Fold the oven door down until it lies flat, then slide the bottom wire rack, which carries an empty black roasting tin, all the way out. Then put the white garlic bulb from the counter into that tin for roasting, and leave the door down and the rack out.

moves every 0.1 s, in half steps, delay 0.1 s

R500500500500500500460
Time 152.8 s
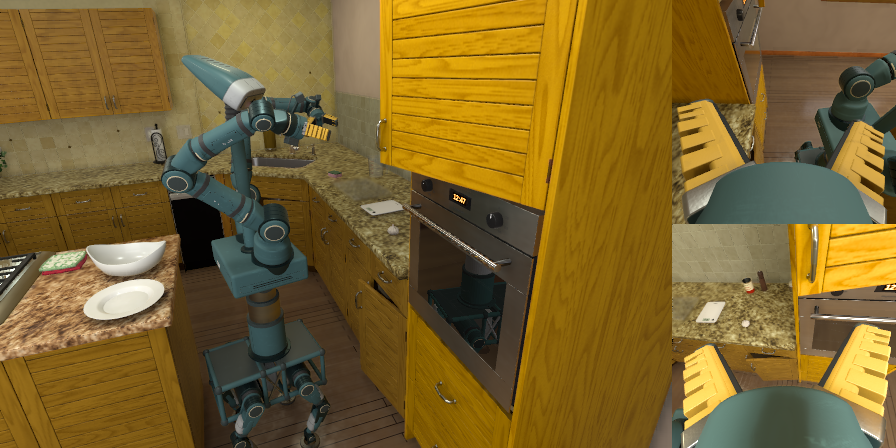C522 R484550566579538548553497415087e374574556 L482564696528538412404512475087e392547702

R505504497497500499460
R512512492491502501460
R523524484483504504500
R532536476475506505500
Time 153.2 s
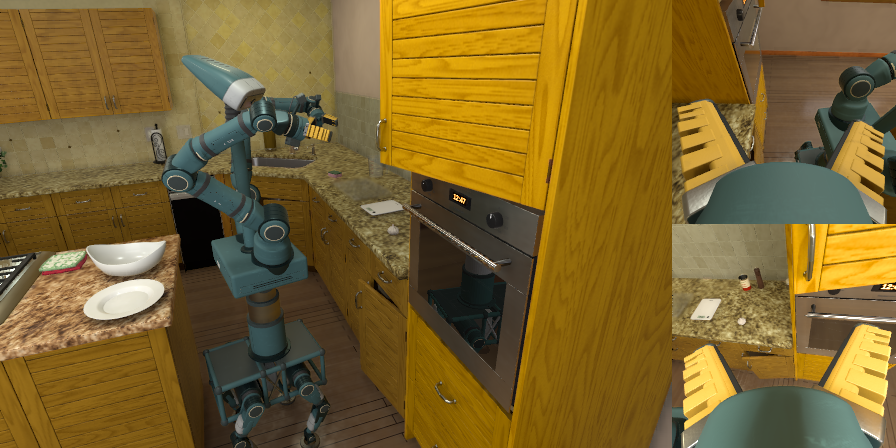C522 R486552565579541545552493415083e374574556 L482564696528538412404512475087e392547702

R540544470468506507467
R543548468466508507500
R545548467464508508500
R542546469464508508500
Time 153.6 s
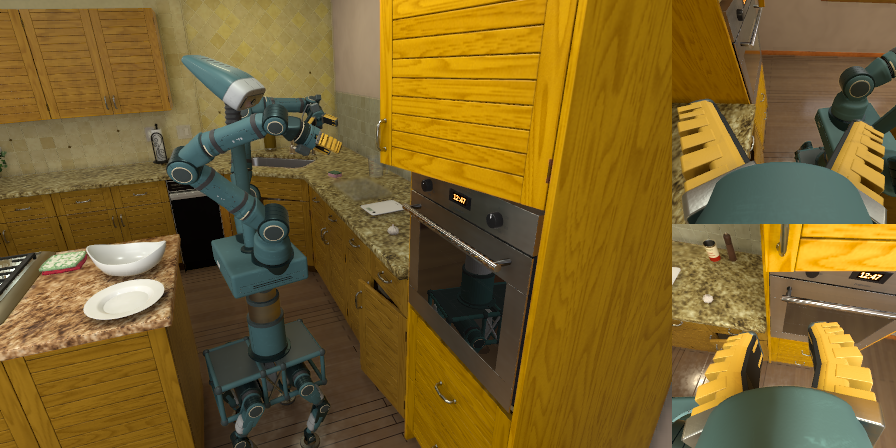C522 R495562559579553530549476416044e379568558 L482564696528538412404512475087e392547702

R542546469464508508500e527470515
R542544469466508507500
R542546469465508505500
R542546469463508506500
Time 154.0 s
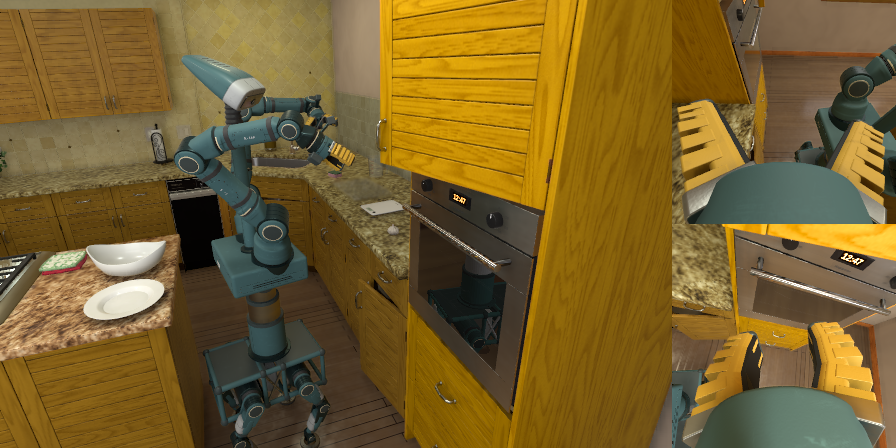C522 R504572552577563510546457423044e385562562 L482564695528538412404512475087e392546702

R543544471463508506500
R545544469465506505500
R545546467465506505500
R545546467465504505500
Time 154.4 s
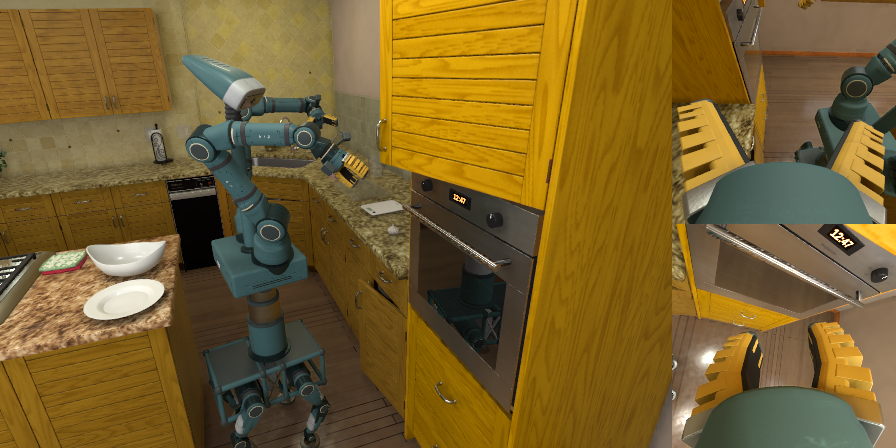C522 R513582545574567489545439435044e394554568 L482564696528538412404512475087e392546702

R550548466463502506500
R552546467465502505500
R556546464463498503500
R557544463464494500500
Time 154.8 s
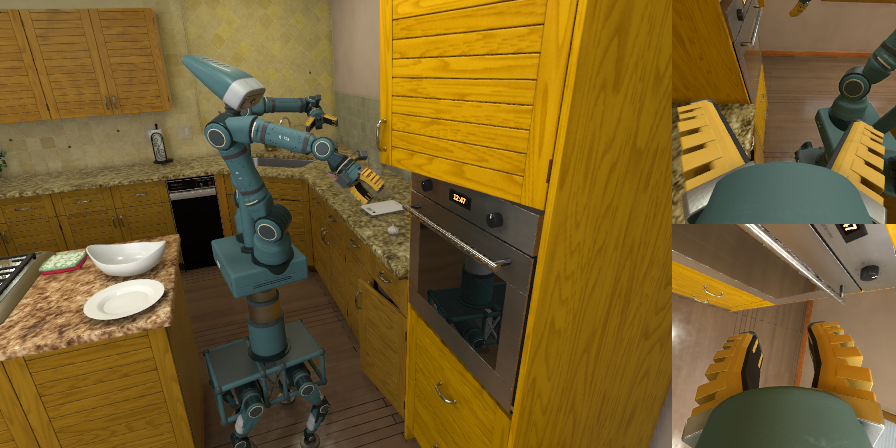C522 R524592537571564470547426453044e408546574 L482564696528538412404512475087e392546702

R560544464466490499500
R564542463467486501500
R564538466471480500500
R563532469477474499500
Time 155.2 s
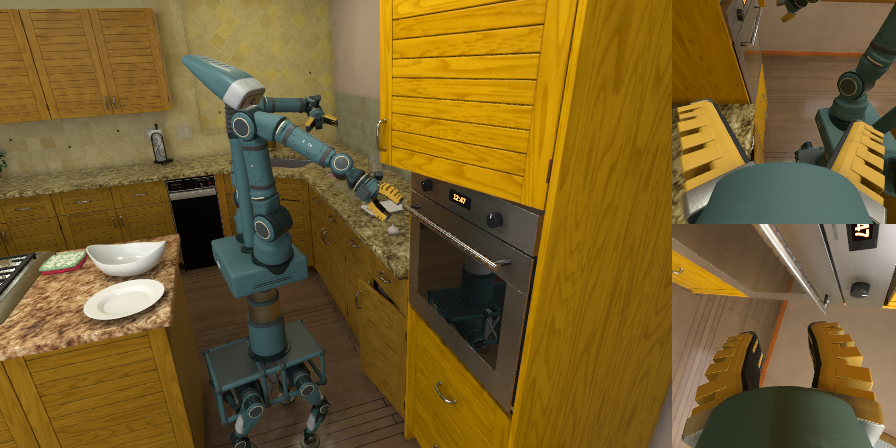C522 R538601529573556461552417477044e429541580 L482564696528538412404512475087e392546702

R562524470481470496500
R563520471483468497500e557512449
R565522475484468499500e558518443
R566526476486472497500
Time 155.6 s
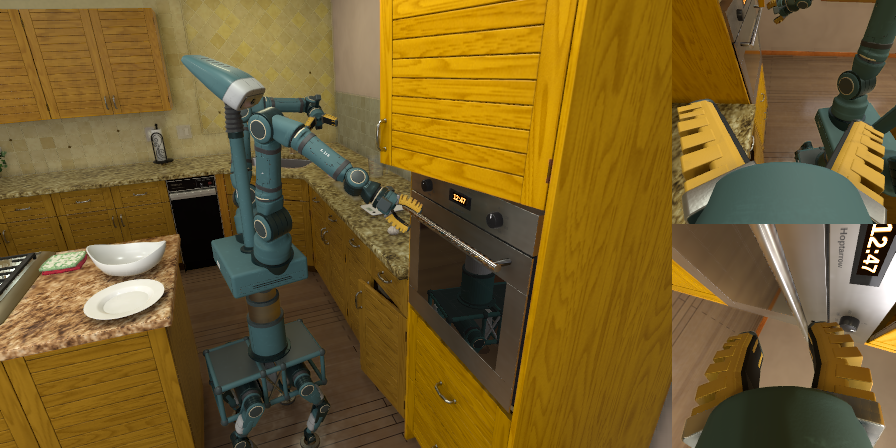C522 R552607523581551471553415501044e444543572 L481564696528538412404512475087e392546702

R566526476491478497500
R563526479493484497500
R558524485494490499500
R551524489
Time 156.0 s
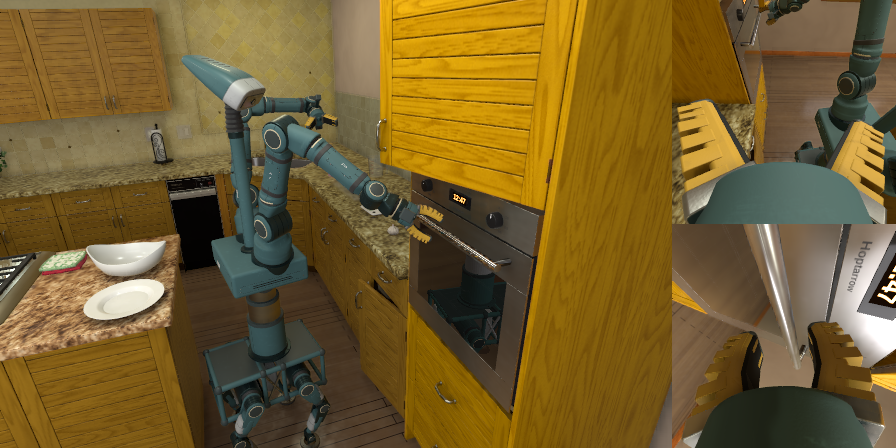C522 R566614518586548481551415515044e456548560 L482564695528538412404512475087e392546702

R546524490
R544524489500500500500
R535518491
R524512496
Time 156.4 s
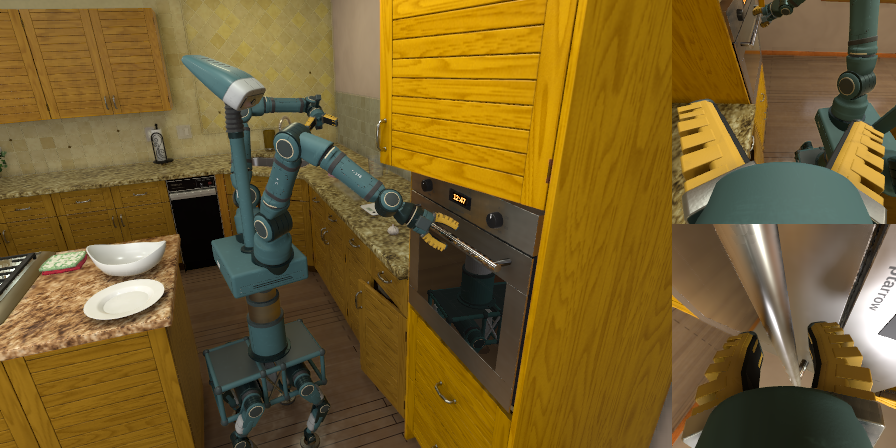C522 R576619516586548482551415516044e465553553 L482564696528538412404512475087e392546702

R512506499
R503502498
hold
R500500500500500500460
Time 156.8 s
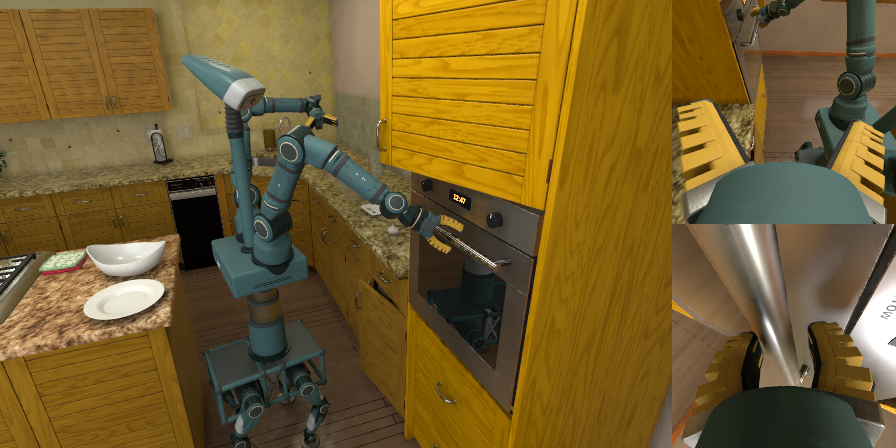C522 R578620515586548482551415516044e468555551 L482564696528538412404512475087e392546702

R500500500500500500460
R500498500500500500460
hold
R500500500
R500500500500500500465
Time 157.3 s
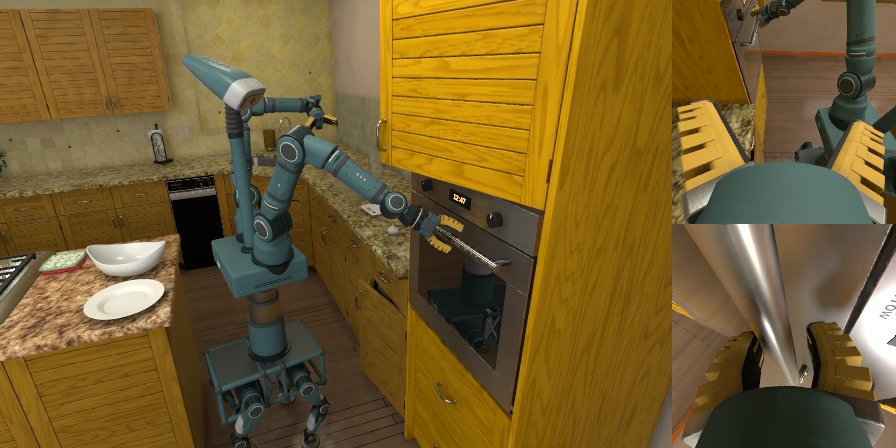C522 R578620515586548482551415516035e468555551 L482564696528538412404512475087e392546702

hold
hold
hold
hold
R493500497
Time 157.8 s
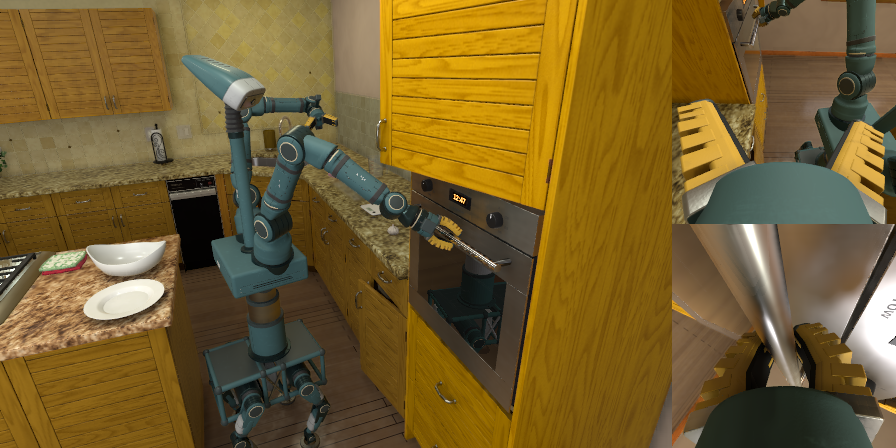C522 R578620515586548482551415516019e468555551 L482564696528538412404512475087e392546702

R482502495501500497500
R462508487501500494500
R436514478501502494500
R408522468502504496500
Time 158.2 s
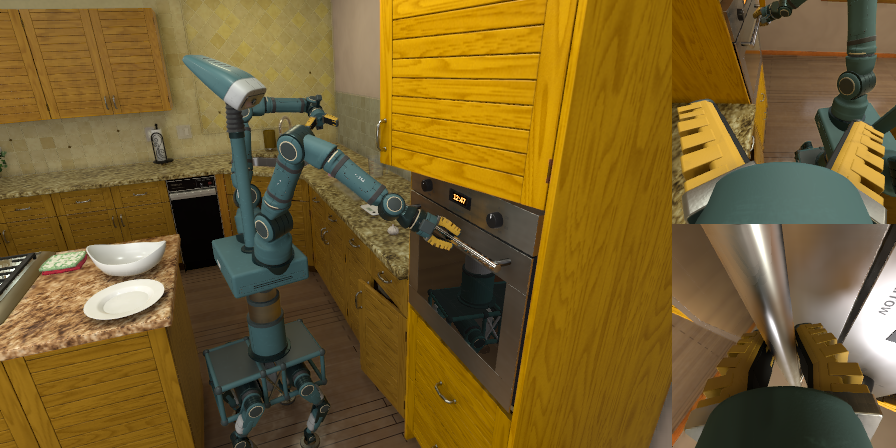C522 R577620515588545483547414517018e467554552 L483564696527538412404512475087e392546702

R389532462504504495500
R388538460504504492500
R395544463504502492500
R403548467503500493500
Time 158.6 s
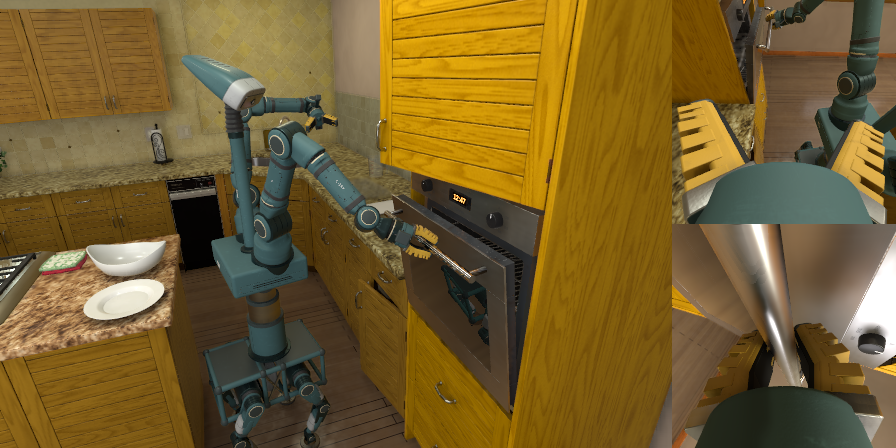C522 R558624509590539483541410514019e460551554 L481564696528538412404512475087e392546702

R404554466502502492500
R404560466503502491500
R407564467504500492500
R412568471504500492500
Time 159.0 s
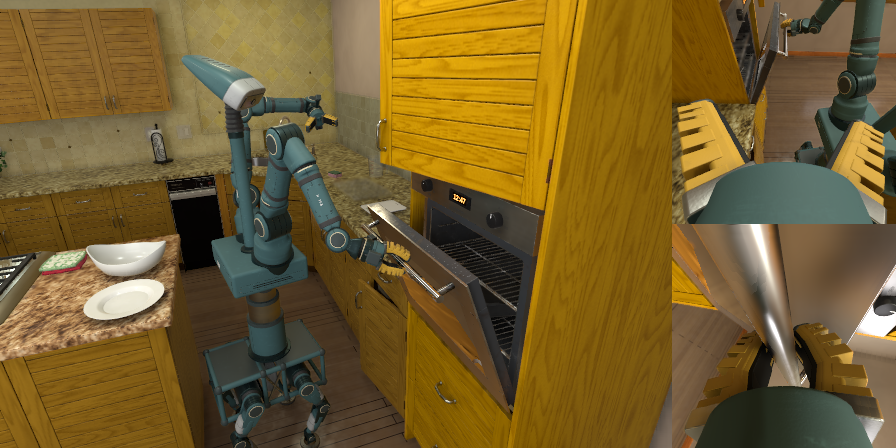C522 R538634503594532484534406511019e459552551 L482564696528538412404512475087e392546702

R418572472502500492500
R420576472502500492500
R423580473503500491500
R430582475504500492500
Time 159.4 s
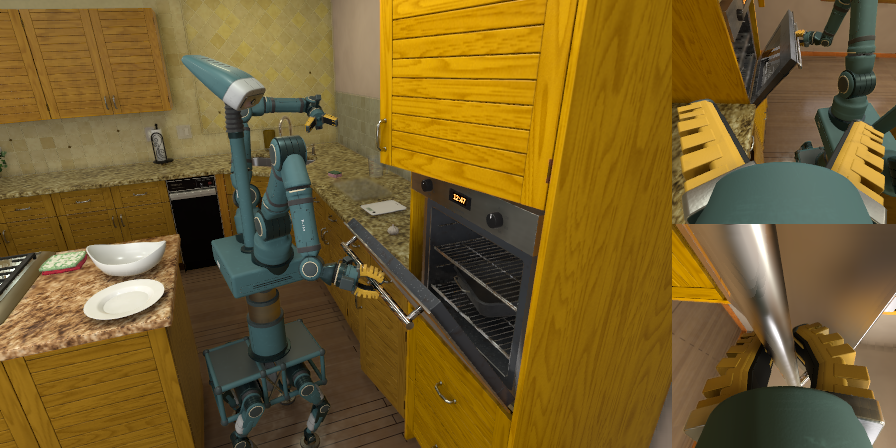C522 R521648497596524485525404509020e462560539 L482564696528538412404512475087e392546702

R433586476503500493500
R438588477503500491500e499584421
R442590479503502491500e491592424
R446594481503502491500
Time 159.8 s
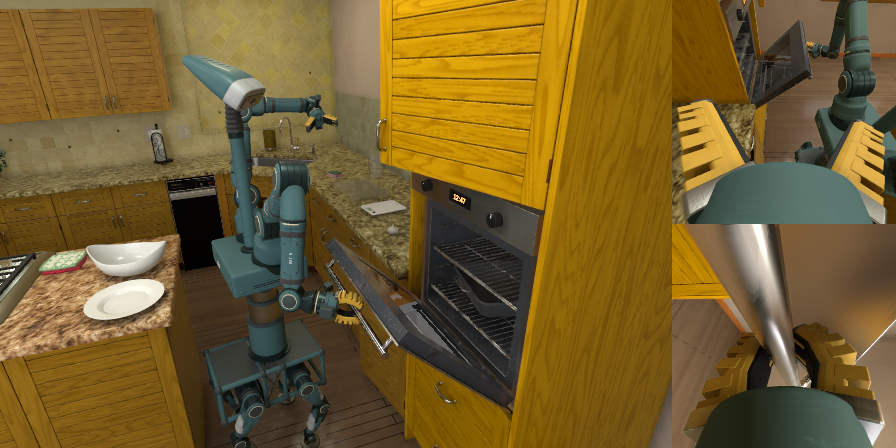C522 R507666492598517486518402506019e464577523 L482564696528538412404512475087e392547702

R449596482503500491500
R457594483503500491500
R461598486503502491500
R465600488503502491500
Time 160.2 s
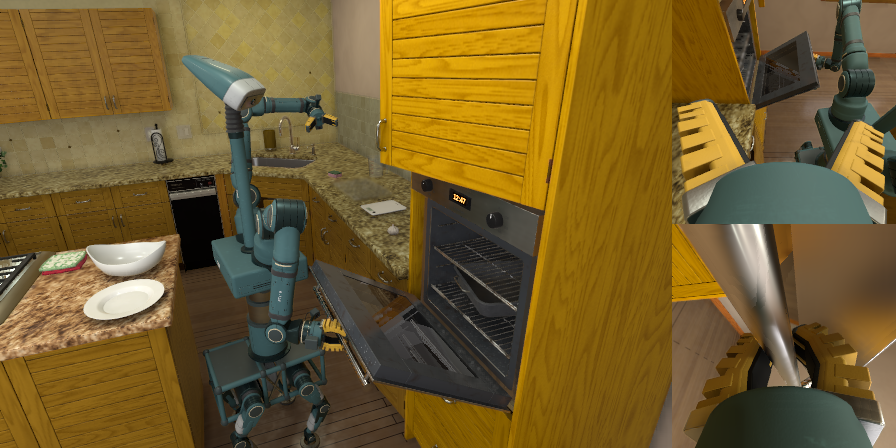C522 R496686489599509486509400503019e461599508 L482564696528538412404512475087e392547702

R468602488503500491500
R473602489503500491500
R477600491503502491500
R483600492503502491500
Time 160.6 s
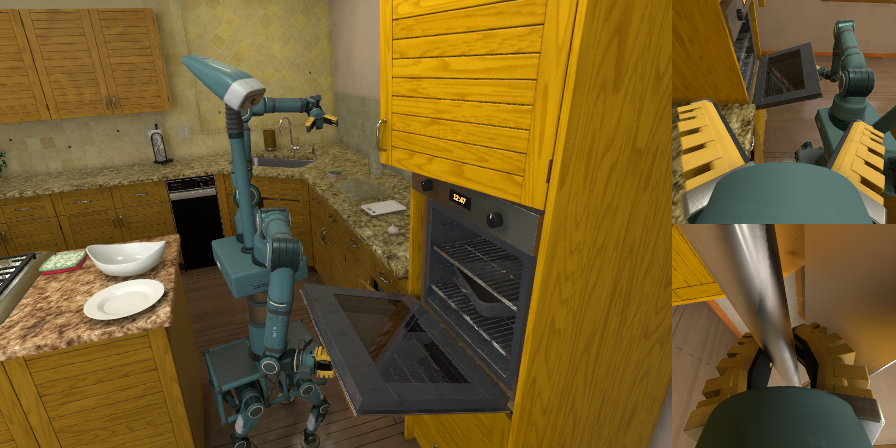C522 R490708487599500487500400500017e457625501 L482564696528538412404512475087e392547702

R487594495503502493500
R489582495502502496500
R492568496502502496500
R492552496502502496500
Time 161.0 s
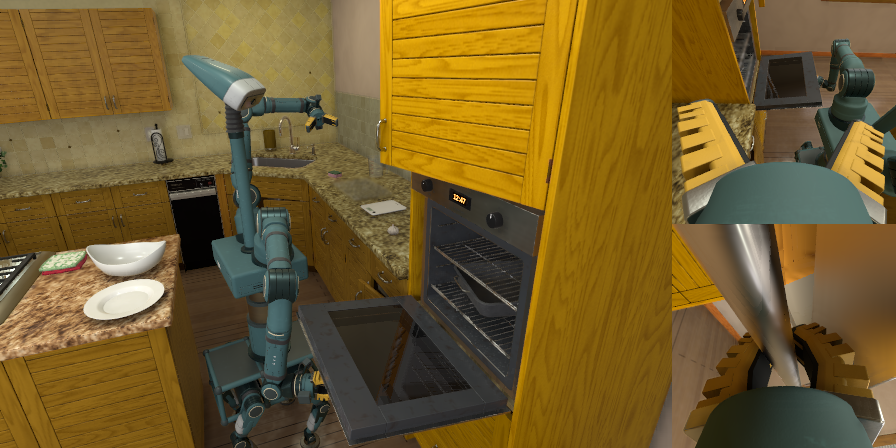C522 R489728487599493487493400498016e453648501 L482564696528538412404512475087e392547702

R492540496
R492528496500502500500
R492518496500502500526
R489508495
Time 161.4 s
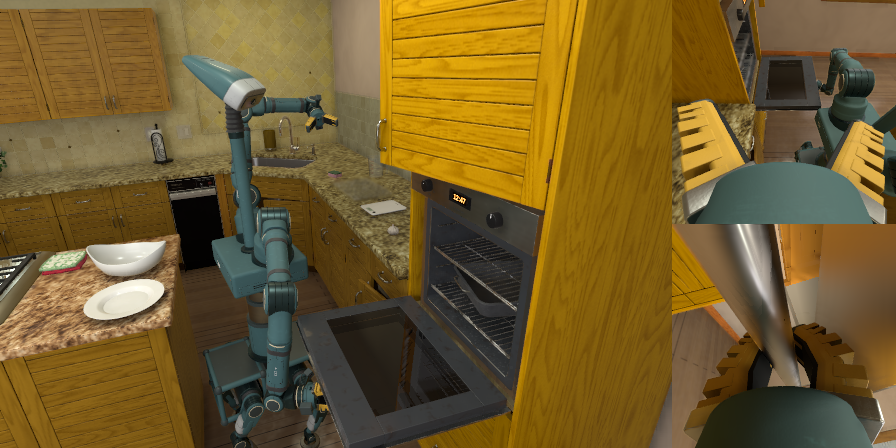C522 R489737487599489487489401496015e451659504 L482564696528538412404512475087e392547702

R489508495
hold
hold
hold
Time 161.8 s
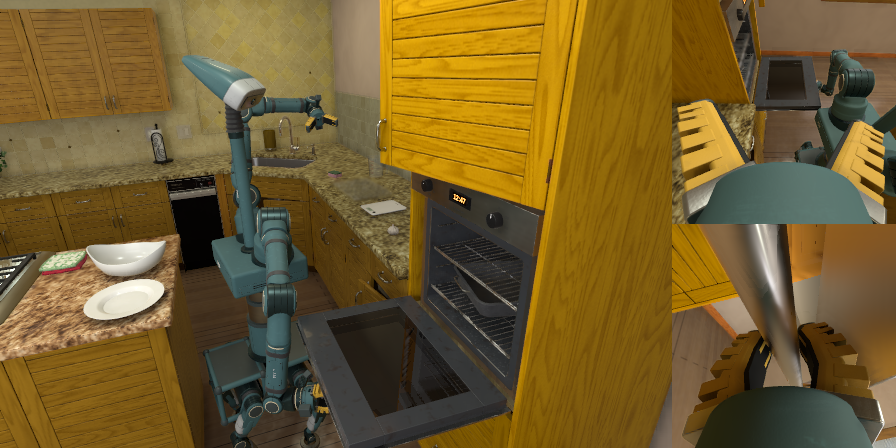C522 R488738486598489486489401497040e450660504 L482564696528538412404512475087e392547702

hold
hold
hold
hold
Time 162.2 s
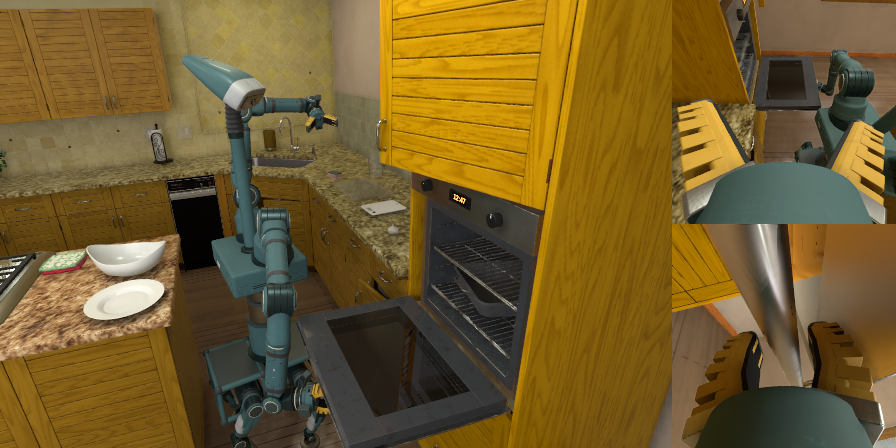C522 R488738486598490486489401497044e450660504 L482564696528538412404512475087e392547702

hold
R487502502
R469504504
R446506506
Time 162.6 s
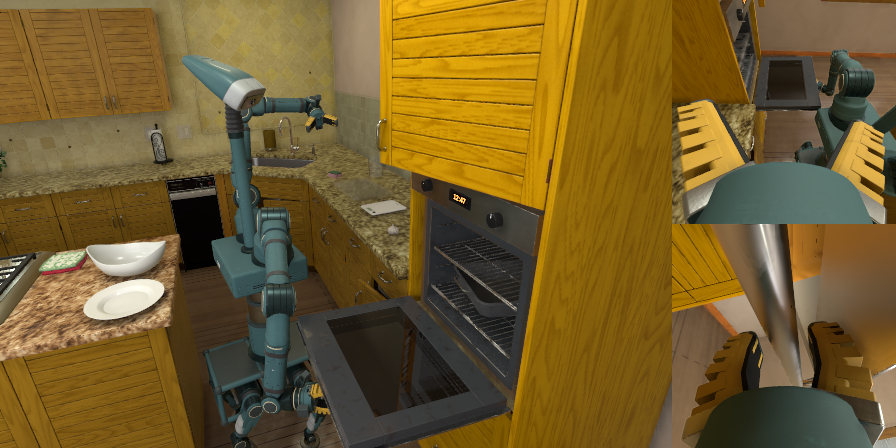C522 R486738487598490486489401497044e450660504 L482564696528538412404512475087e392547702

R426506509
R416500512
R415488510e445492494
R431460506499498503500e447460486
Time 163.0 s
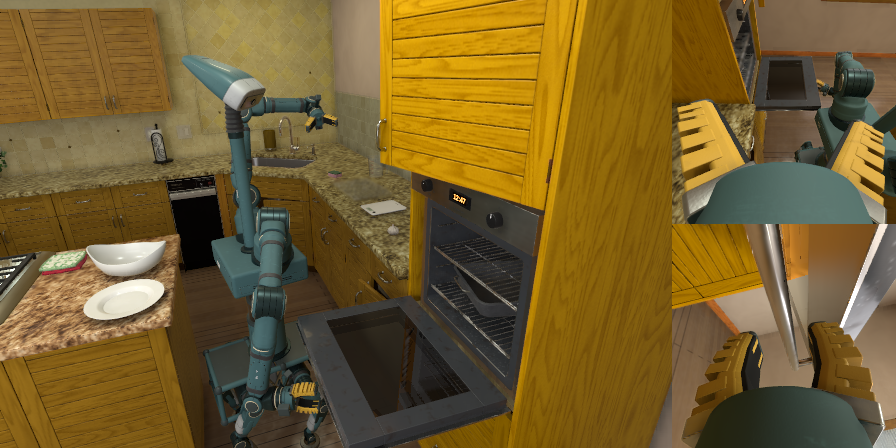C522 R470739489599490486490401496044e442662504 L482564696528538412404512475087e392547702

R451434502498496504500e468432481
R474412498498496504500e498412479
R492400496499496503500e518400483
R503390493498494504500e521392488
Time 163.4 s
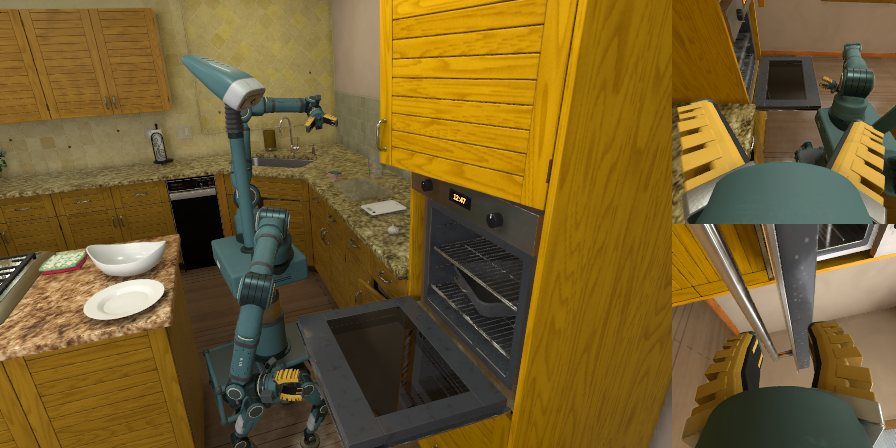C522 R461724489599493488492400497044e435649500 L482564696528538412404512475087e392547702

R508390494498494504500
R519394496498494504500
R533402499499494506496
R556418503499494506500
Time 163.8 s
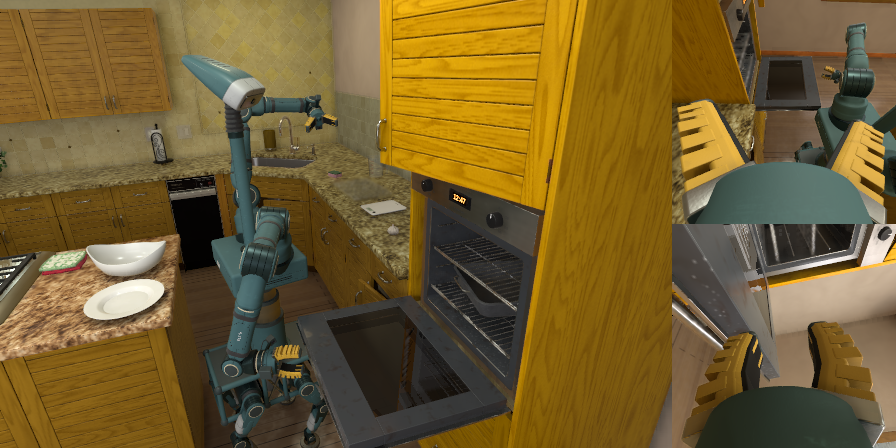C522 R463700488600497491496400498044e440625499 L482564696528538412404512475087e392546702

R576438508498494504500
R594464513498494504500
R602486515499494506500
R606498517499496506500
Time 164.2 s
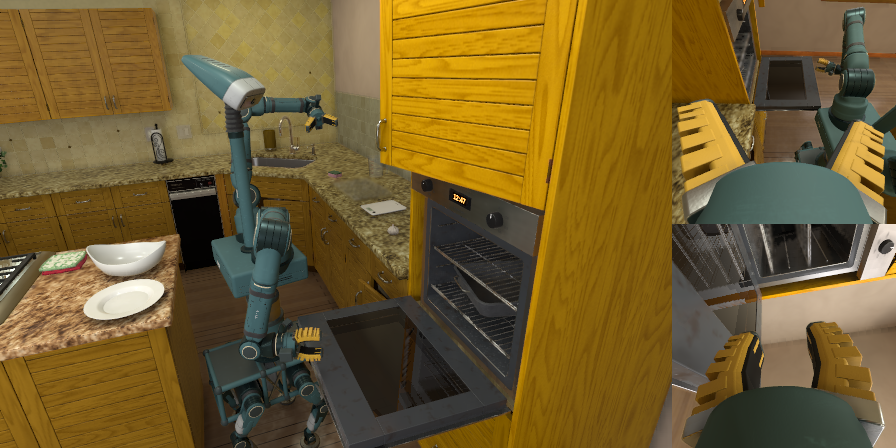C522 R481689490600500496500400499042e451608503 L482564696528538412404512475087e392546702

R605506518498496504500
R607510519498496504500
R607512519499496506500
R607512519499496506500
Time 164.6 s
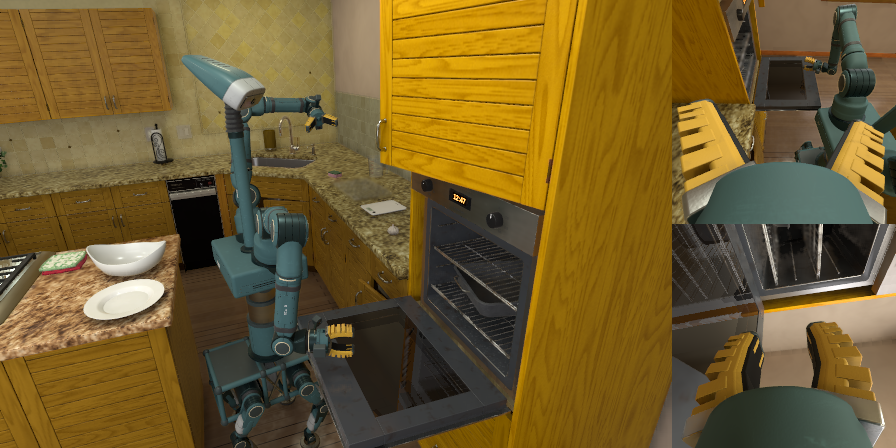C522 R504690494600504499504400501042e463605506 L482564696528538412404512475087e392546702

R607510519498496504500
R607510519499496506500
R607510519499496506500
R605510518499498506500
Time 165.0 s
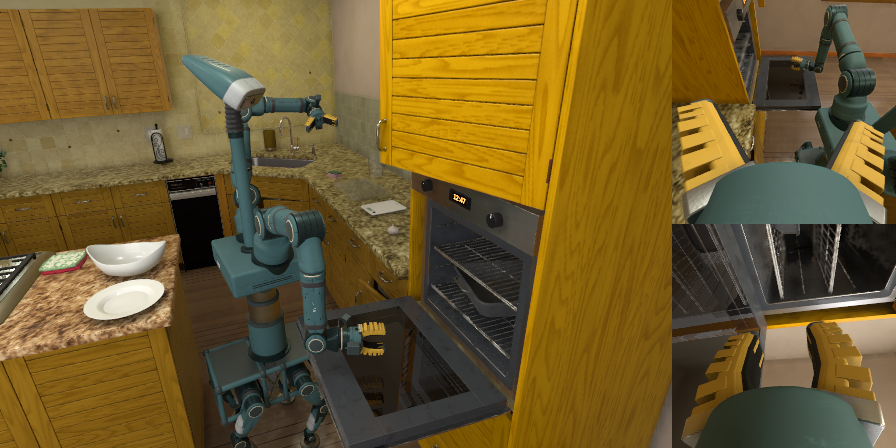C522 R528693498600507502507400502042e473606511 L482564696528538412404512475087e392546702

R606512520499498506500
R602512518499496506500
R605510518498496504500
R607510519498496504500
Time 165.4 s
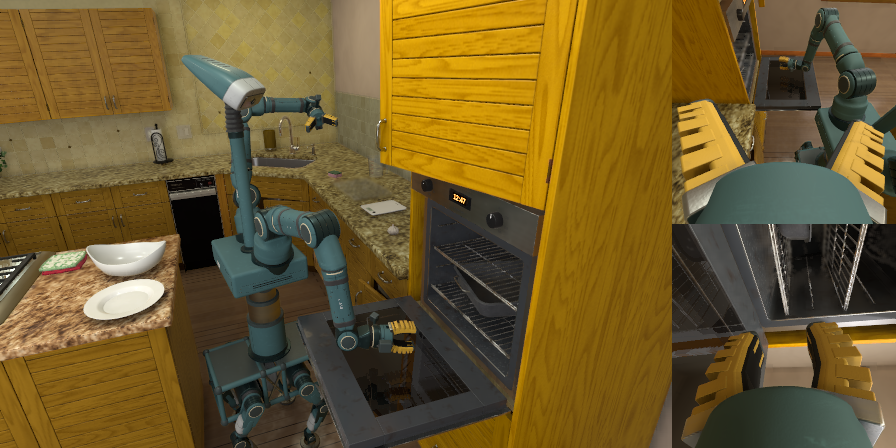C522 R551695502599511505510401503042e483608515 L482564696528538412404512475087e392546702

R602510518499496506500
R601510516499498506500
R601510516499498506500
R591510516499498506500
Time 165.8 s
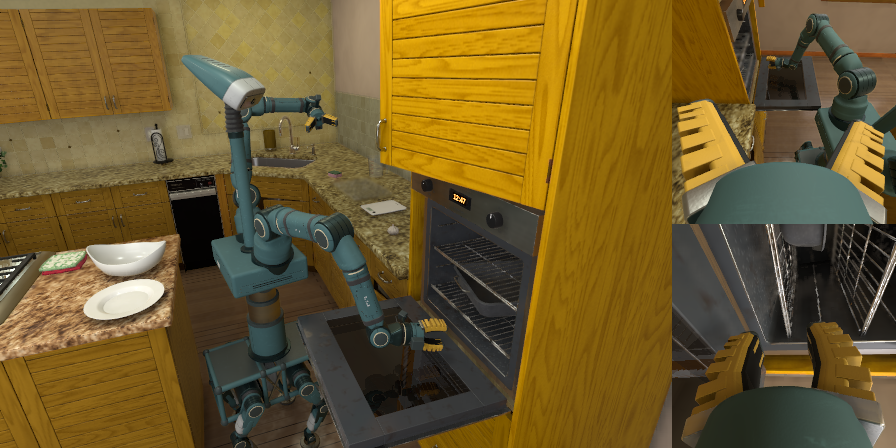C522 R574697505599514508513401504042e493614520 L482564696528538412404512475087e392546702

R588508515498498504500
R578510512499498503500
R572510509
R566510508498500501500
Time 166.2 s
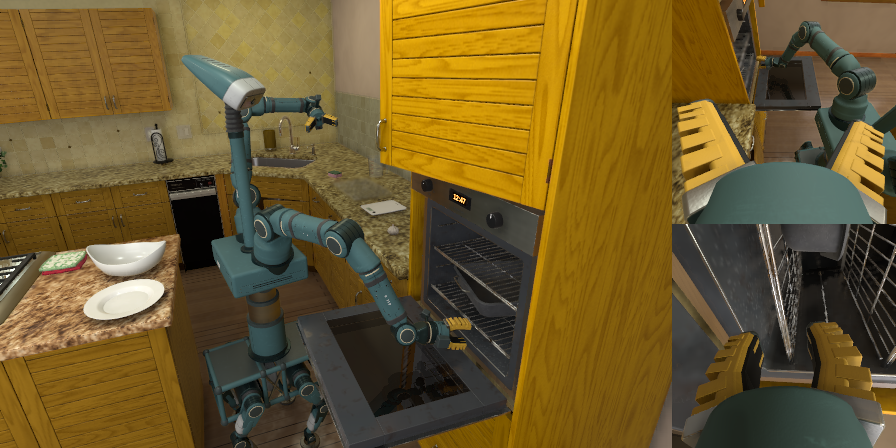C522 R592699508598516510516401505042e500621525 L482564696528538412404512475087e392546702

R561510507498500501500
R555510506
R547510504
R533508502
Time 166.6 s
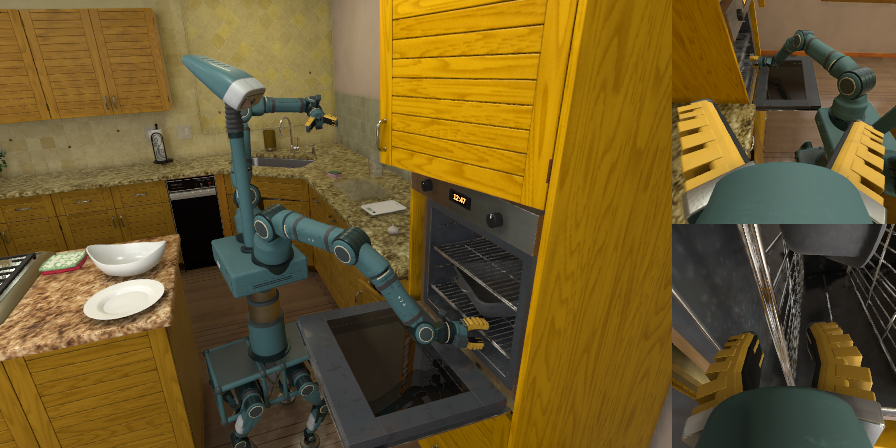C522 R606701510598517510516401505042e506630530 L482564696528538412404512475087e392546702

R520504501
R510500500
hold
hold
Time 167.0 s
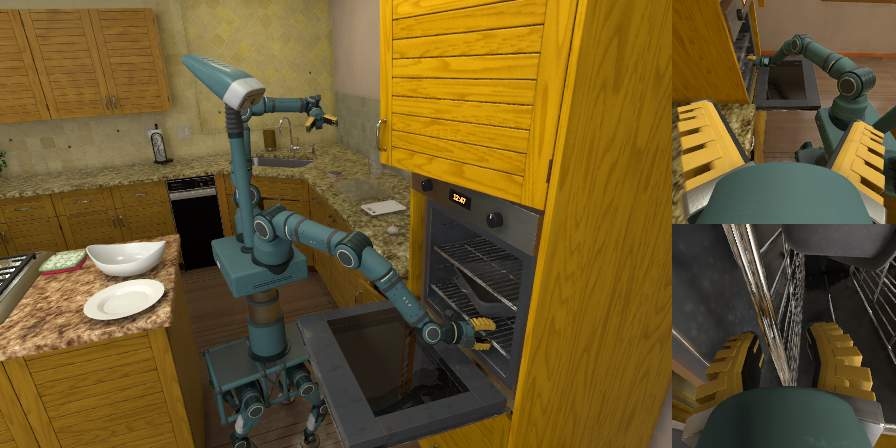C522 R610702510598517510516401505042e507635533 L482564696528538412404512475087e392546702

R499502498500500500460
R499500498500500500460
R500500500500500500460
hold
R500500500500500500460
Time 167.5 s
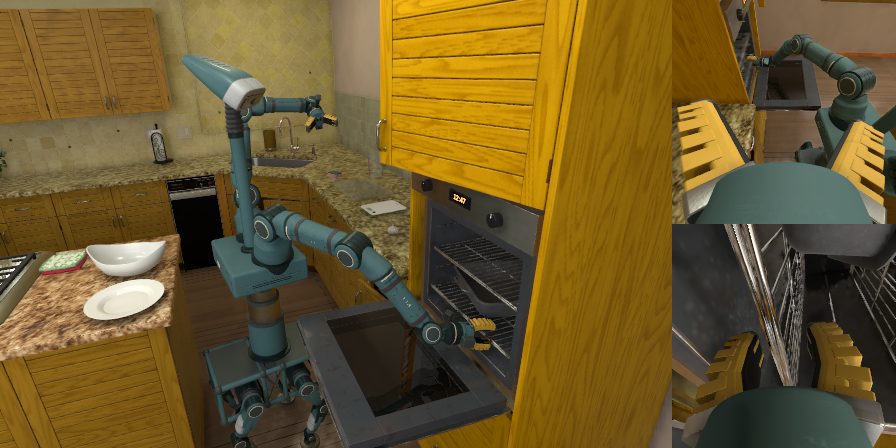C522 R610702510598517510516401505041e507635533 L482564696528538412404512475087e392546702

hold
hold
hold
hold
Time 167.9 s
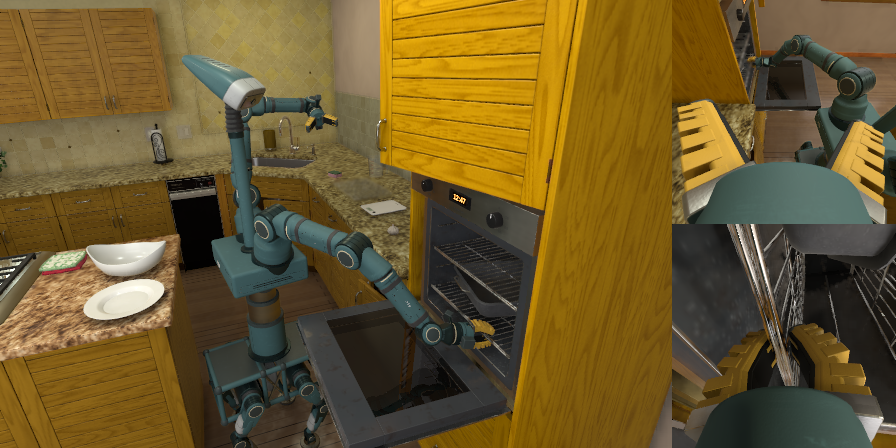C522 R610702510598517510516401505010e507635533 L482564695528538412404512475087e392546702

hold
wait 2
R502494499
hold
hold
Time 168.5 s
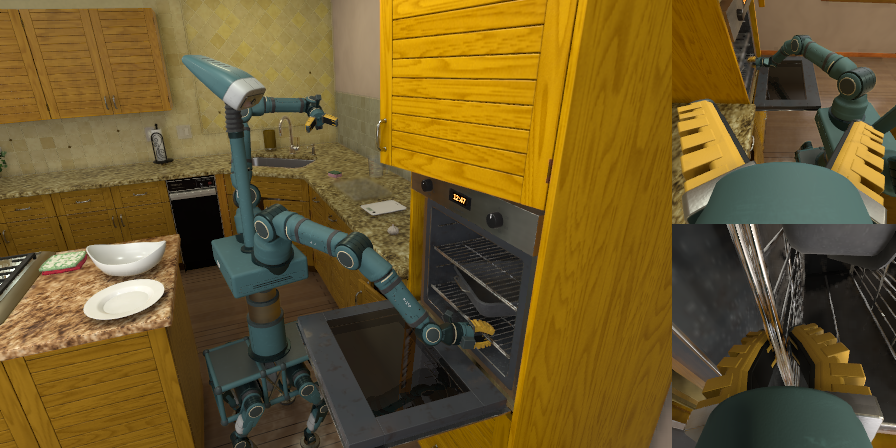C522 R610702510598516510516401505010e507635533 L482564695528538412404512475087e392546702

R493496497
R484496494500500500500
R465496488
R446496481
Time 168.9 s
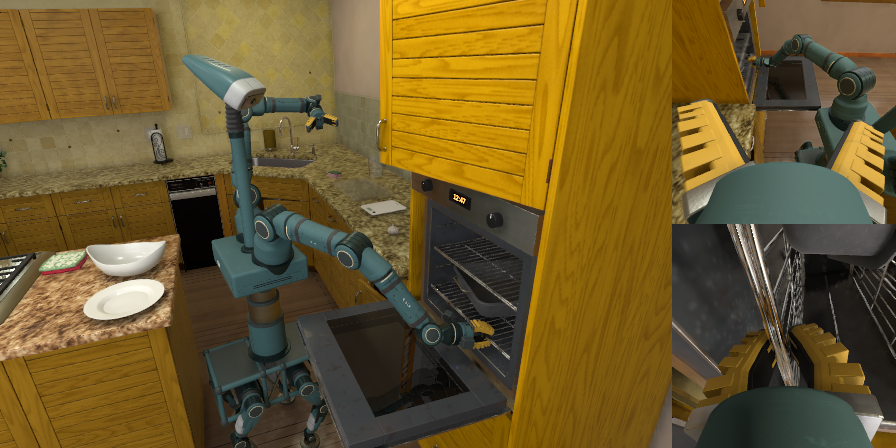C522 R609702510598516511516401504010e507635532 L482564695528538412404512475087e392546702

R431496477
R423498473
R416498470
R411498469
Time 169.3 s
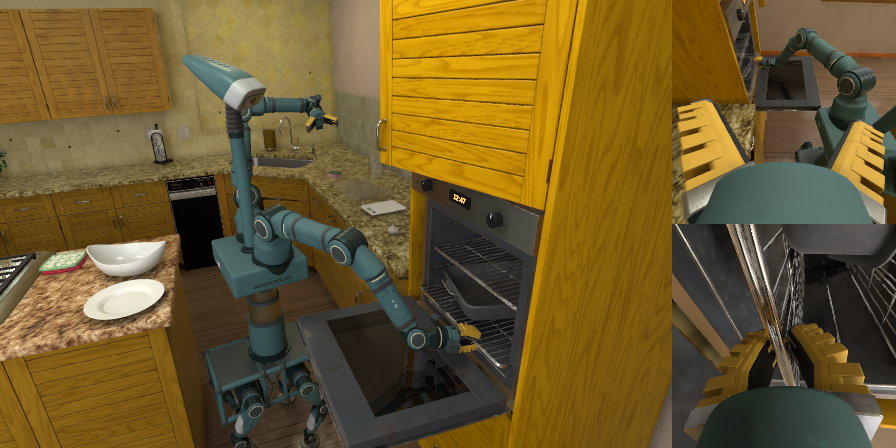C522 R596702506598516510516401504010e502628526 L482564695528538412404512475087e392546702

R407498467
R407498467
R410498467
R414498469
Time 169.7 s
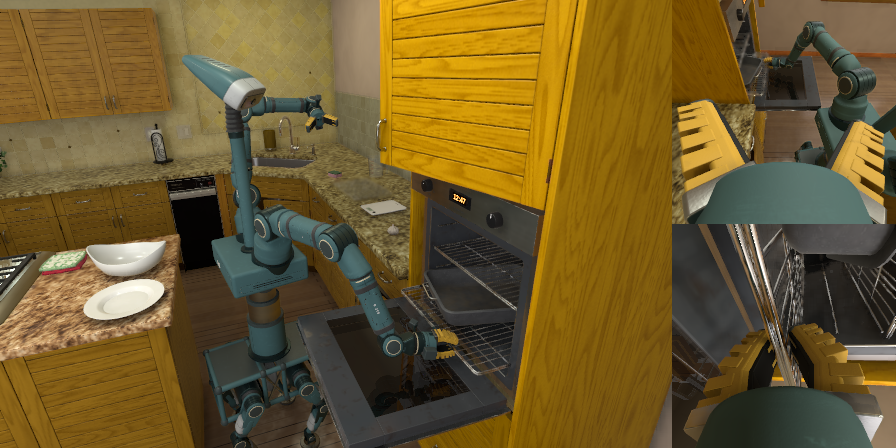C522 R577702500598516510516401504010e494622520 L482564695528538412404512475087e392546702

R419498470
R423498473
R433498476
R441498477
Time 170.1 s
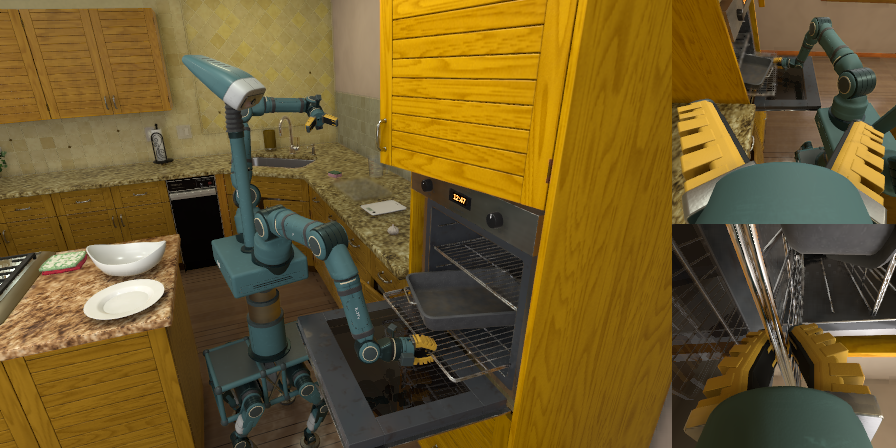C522 R560702494598516511516401504010e487618515 L482564696528538412404512475087e392546702

R450498481
R460498484
R469498487
R479498490
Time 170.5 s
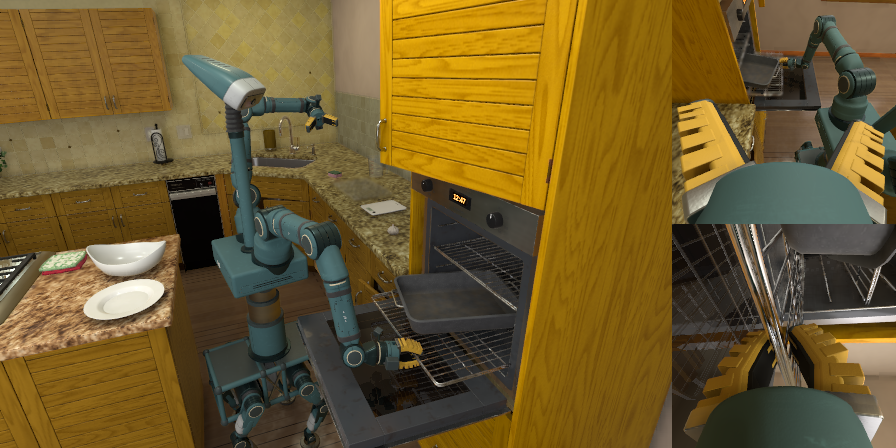C522 R549702491598516511516401503010e483617513 L482564696528538412404512475087e392546702

hold
hold
hold
R496496498498500501533
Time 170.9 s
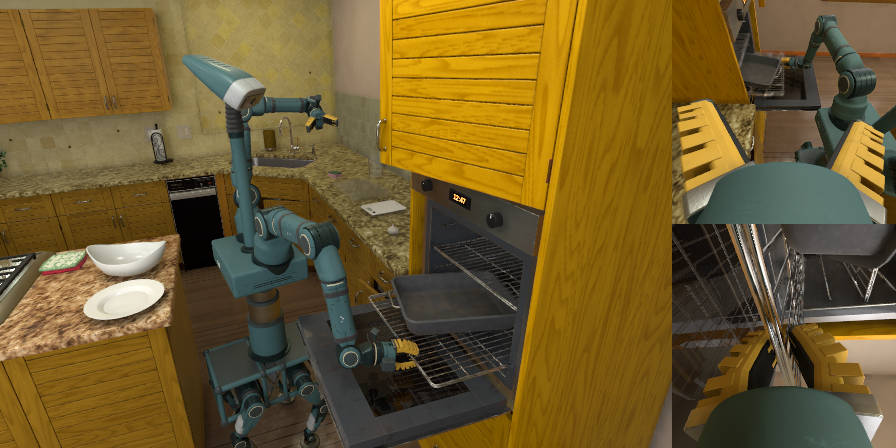C522 R548702490598516511516401503010e482616512 L482564696528538412404512475087e392546702

R497496499500500500500
R489494498
R473492496
R452490504501500504500
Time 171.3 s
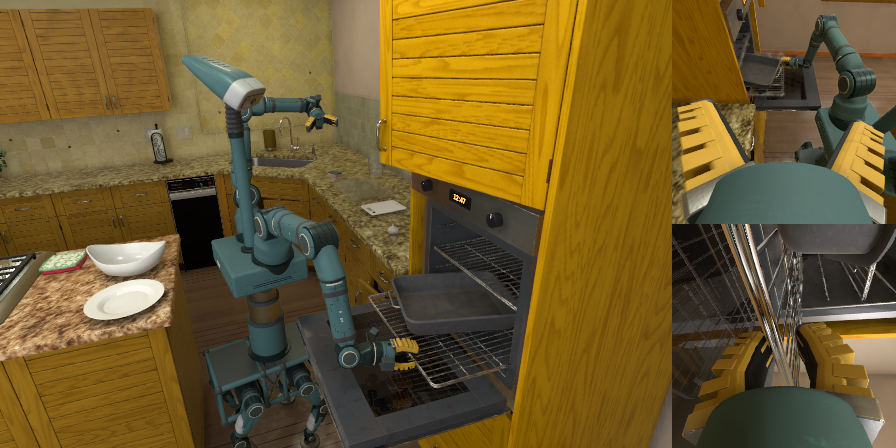C522 R546701490598515511515401503036e482616512 L482564696528538412404512475087e392546702

R441482513504498509500
R445470533505498518500
R457460551508496526500
R475454566511494531500
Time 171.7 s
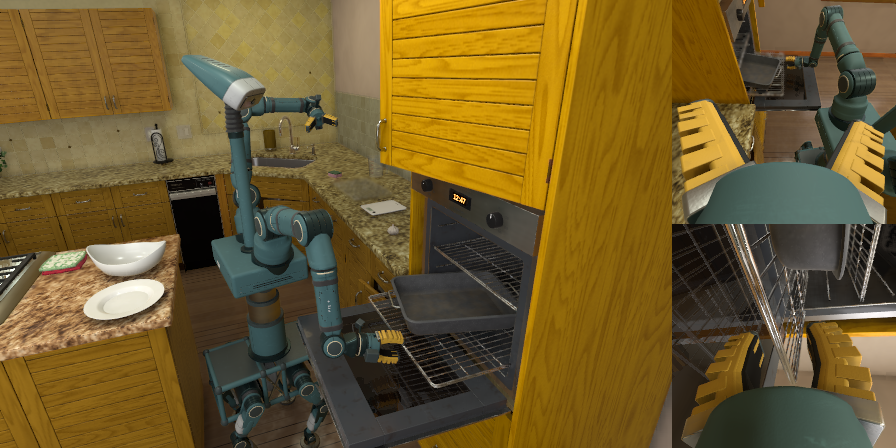C522 R535696495596524512524403501042e479606513 L482564695528538412404512475087e392546702

R486454572514494534500
R493454578512494535500
R492454581512494535500
R493458585514494534500
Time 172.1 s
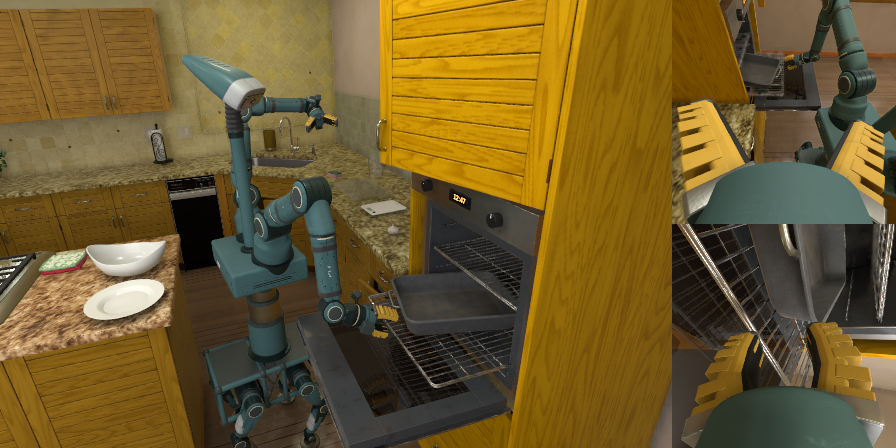C522 R532686510587546519547412494042e478585523 L482564695528538412404512475087e392546702

R496460593514494534500
R499466598514496531500
R504468604513498530540
R506474608513500525540
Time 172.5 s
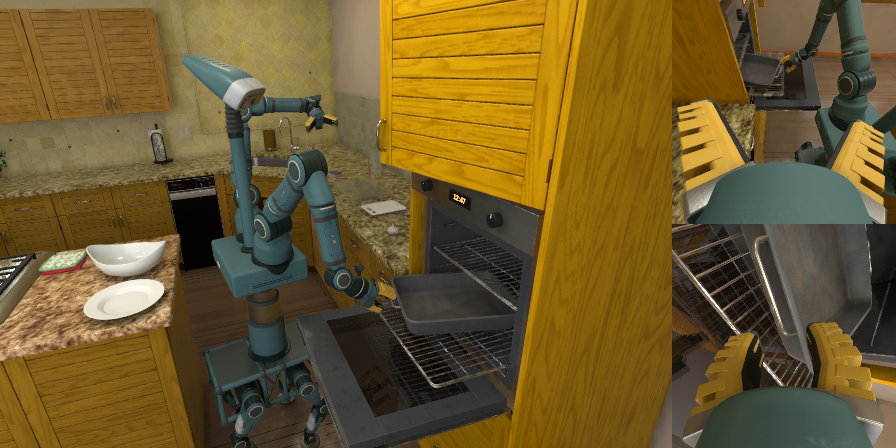C522 R531678531573563527567427487042e476569536 L482564696528538412404512475087e392546702

R506480605511502524540
R509484608512502521540
R510486607511502519530
R511490609510502518500
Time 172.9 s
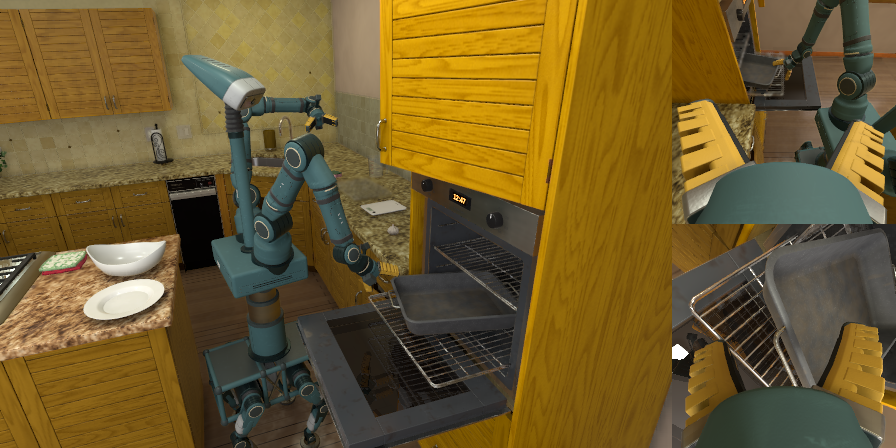C522 R533673554562572531578441480082e473560547 L482564696528538412404512475087e392546702

R513492607510504518500
R513494607510504515500
R513494607509504513500
R513496607509506513500
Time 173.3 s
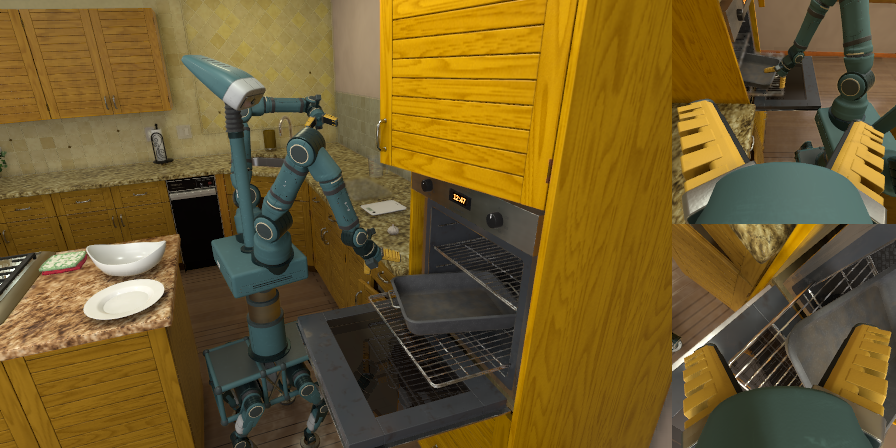C522 R535672577554576535584452474087e474557553 L482564696528538412404512475087e392546702

R514498609509506513500
R515498606509506513500
R516500605508506512500
R516500605508506512500
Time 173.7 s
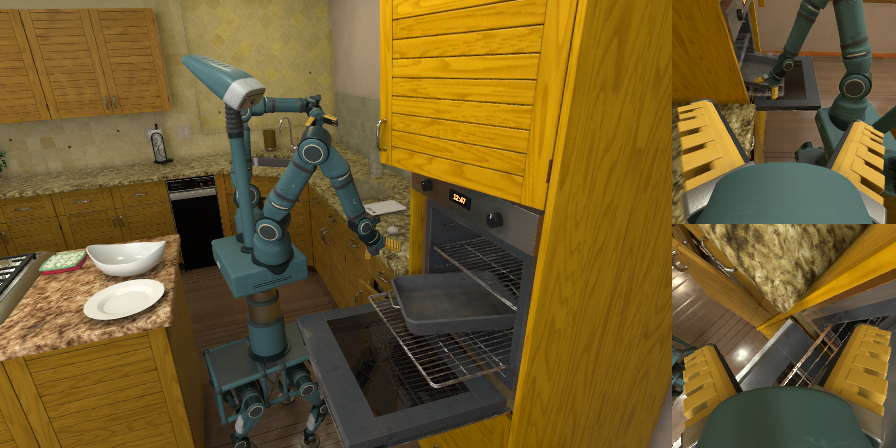C522 R539671601548579538587463467087e481558559 L482564696528538412404512475087e392546702

R517502610508506512500
R517502607508508512500
R516502608508508509500
R515502606508508509500
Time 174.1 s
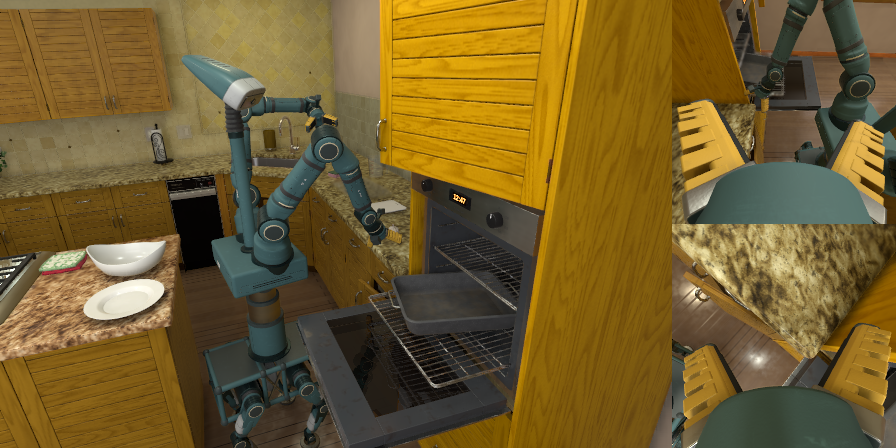C522 R543672624543581540588473460087e489559573 L482564696528538412404512475087e392546702

R516502605508506512500
R516502605508506512500
R519502609507506510500
R517500610507508510500
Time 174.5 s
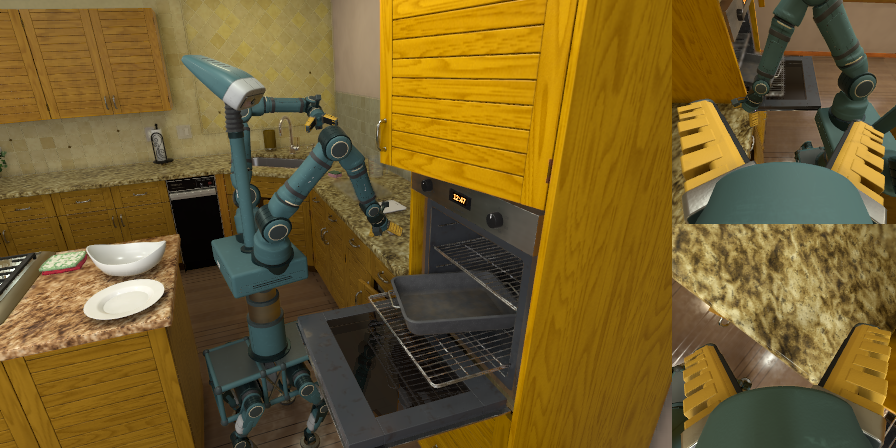C522 R546672648539582543587482455087e495562588 L482564695528538412404512475087e392546702

R516500605507508510500
R516502608510506510500
R516502605510506510500
R516502601507506510500
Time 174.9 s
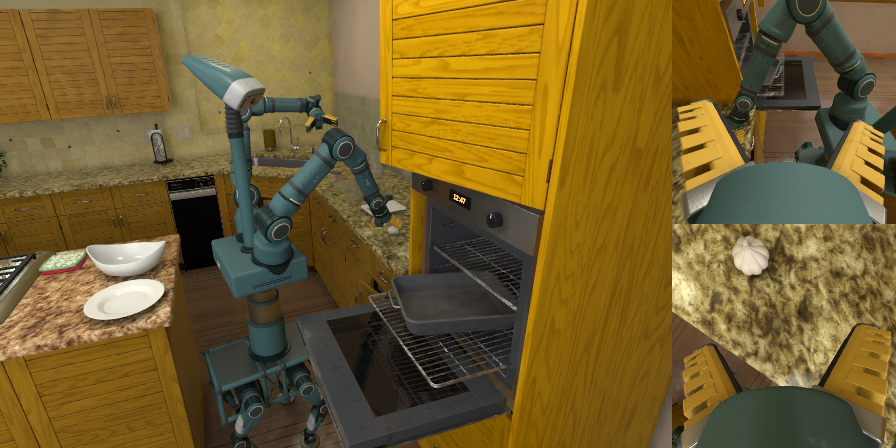C522 R550673671534582546586492450087e498567606 L482564696528538412404512475087e392546702

R514500595506506508500
R510500571506504505500
R506500544505504504500
R504500519
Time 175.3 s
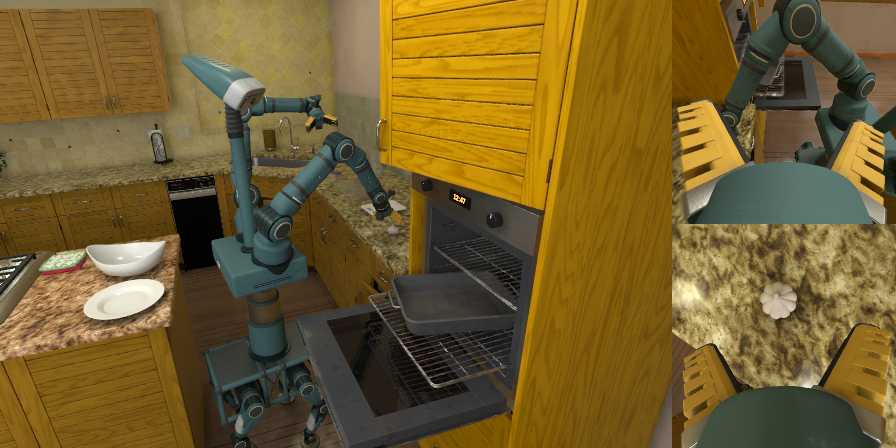C522 R553673689531582548584500446087e499572620 L482564696528538412404512475087e392546702

R502500506
hold
hold
hold
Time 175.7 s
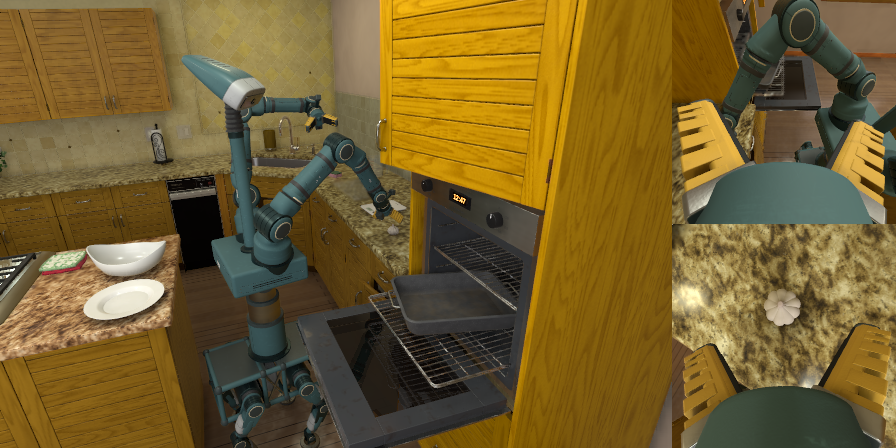C522 R553673691531582548584500445087e498573622 L482564696528538412404512475087e392546702

hold
R500502500
hold
R500502500
hold
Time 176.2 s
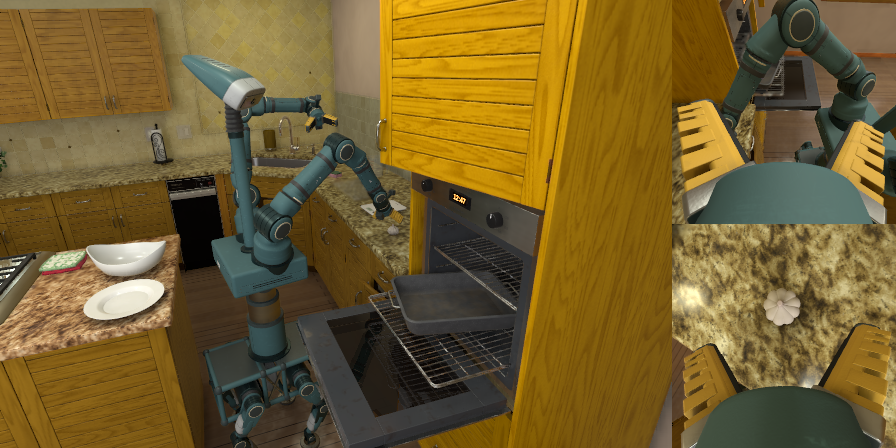C522 R553673691531582548584500445087e499573622 L482564696528538412404512475087e392546702

hold
R503508505
R507520514
R513534525
R518544534
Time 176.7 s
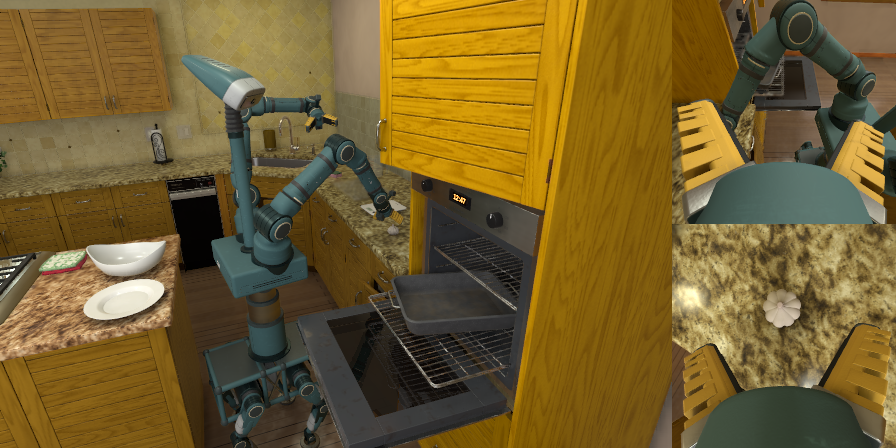C522 R554675692531582548584500445087e500575624 L482564695528538412404512475087e392546702

R519548535
R520548532
R516544528
R514538524
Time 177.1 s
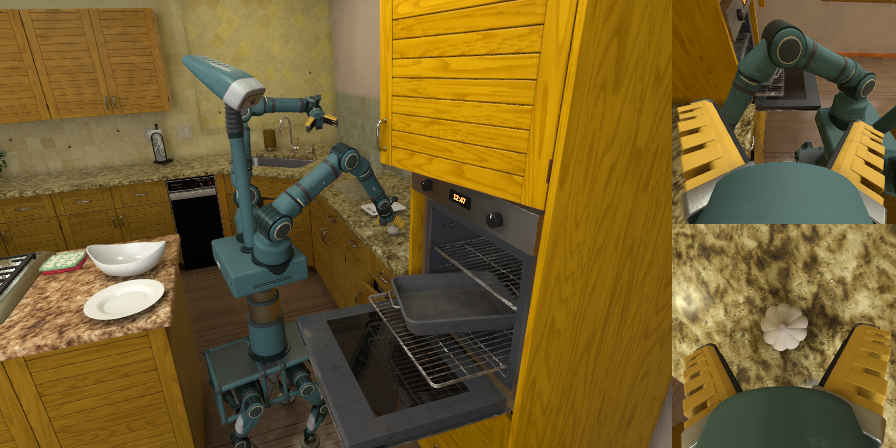C522 R558685699531582548584500445087e503585631 L482564696528538412404512475087e392546702

R510526518
R507516510
R502506503
hold
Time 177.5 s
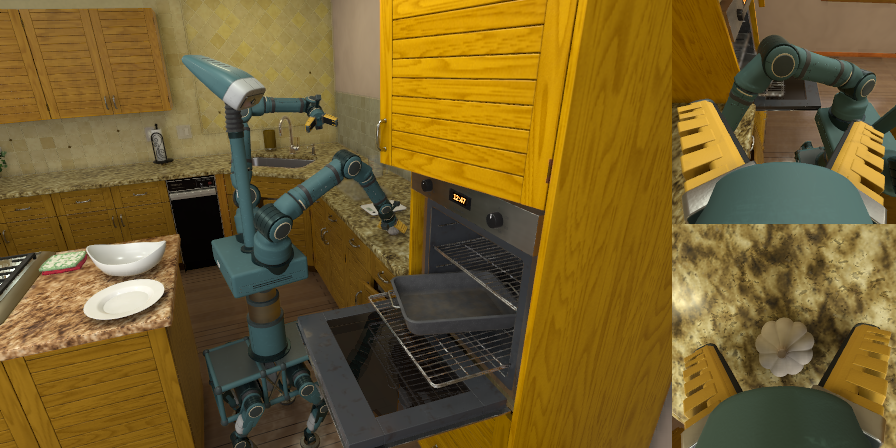C522 R560691703531582548584500445087e505592635 L482564696528538412404512475087e392546702

R500500500500500500460
R500500500500500500460
R500500500500500500460
R500500500500500500460
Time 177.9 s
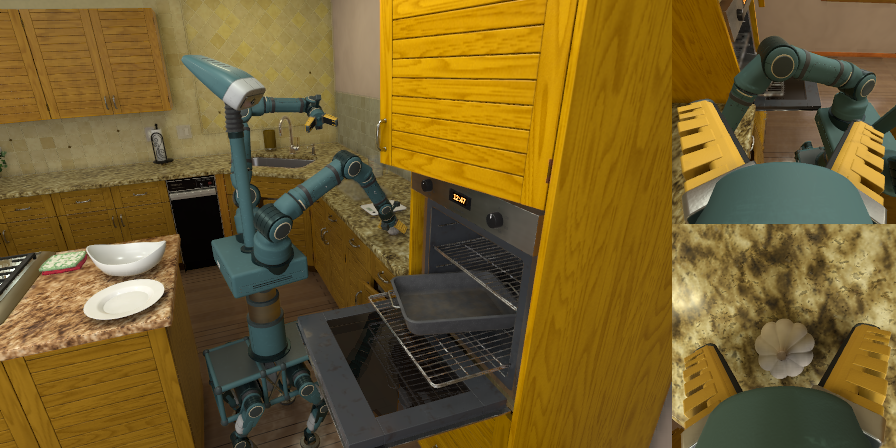C522 R560692703531582548584500445084e505592635 L482564696528538412404512475087e392546702

R500500500500500500460
R500500500500500500490
R500500500500500500490
R500500500500500500490
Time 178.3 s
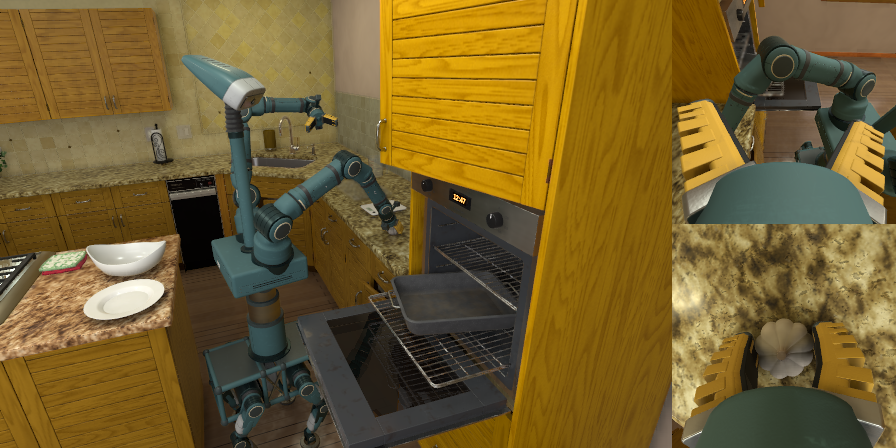C522 R560692703531582548584500445050e505592635 L482564696528538412404512475087e392546702

R500502500500500500490
R500502500500500500490
R500502500500500500490
R500502500500500500490
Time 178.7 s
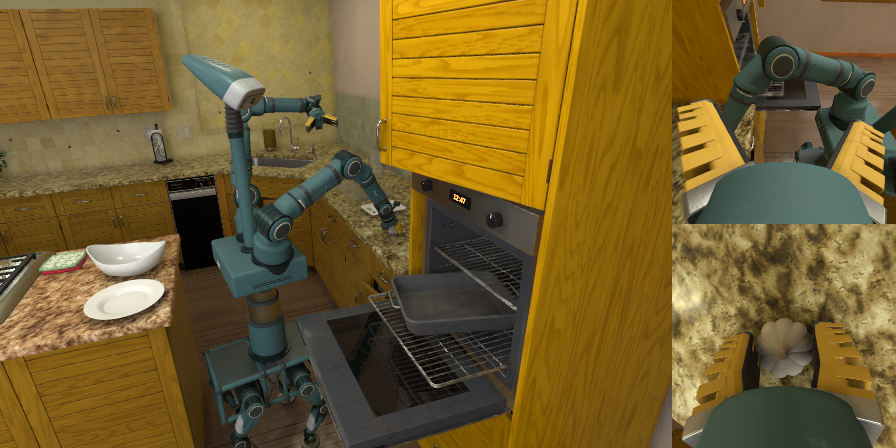C522 R560691703531582548584500445048e505592635 L482564696528538412404512475087e392546702

R500502500500500500490
R500502500500500500490
hold
hold
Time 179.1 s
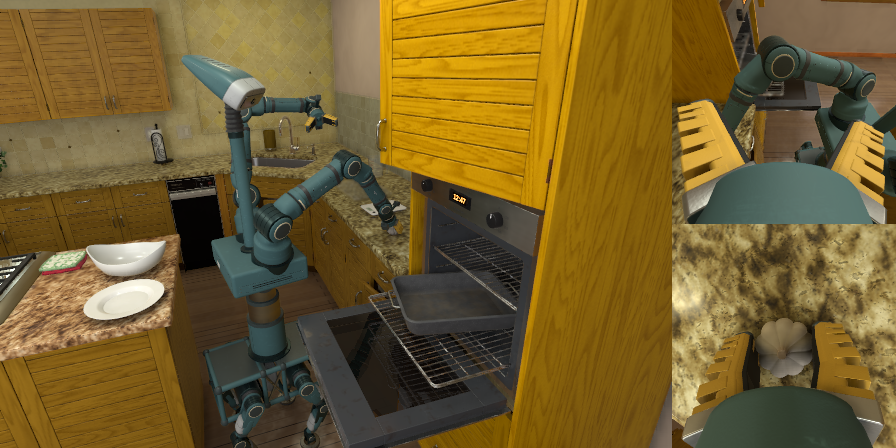C522 R560691703532582548584500445048e505592635 L482564696528538412404512475087e392546702

hold
R497492499
R494478499
R488454496
R483436492
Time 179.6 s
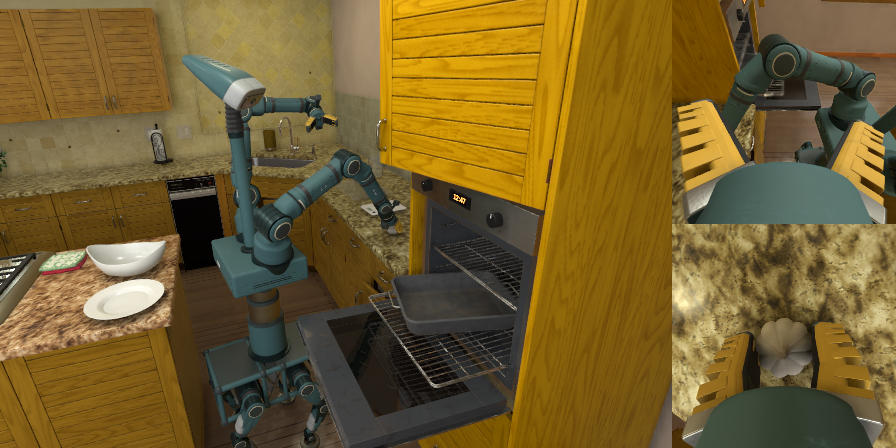C522 R560689703531582548584500445048e504590634 L482564696528538412404512475087e392546702

R480428482500502500500
R478430471
R474440452499504503500
R473452432501508504500
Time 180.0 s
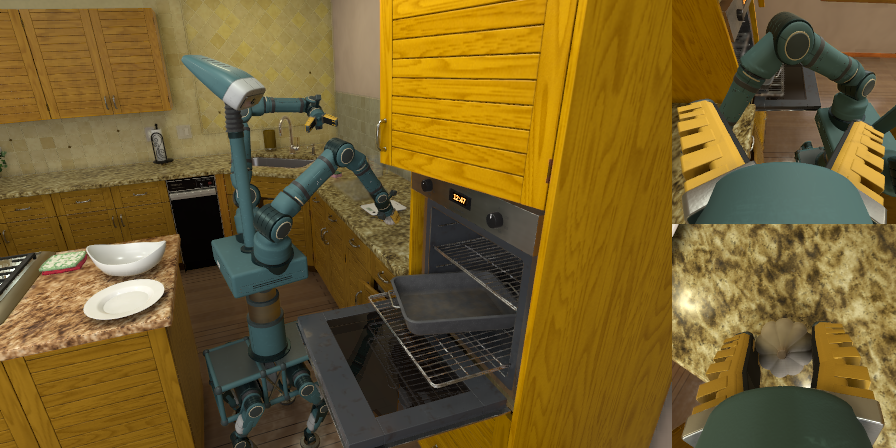C522 R555675699532582548583500445048e498577630 L482564696528538412404512475087e392546702

R473466414501510504500
R477478402501510504500
R477486399501510504500
R475488396501510504500
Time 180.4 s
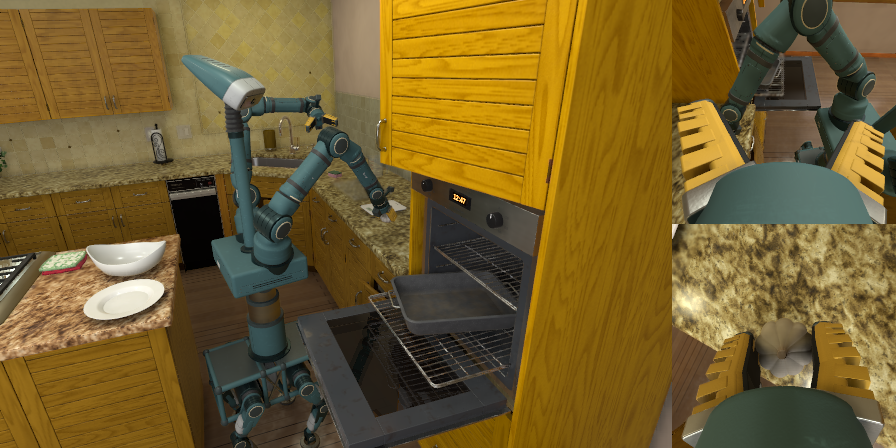C522 R549667682533582547579503439048e494566616 L482564696528538412404512475087e392546702

R474490399501510504500
R476490398501510504500
R479490398501512504500
R480490397501512504500
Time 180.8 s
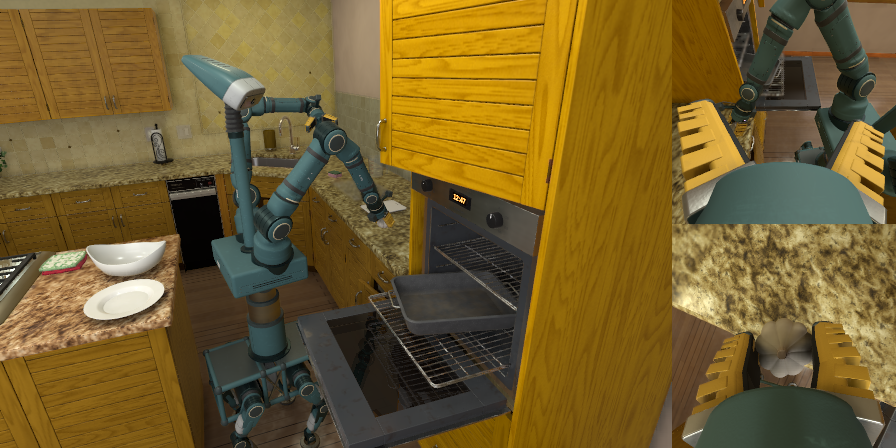C522 R544664660534583545574505433048e491559598 L482564696528538412404512475087e392546702

R485492396501512504500
R489492396501514504500
R495492397501516504500
R499492396501518502500
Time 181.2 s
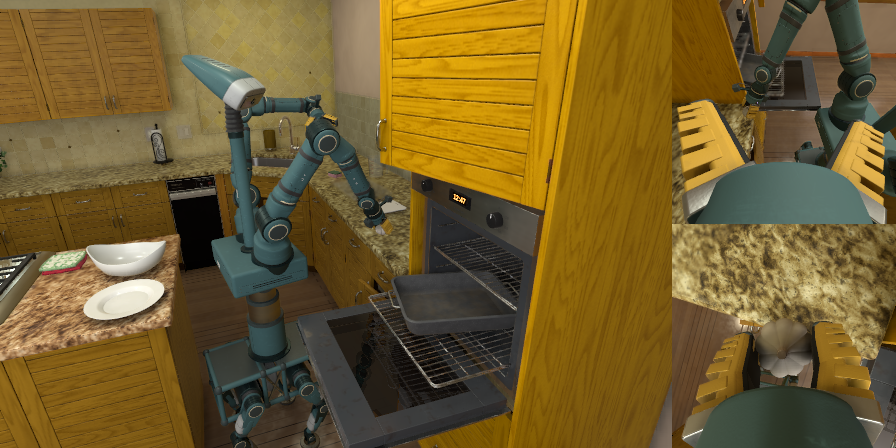C522 R540662637536583542567508426048e485555580 L482564696528538412404512475087e392546702

R504494393500518500500
R509496392498520501500
R515498398499522503500
R522498398498524501500
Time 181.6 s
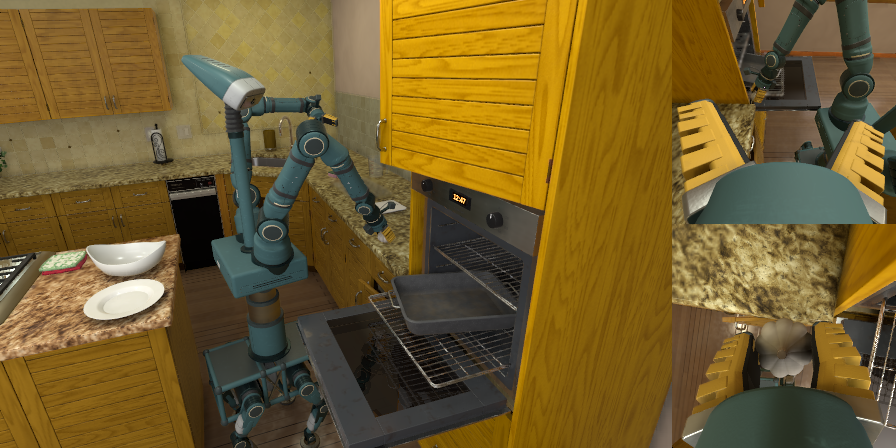C522 R540661614541584537556509418048e477554566 L482564695528538412404512475087e392546702

R528500396497524499500
R530502399497526499500
R536502400497526499500
R541502401497528499500
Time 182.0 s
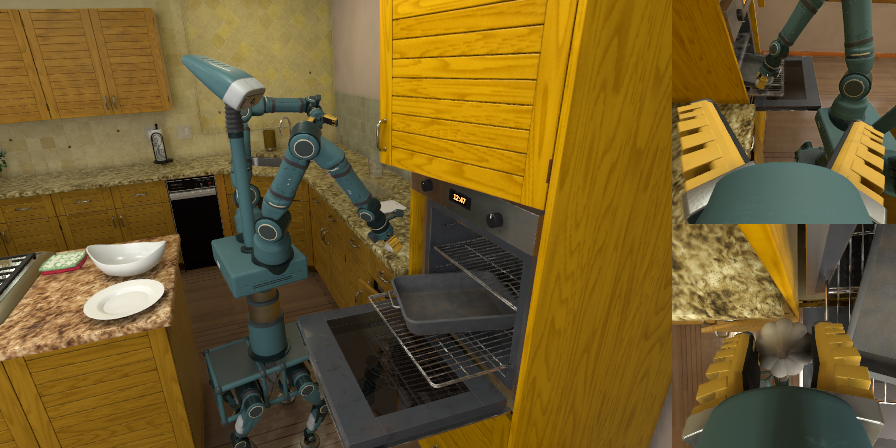C522 R546660592546584528540508409048e473554560 L482564695528538412404512475087e392546702

R545504403497530499500
R549506406496530498500
R550506407495530496500
R553504408495530496500
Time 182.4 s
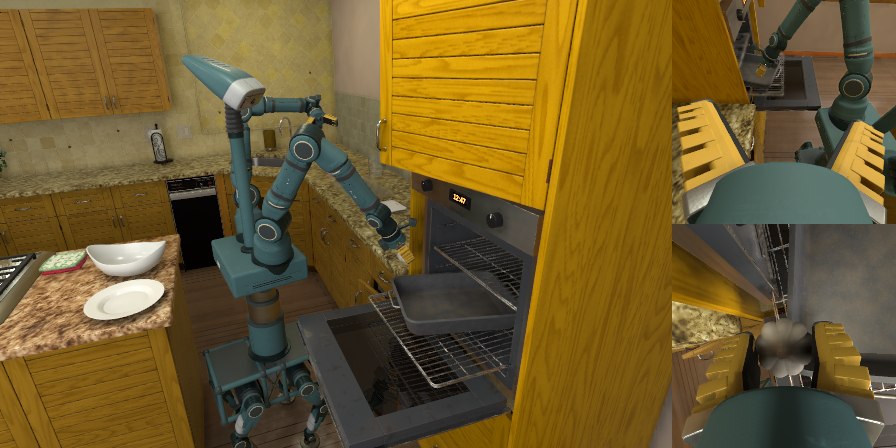C522 R555661571551584516520506402048e476556558 L482564696528538412404512475087e392546702

R553504408494530499500e533518502
R553506411494530499500e537522504
R553510411496530498500e543526507
R552518416496528498500
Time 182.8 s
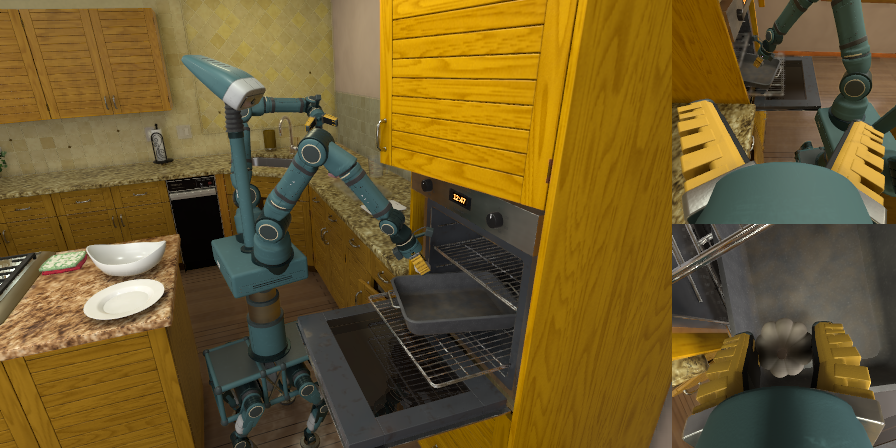C522 R567662551554584501498503400048e483560558 L482564696528538412404512475087e392546702

R546532430496524498500
R542546445496520498500
R534560462498514497500
R526568485499506498500
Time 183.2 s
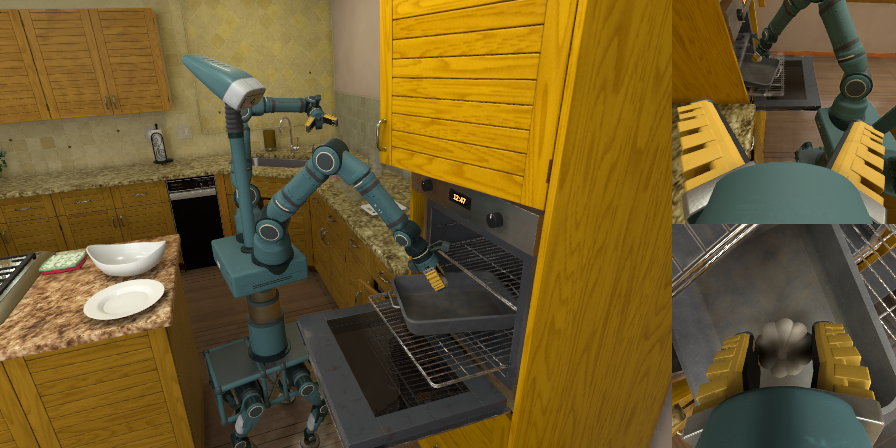C522 R577669535554583489479500402048e494568559 L482564696528538412404512475087e392546702

R517570496
R512568504
R509558503
R507550503
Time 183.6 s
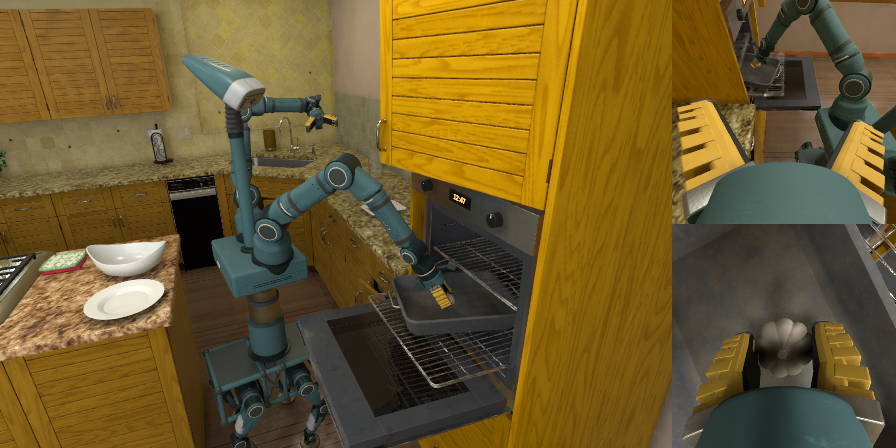C522 R582683533554583487477500403048e502579555 L482564696528538412404512475087e392546702

R504540502
R501530502
R499522503
R500512500
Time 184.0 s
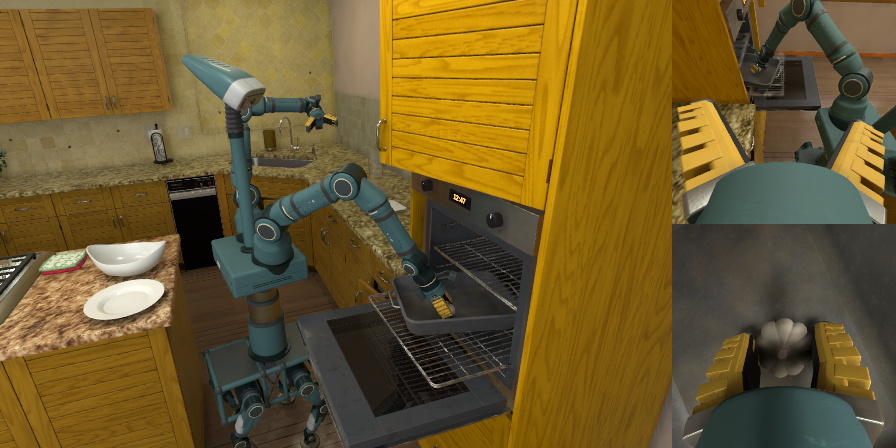C522 R583693533554583487477500403048e506586552 L482564696528538412404512475087e392546702

R500506500
hold
hold
R500502500500500500534
R500498500
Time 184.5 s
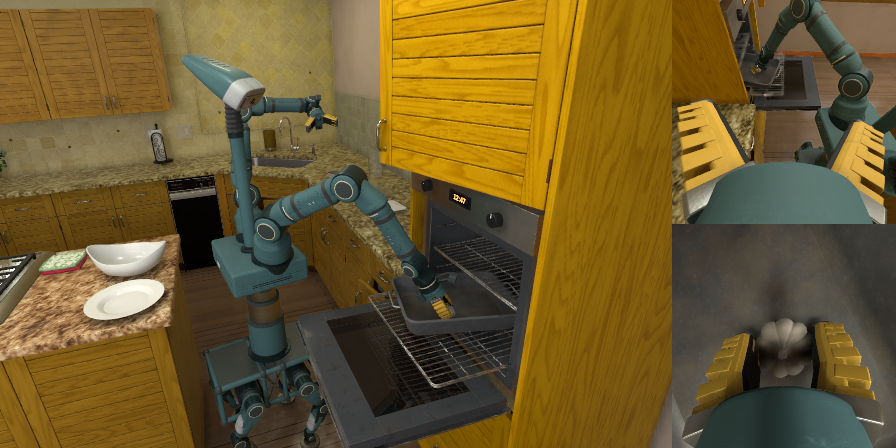C522 R583694533555583487477500403048e506587551 L482564696528538412404512475087e392546702

R497488499
R496472501
R489448502
R485428503500500500509
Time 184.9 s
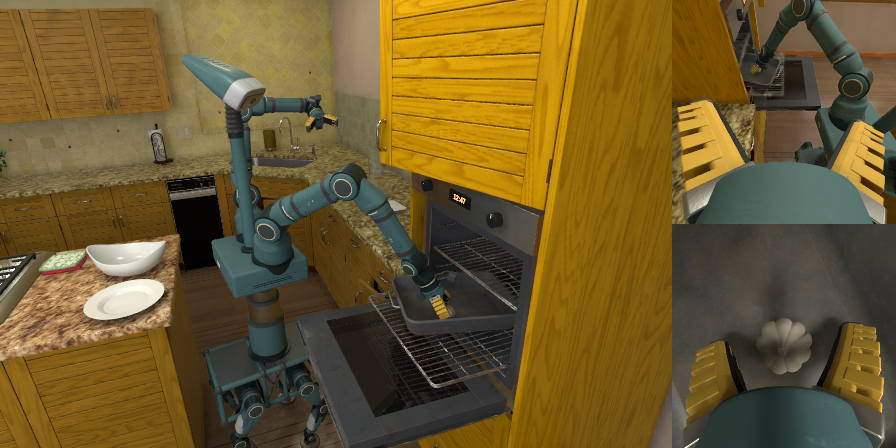C522 R582691533555583487477500403078e505585552 L482564695528538412404512475087e392546702

R477418501
R470416499
R457416493
R446414491
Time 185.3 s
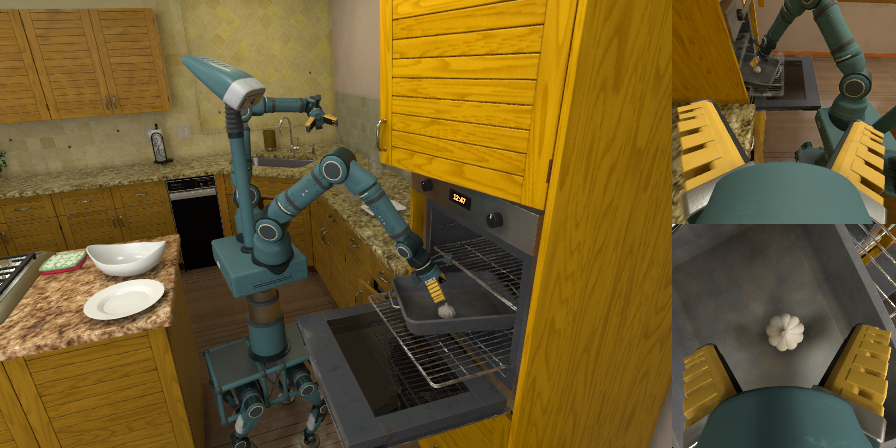C522 R577674534555583487477500403087e496571557 L482564696528538412404512475087e392546702

R436416488
R438424487
R450444488e438460501
R468464493
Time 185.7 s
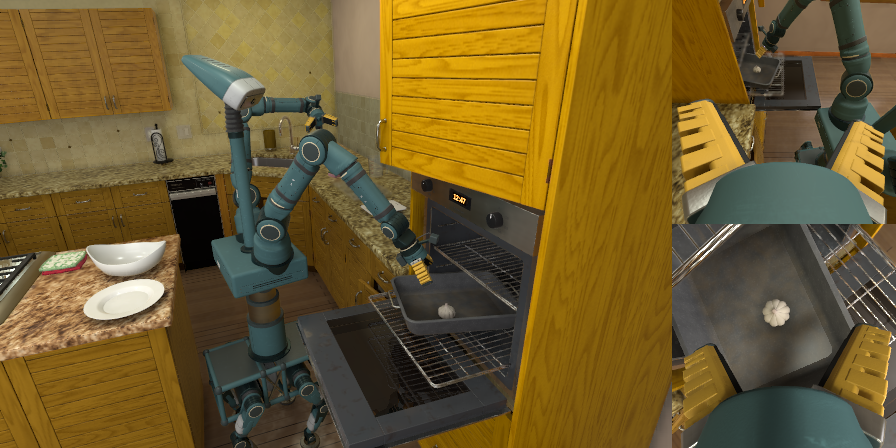C522 R565657531555583487477500403087e481558560 L481564696528538412404512475087e392546702

R485484496
R497496499
hold
hold
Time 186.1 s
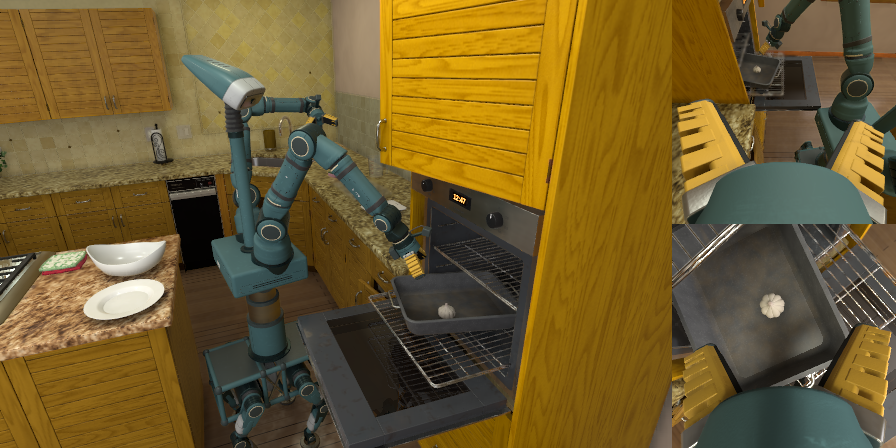C522 R560652531555583487477500403087e475555560 L482564696528538412404512475087e392546702

R500500500
hold
hold
hold
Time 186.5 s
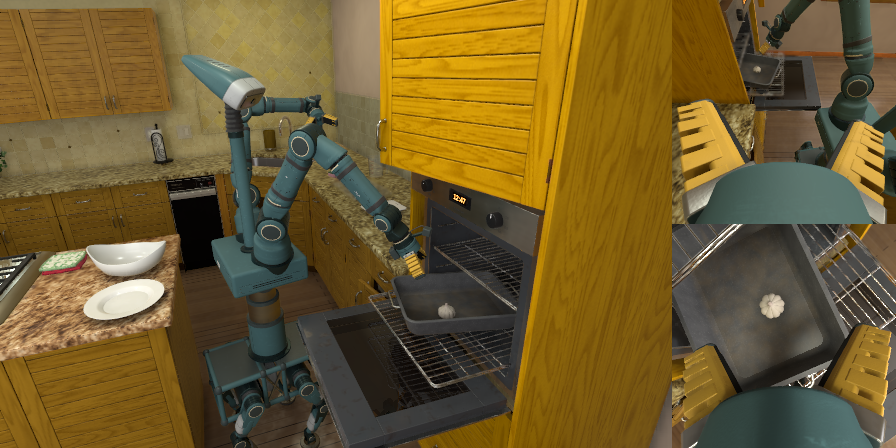C522 R560652530555583487477500403087e475555560 L482564696528538412404512475087e392546702

hold
hold
hold
hold
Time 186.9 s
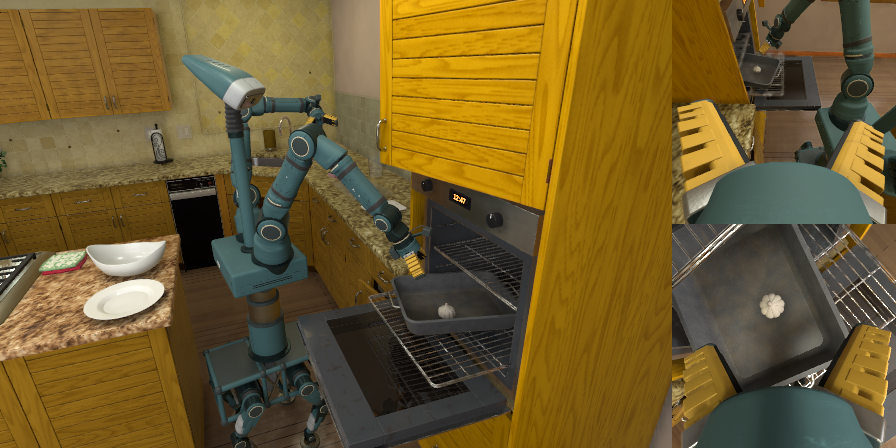C522 R560652530555583487477500403087e475555560 L482564696528538412404512475087e392546702

done
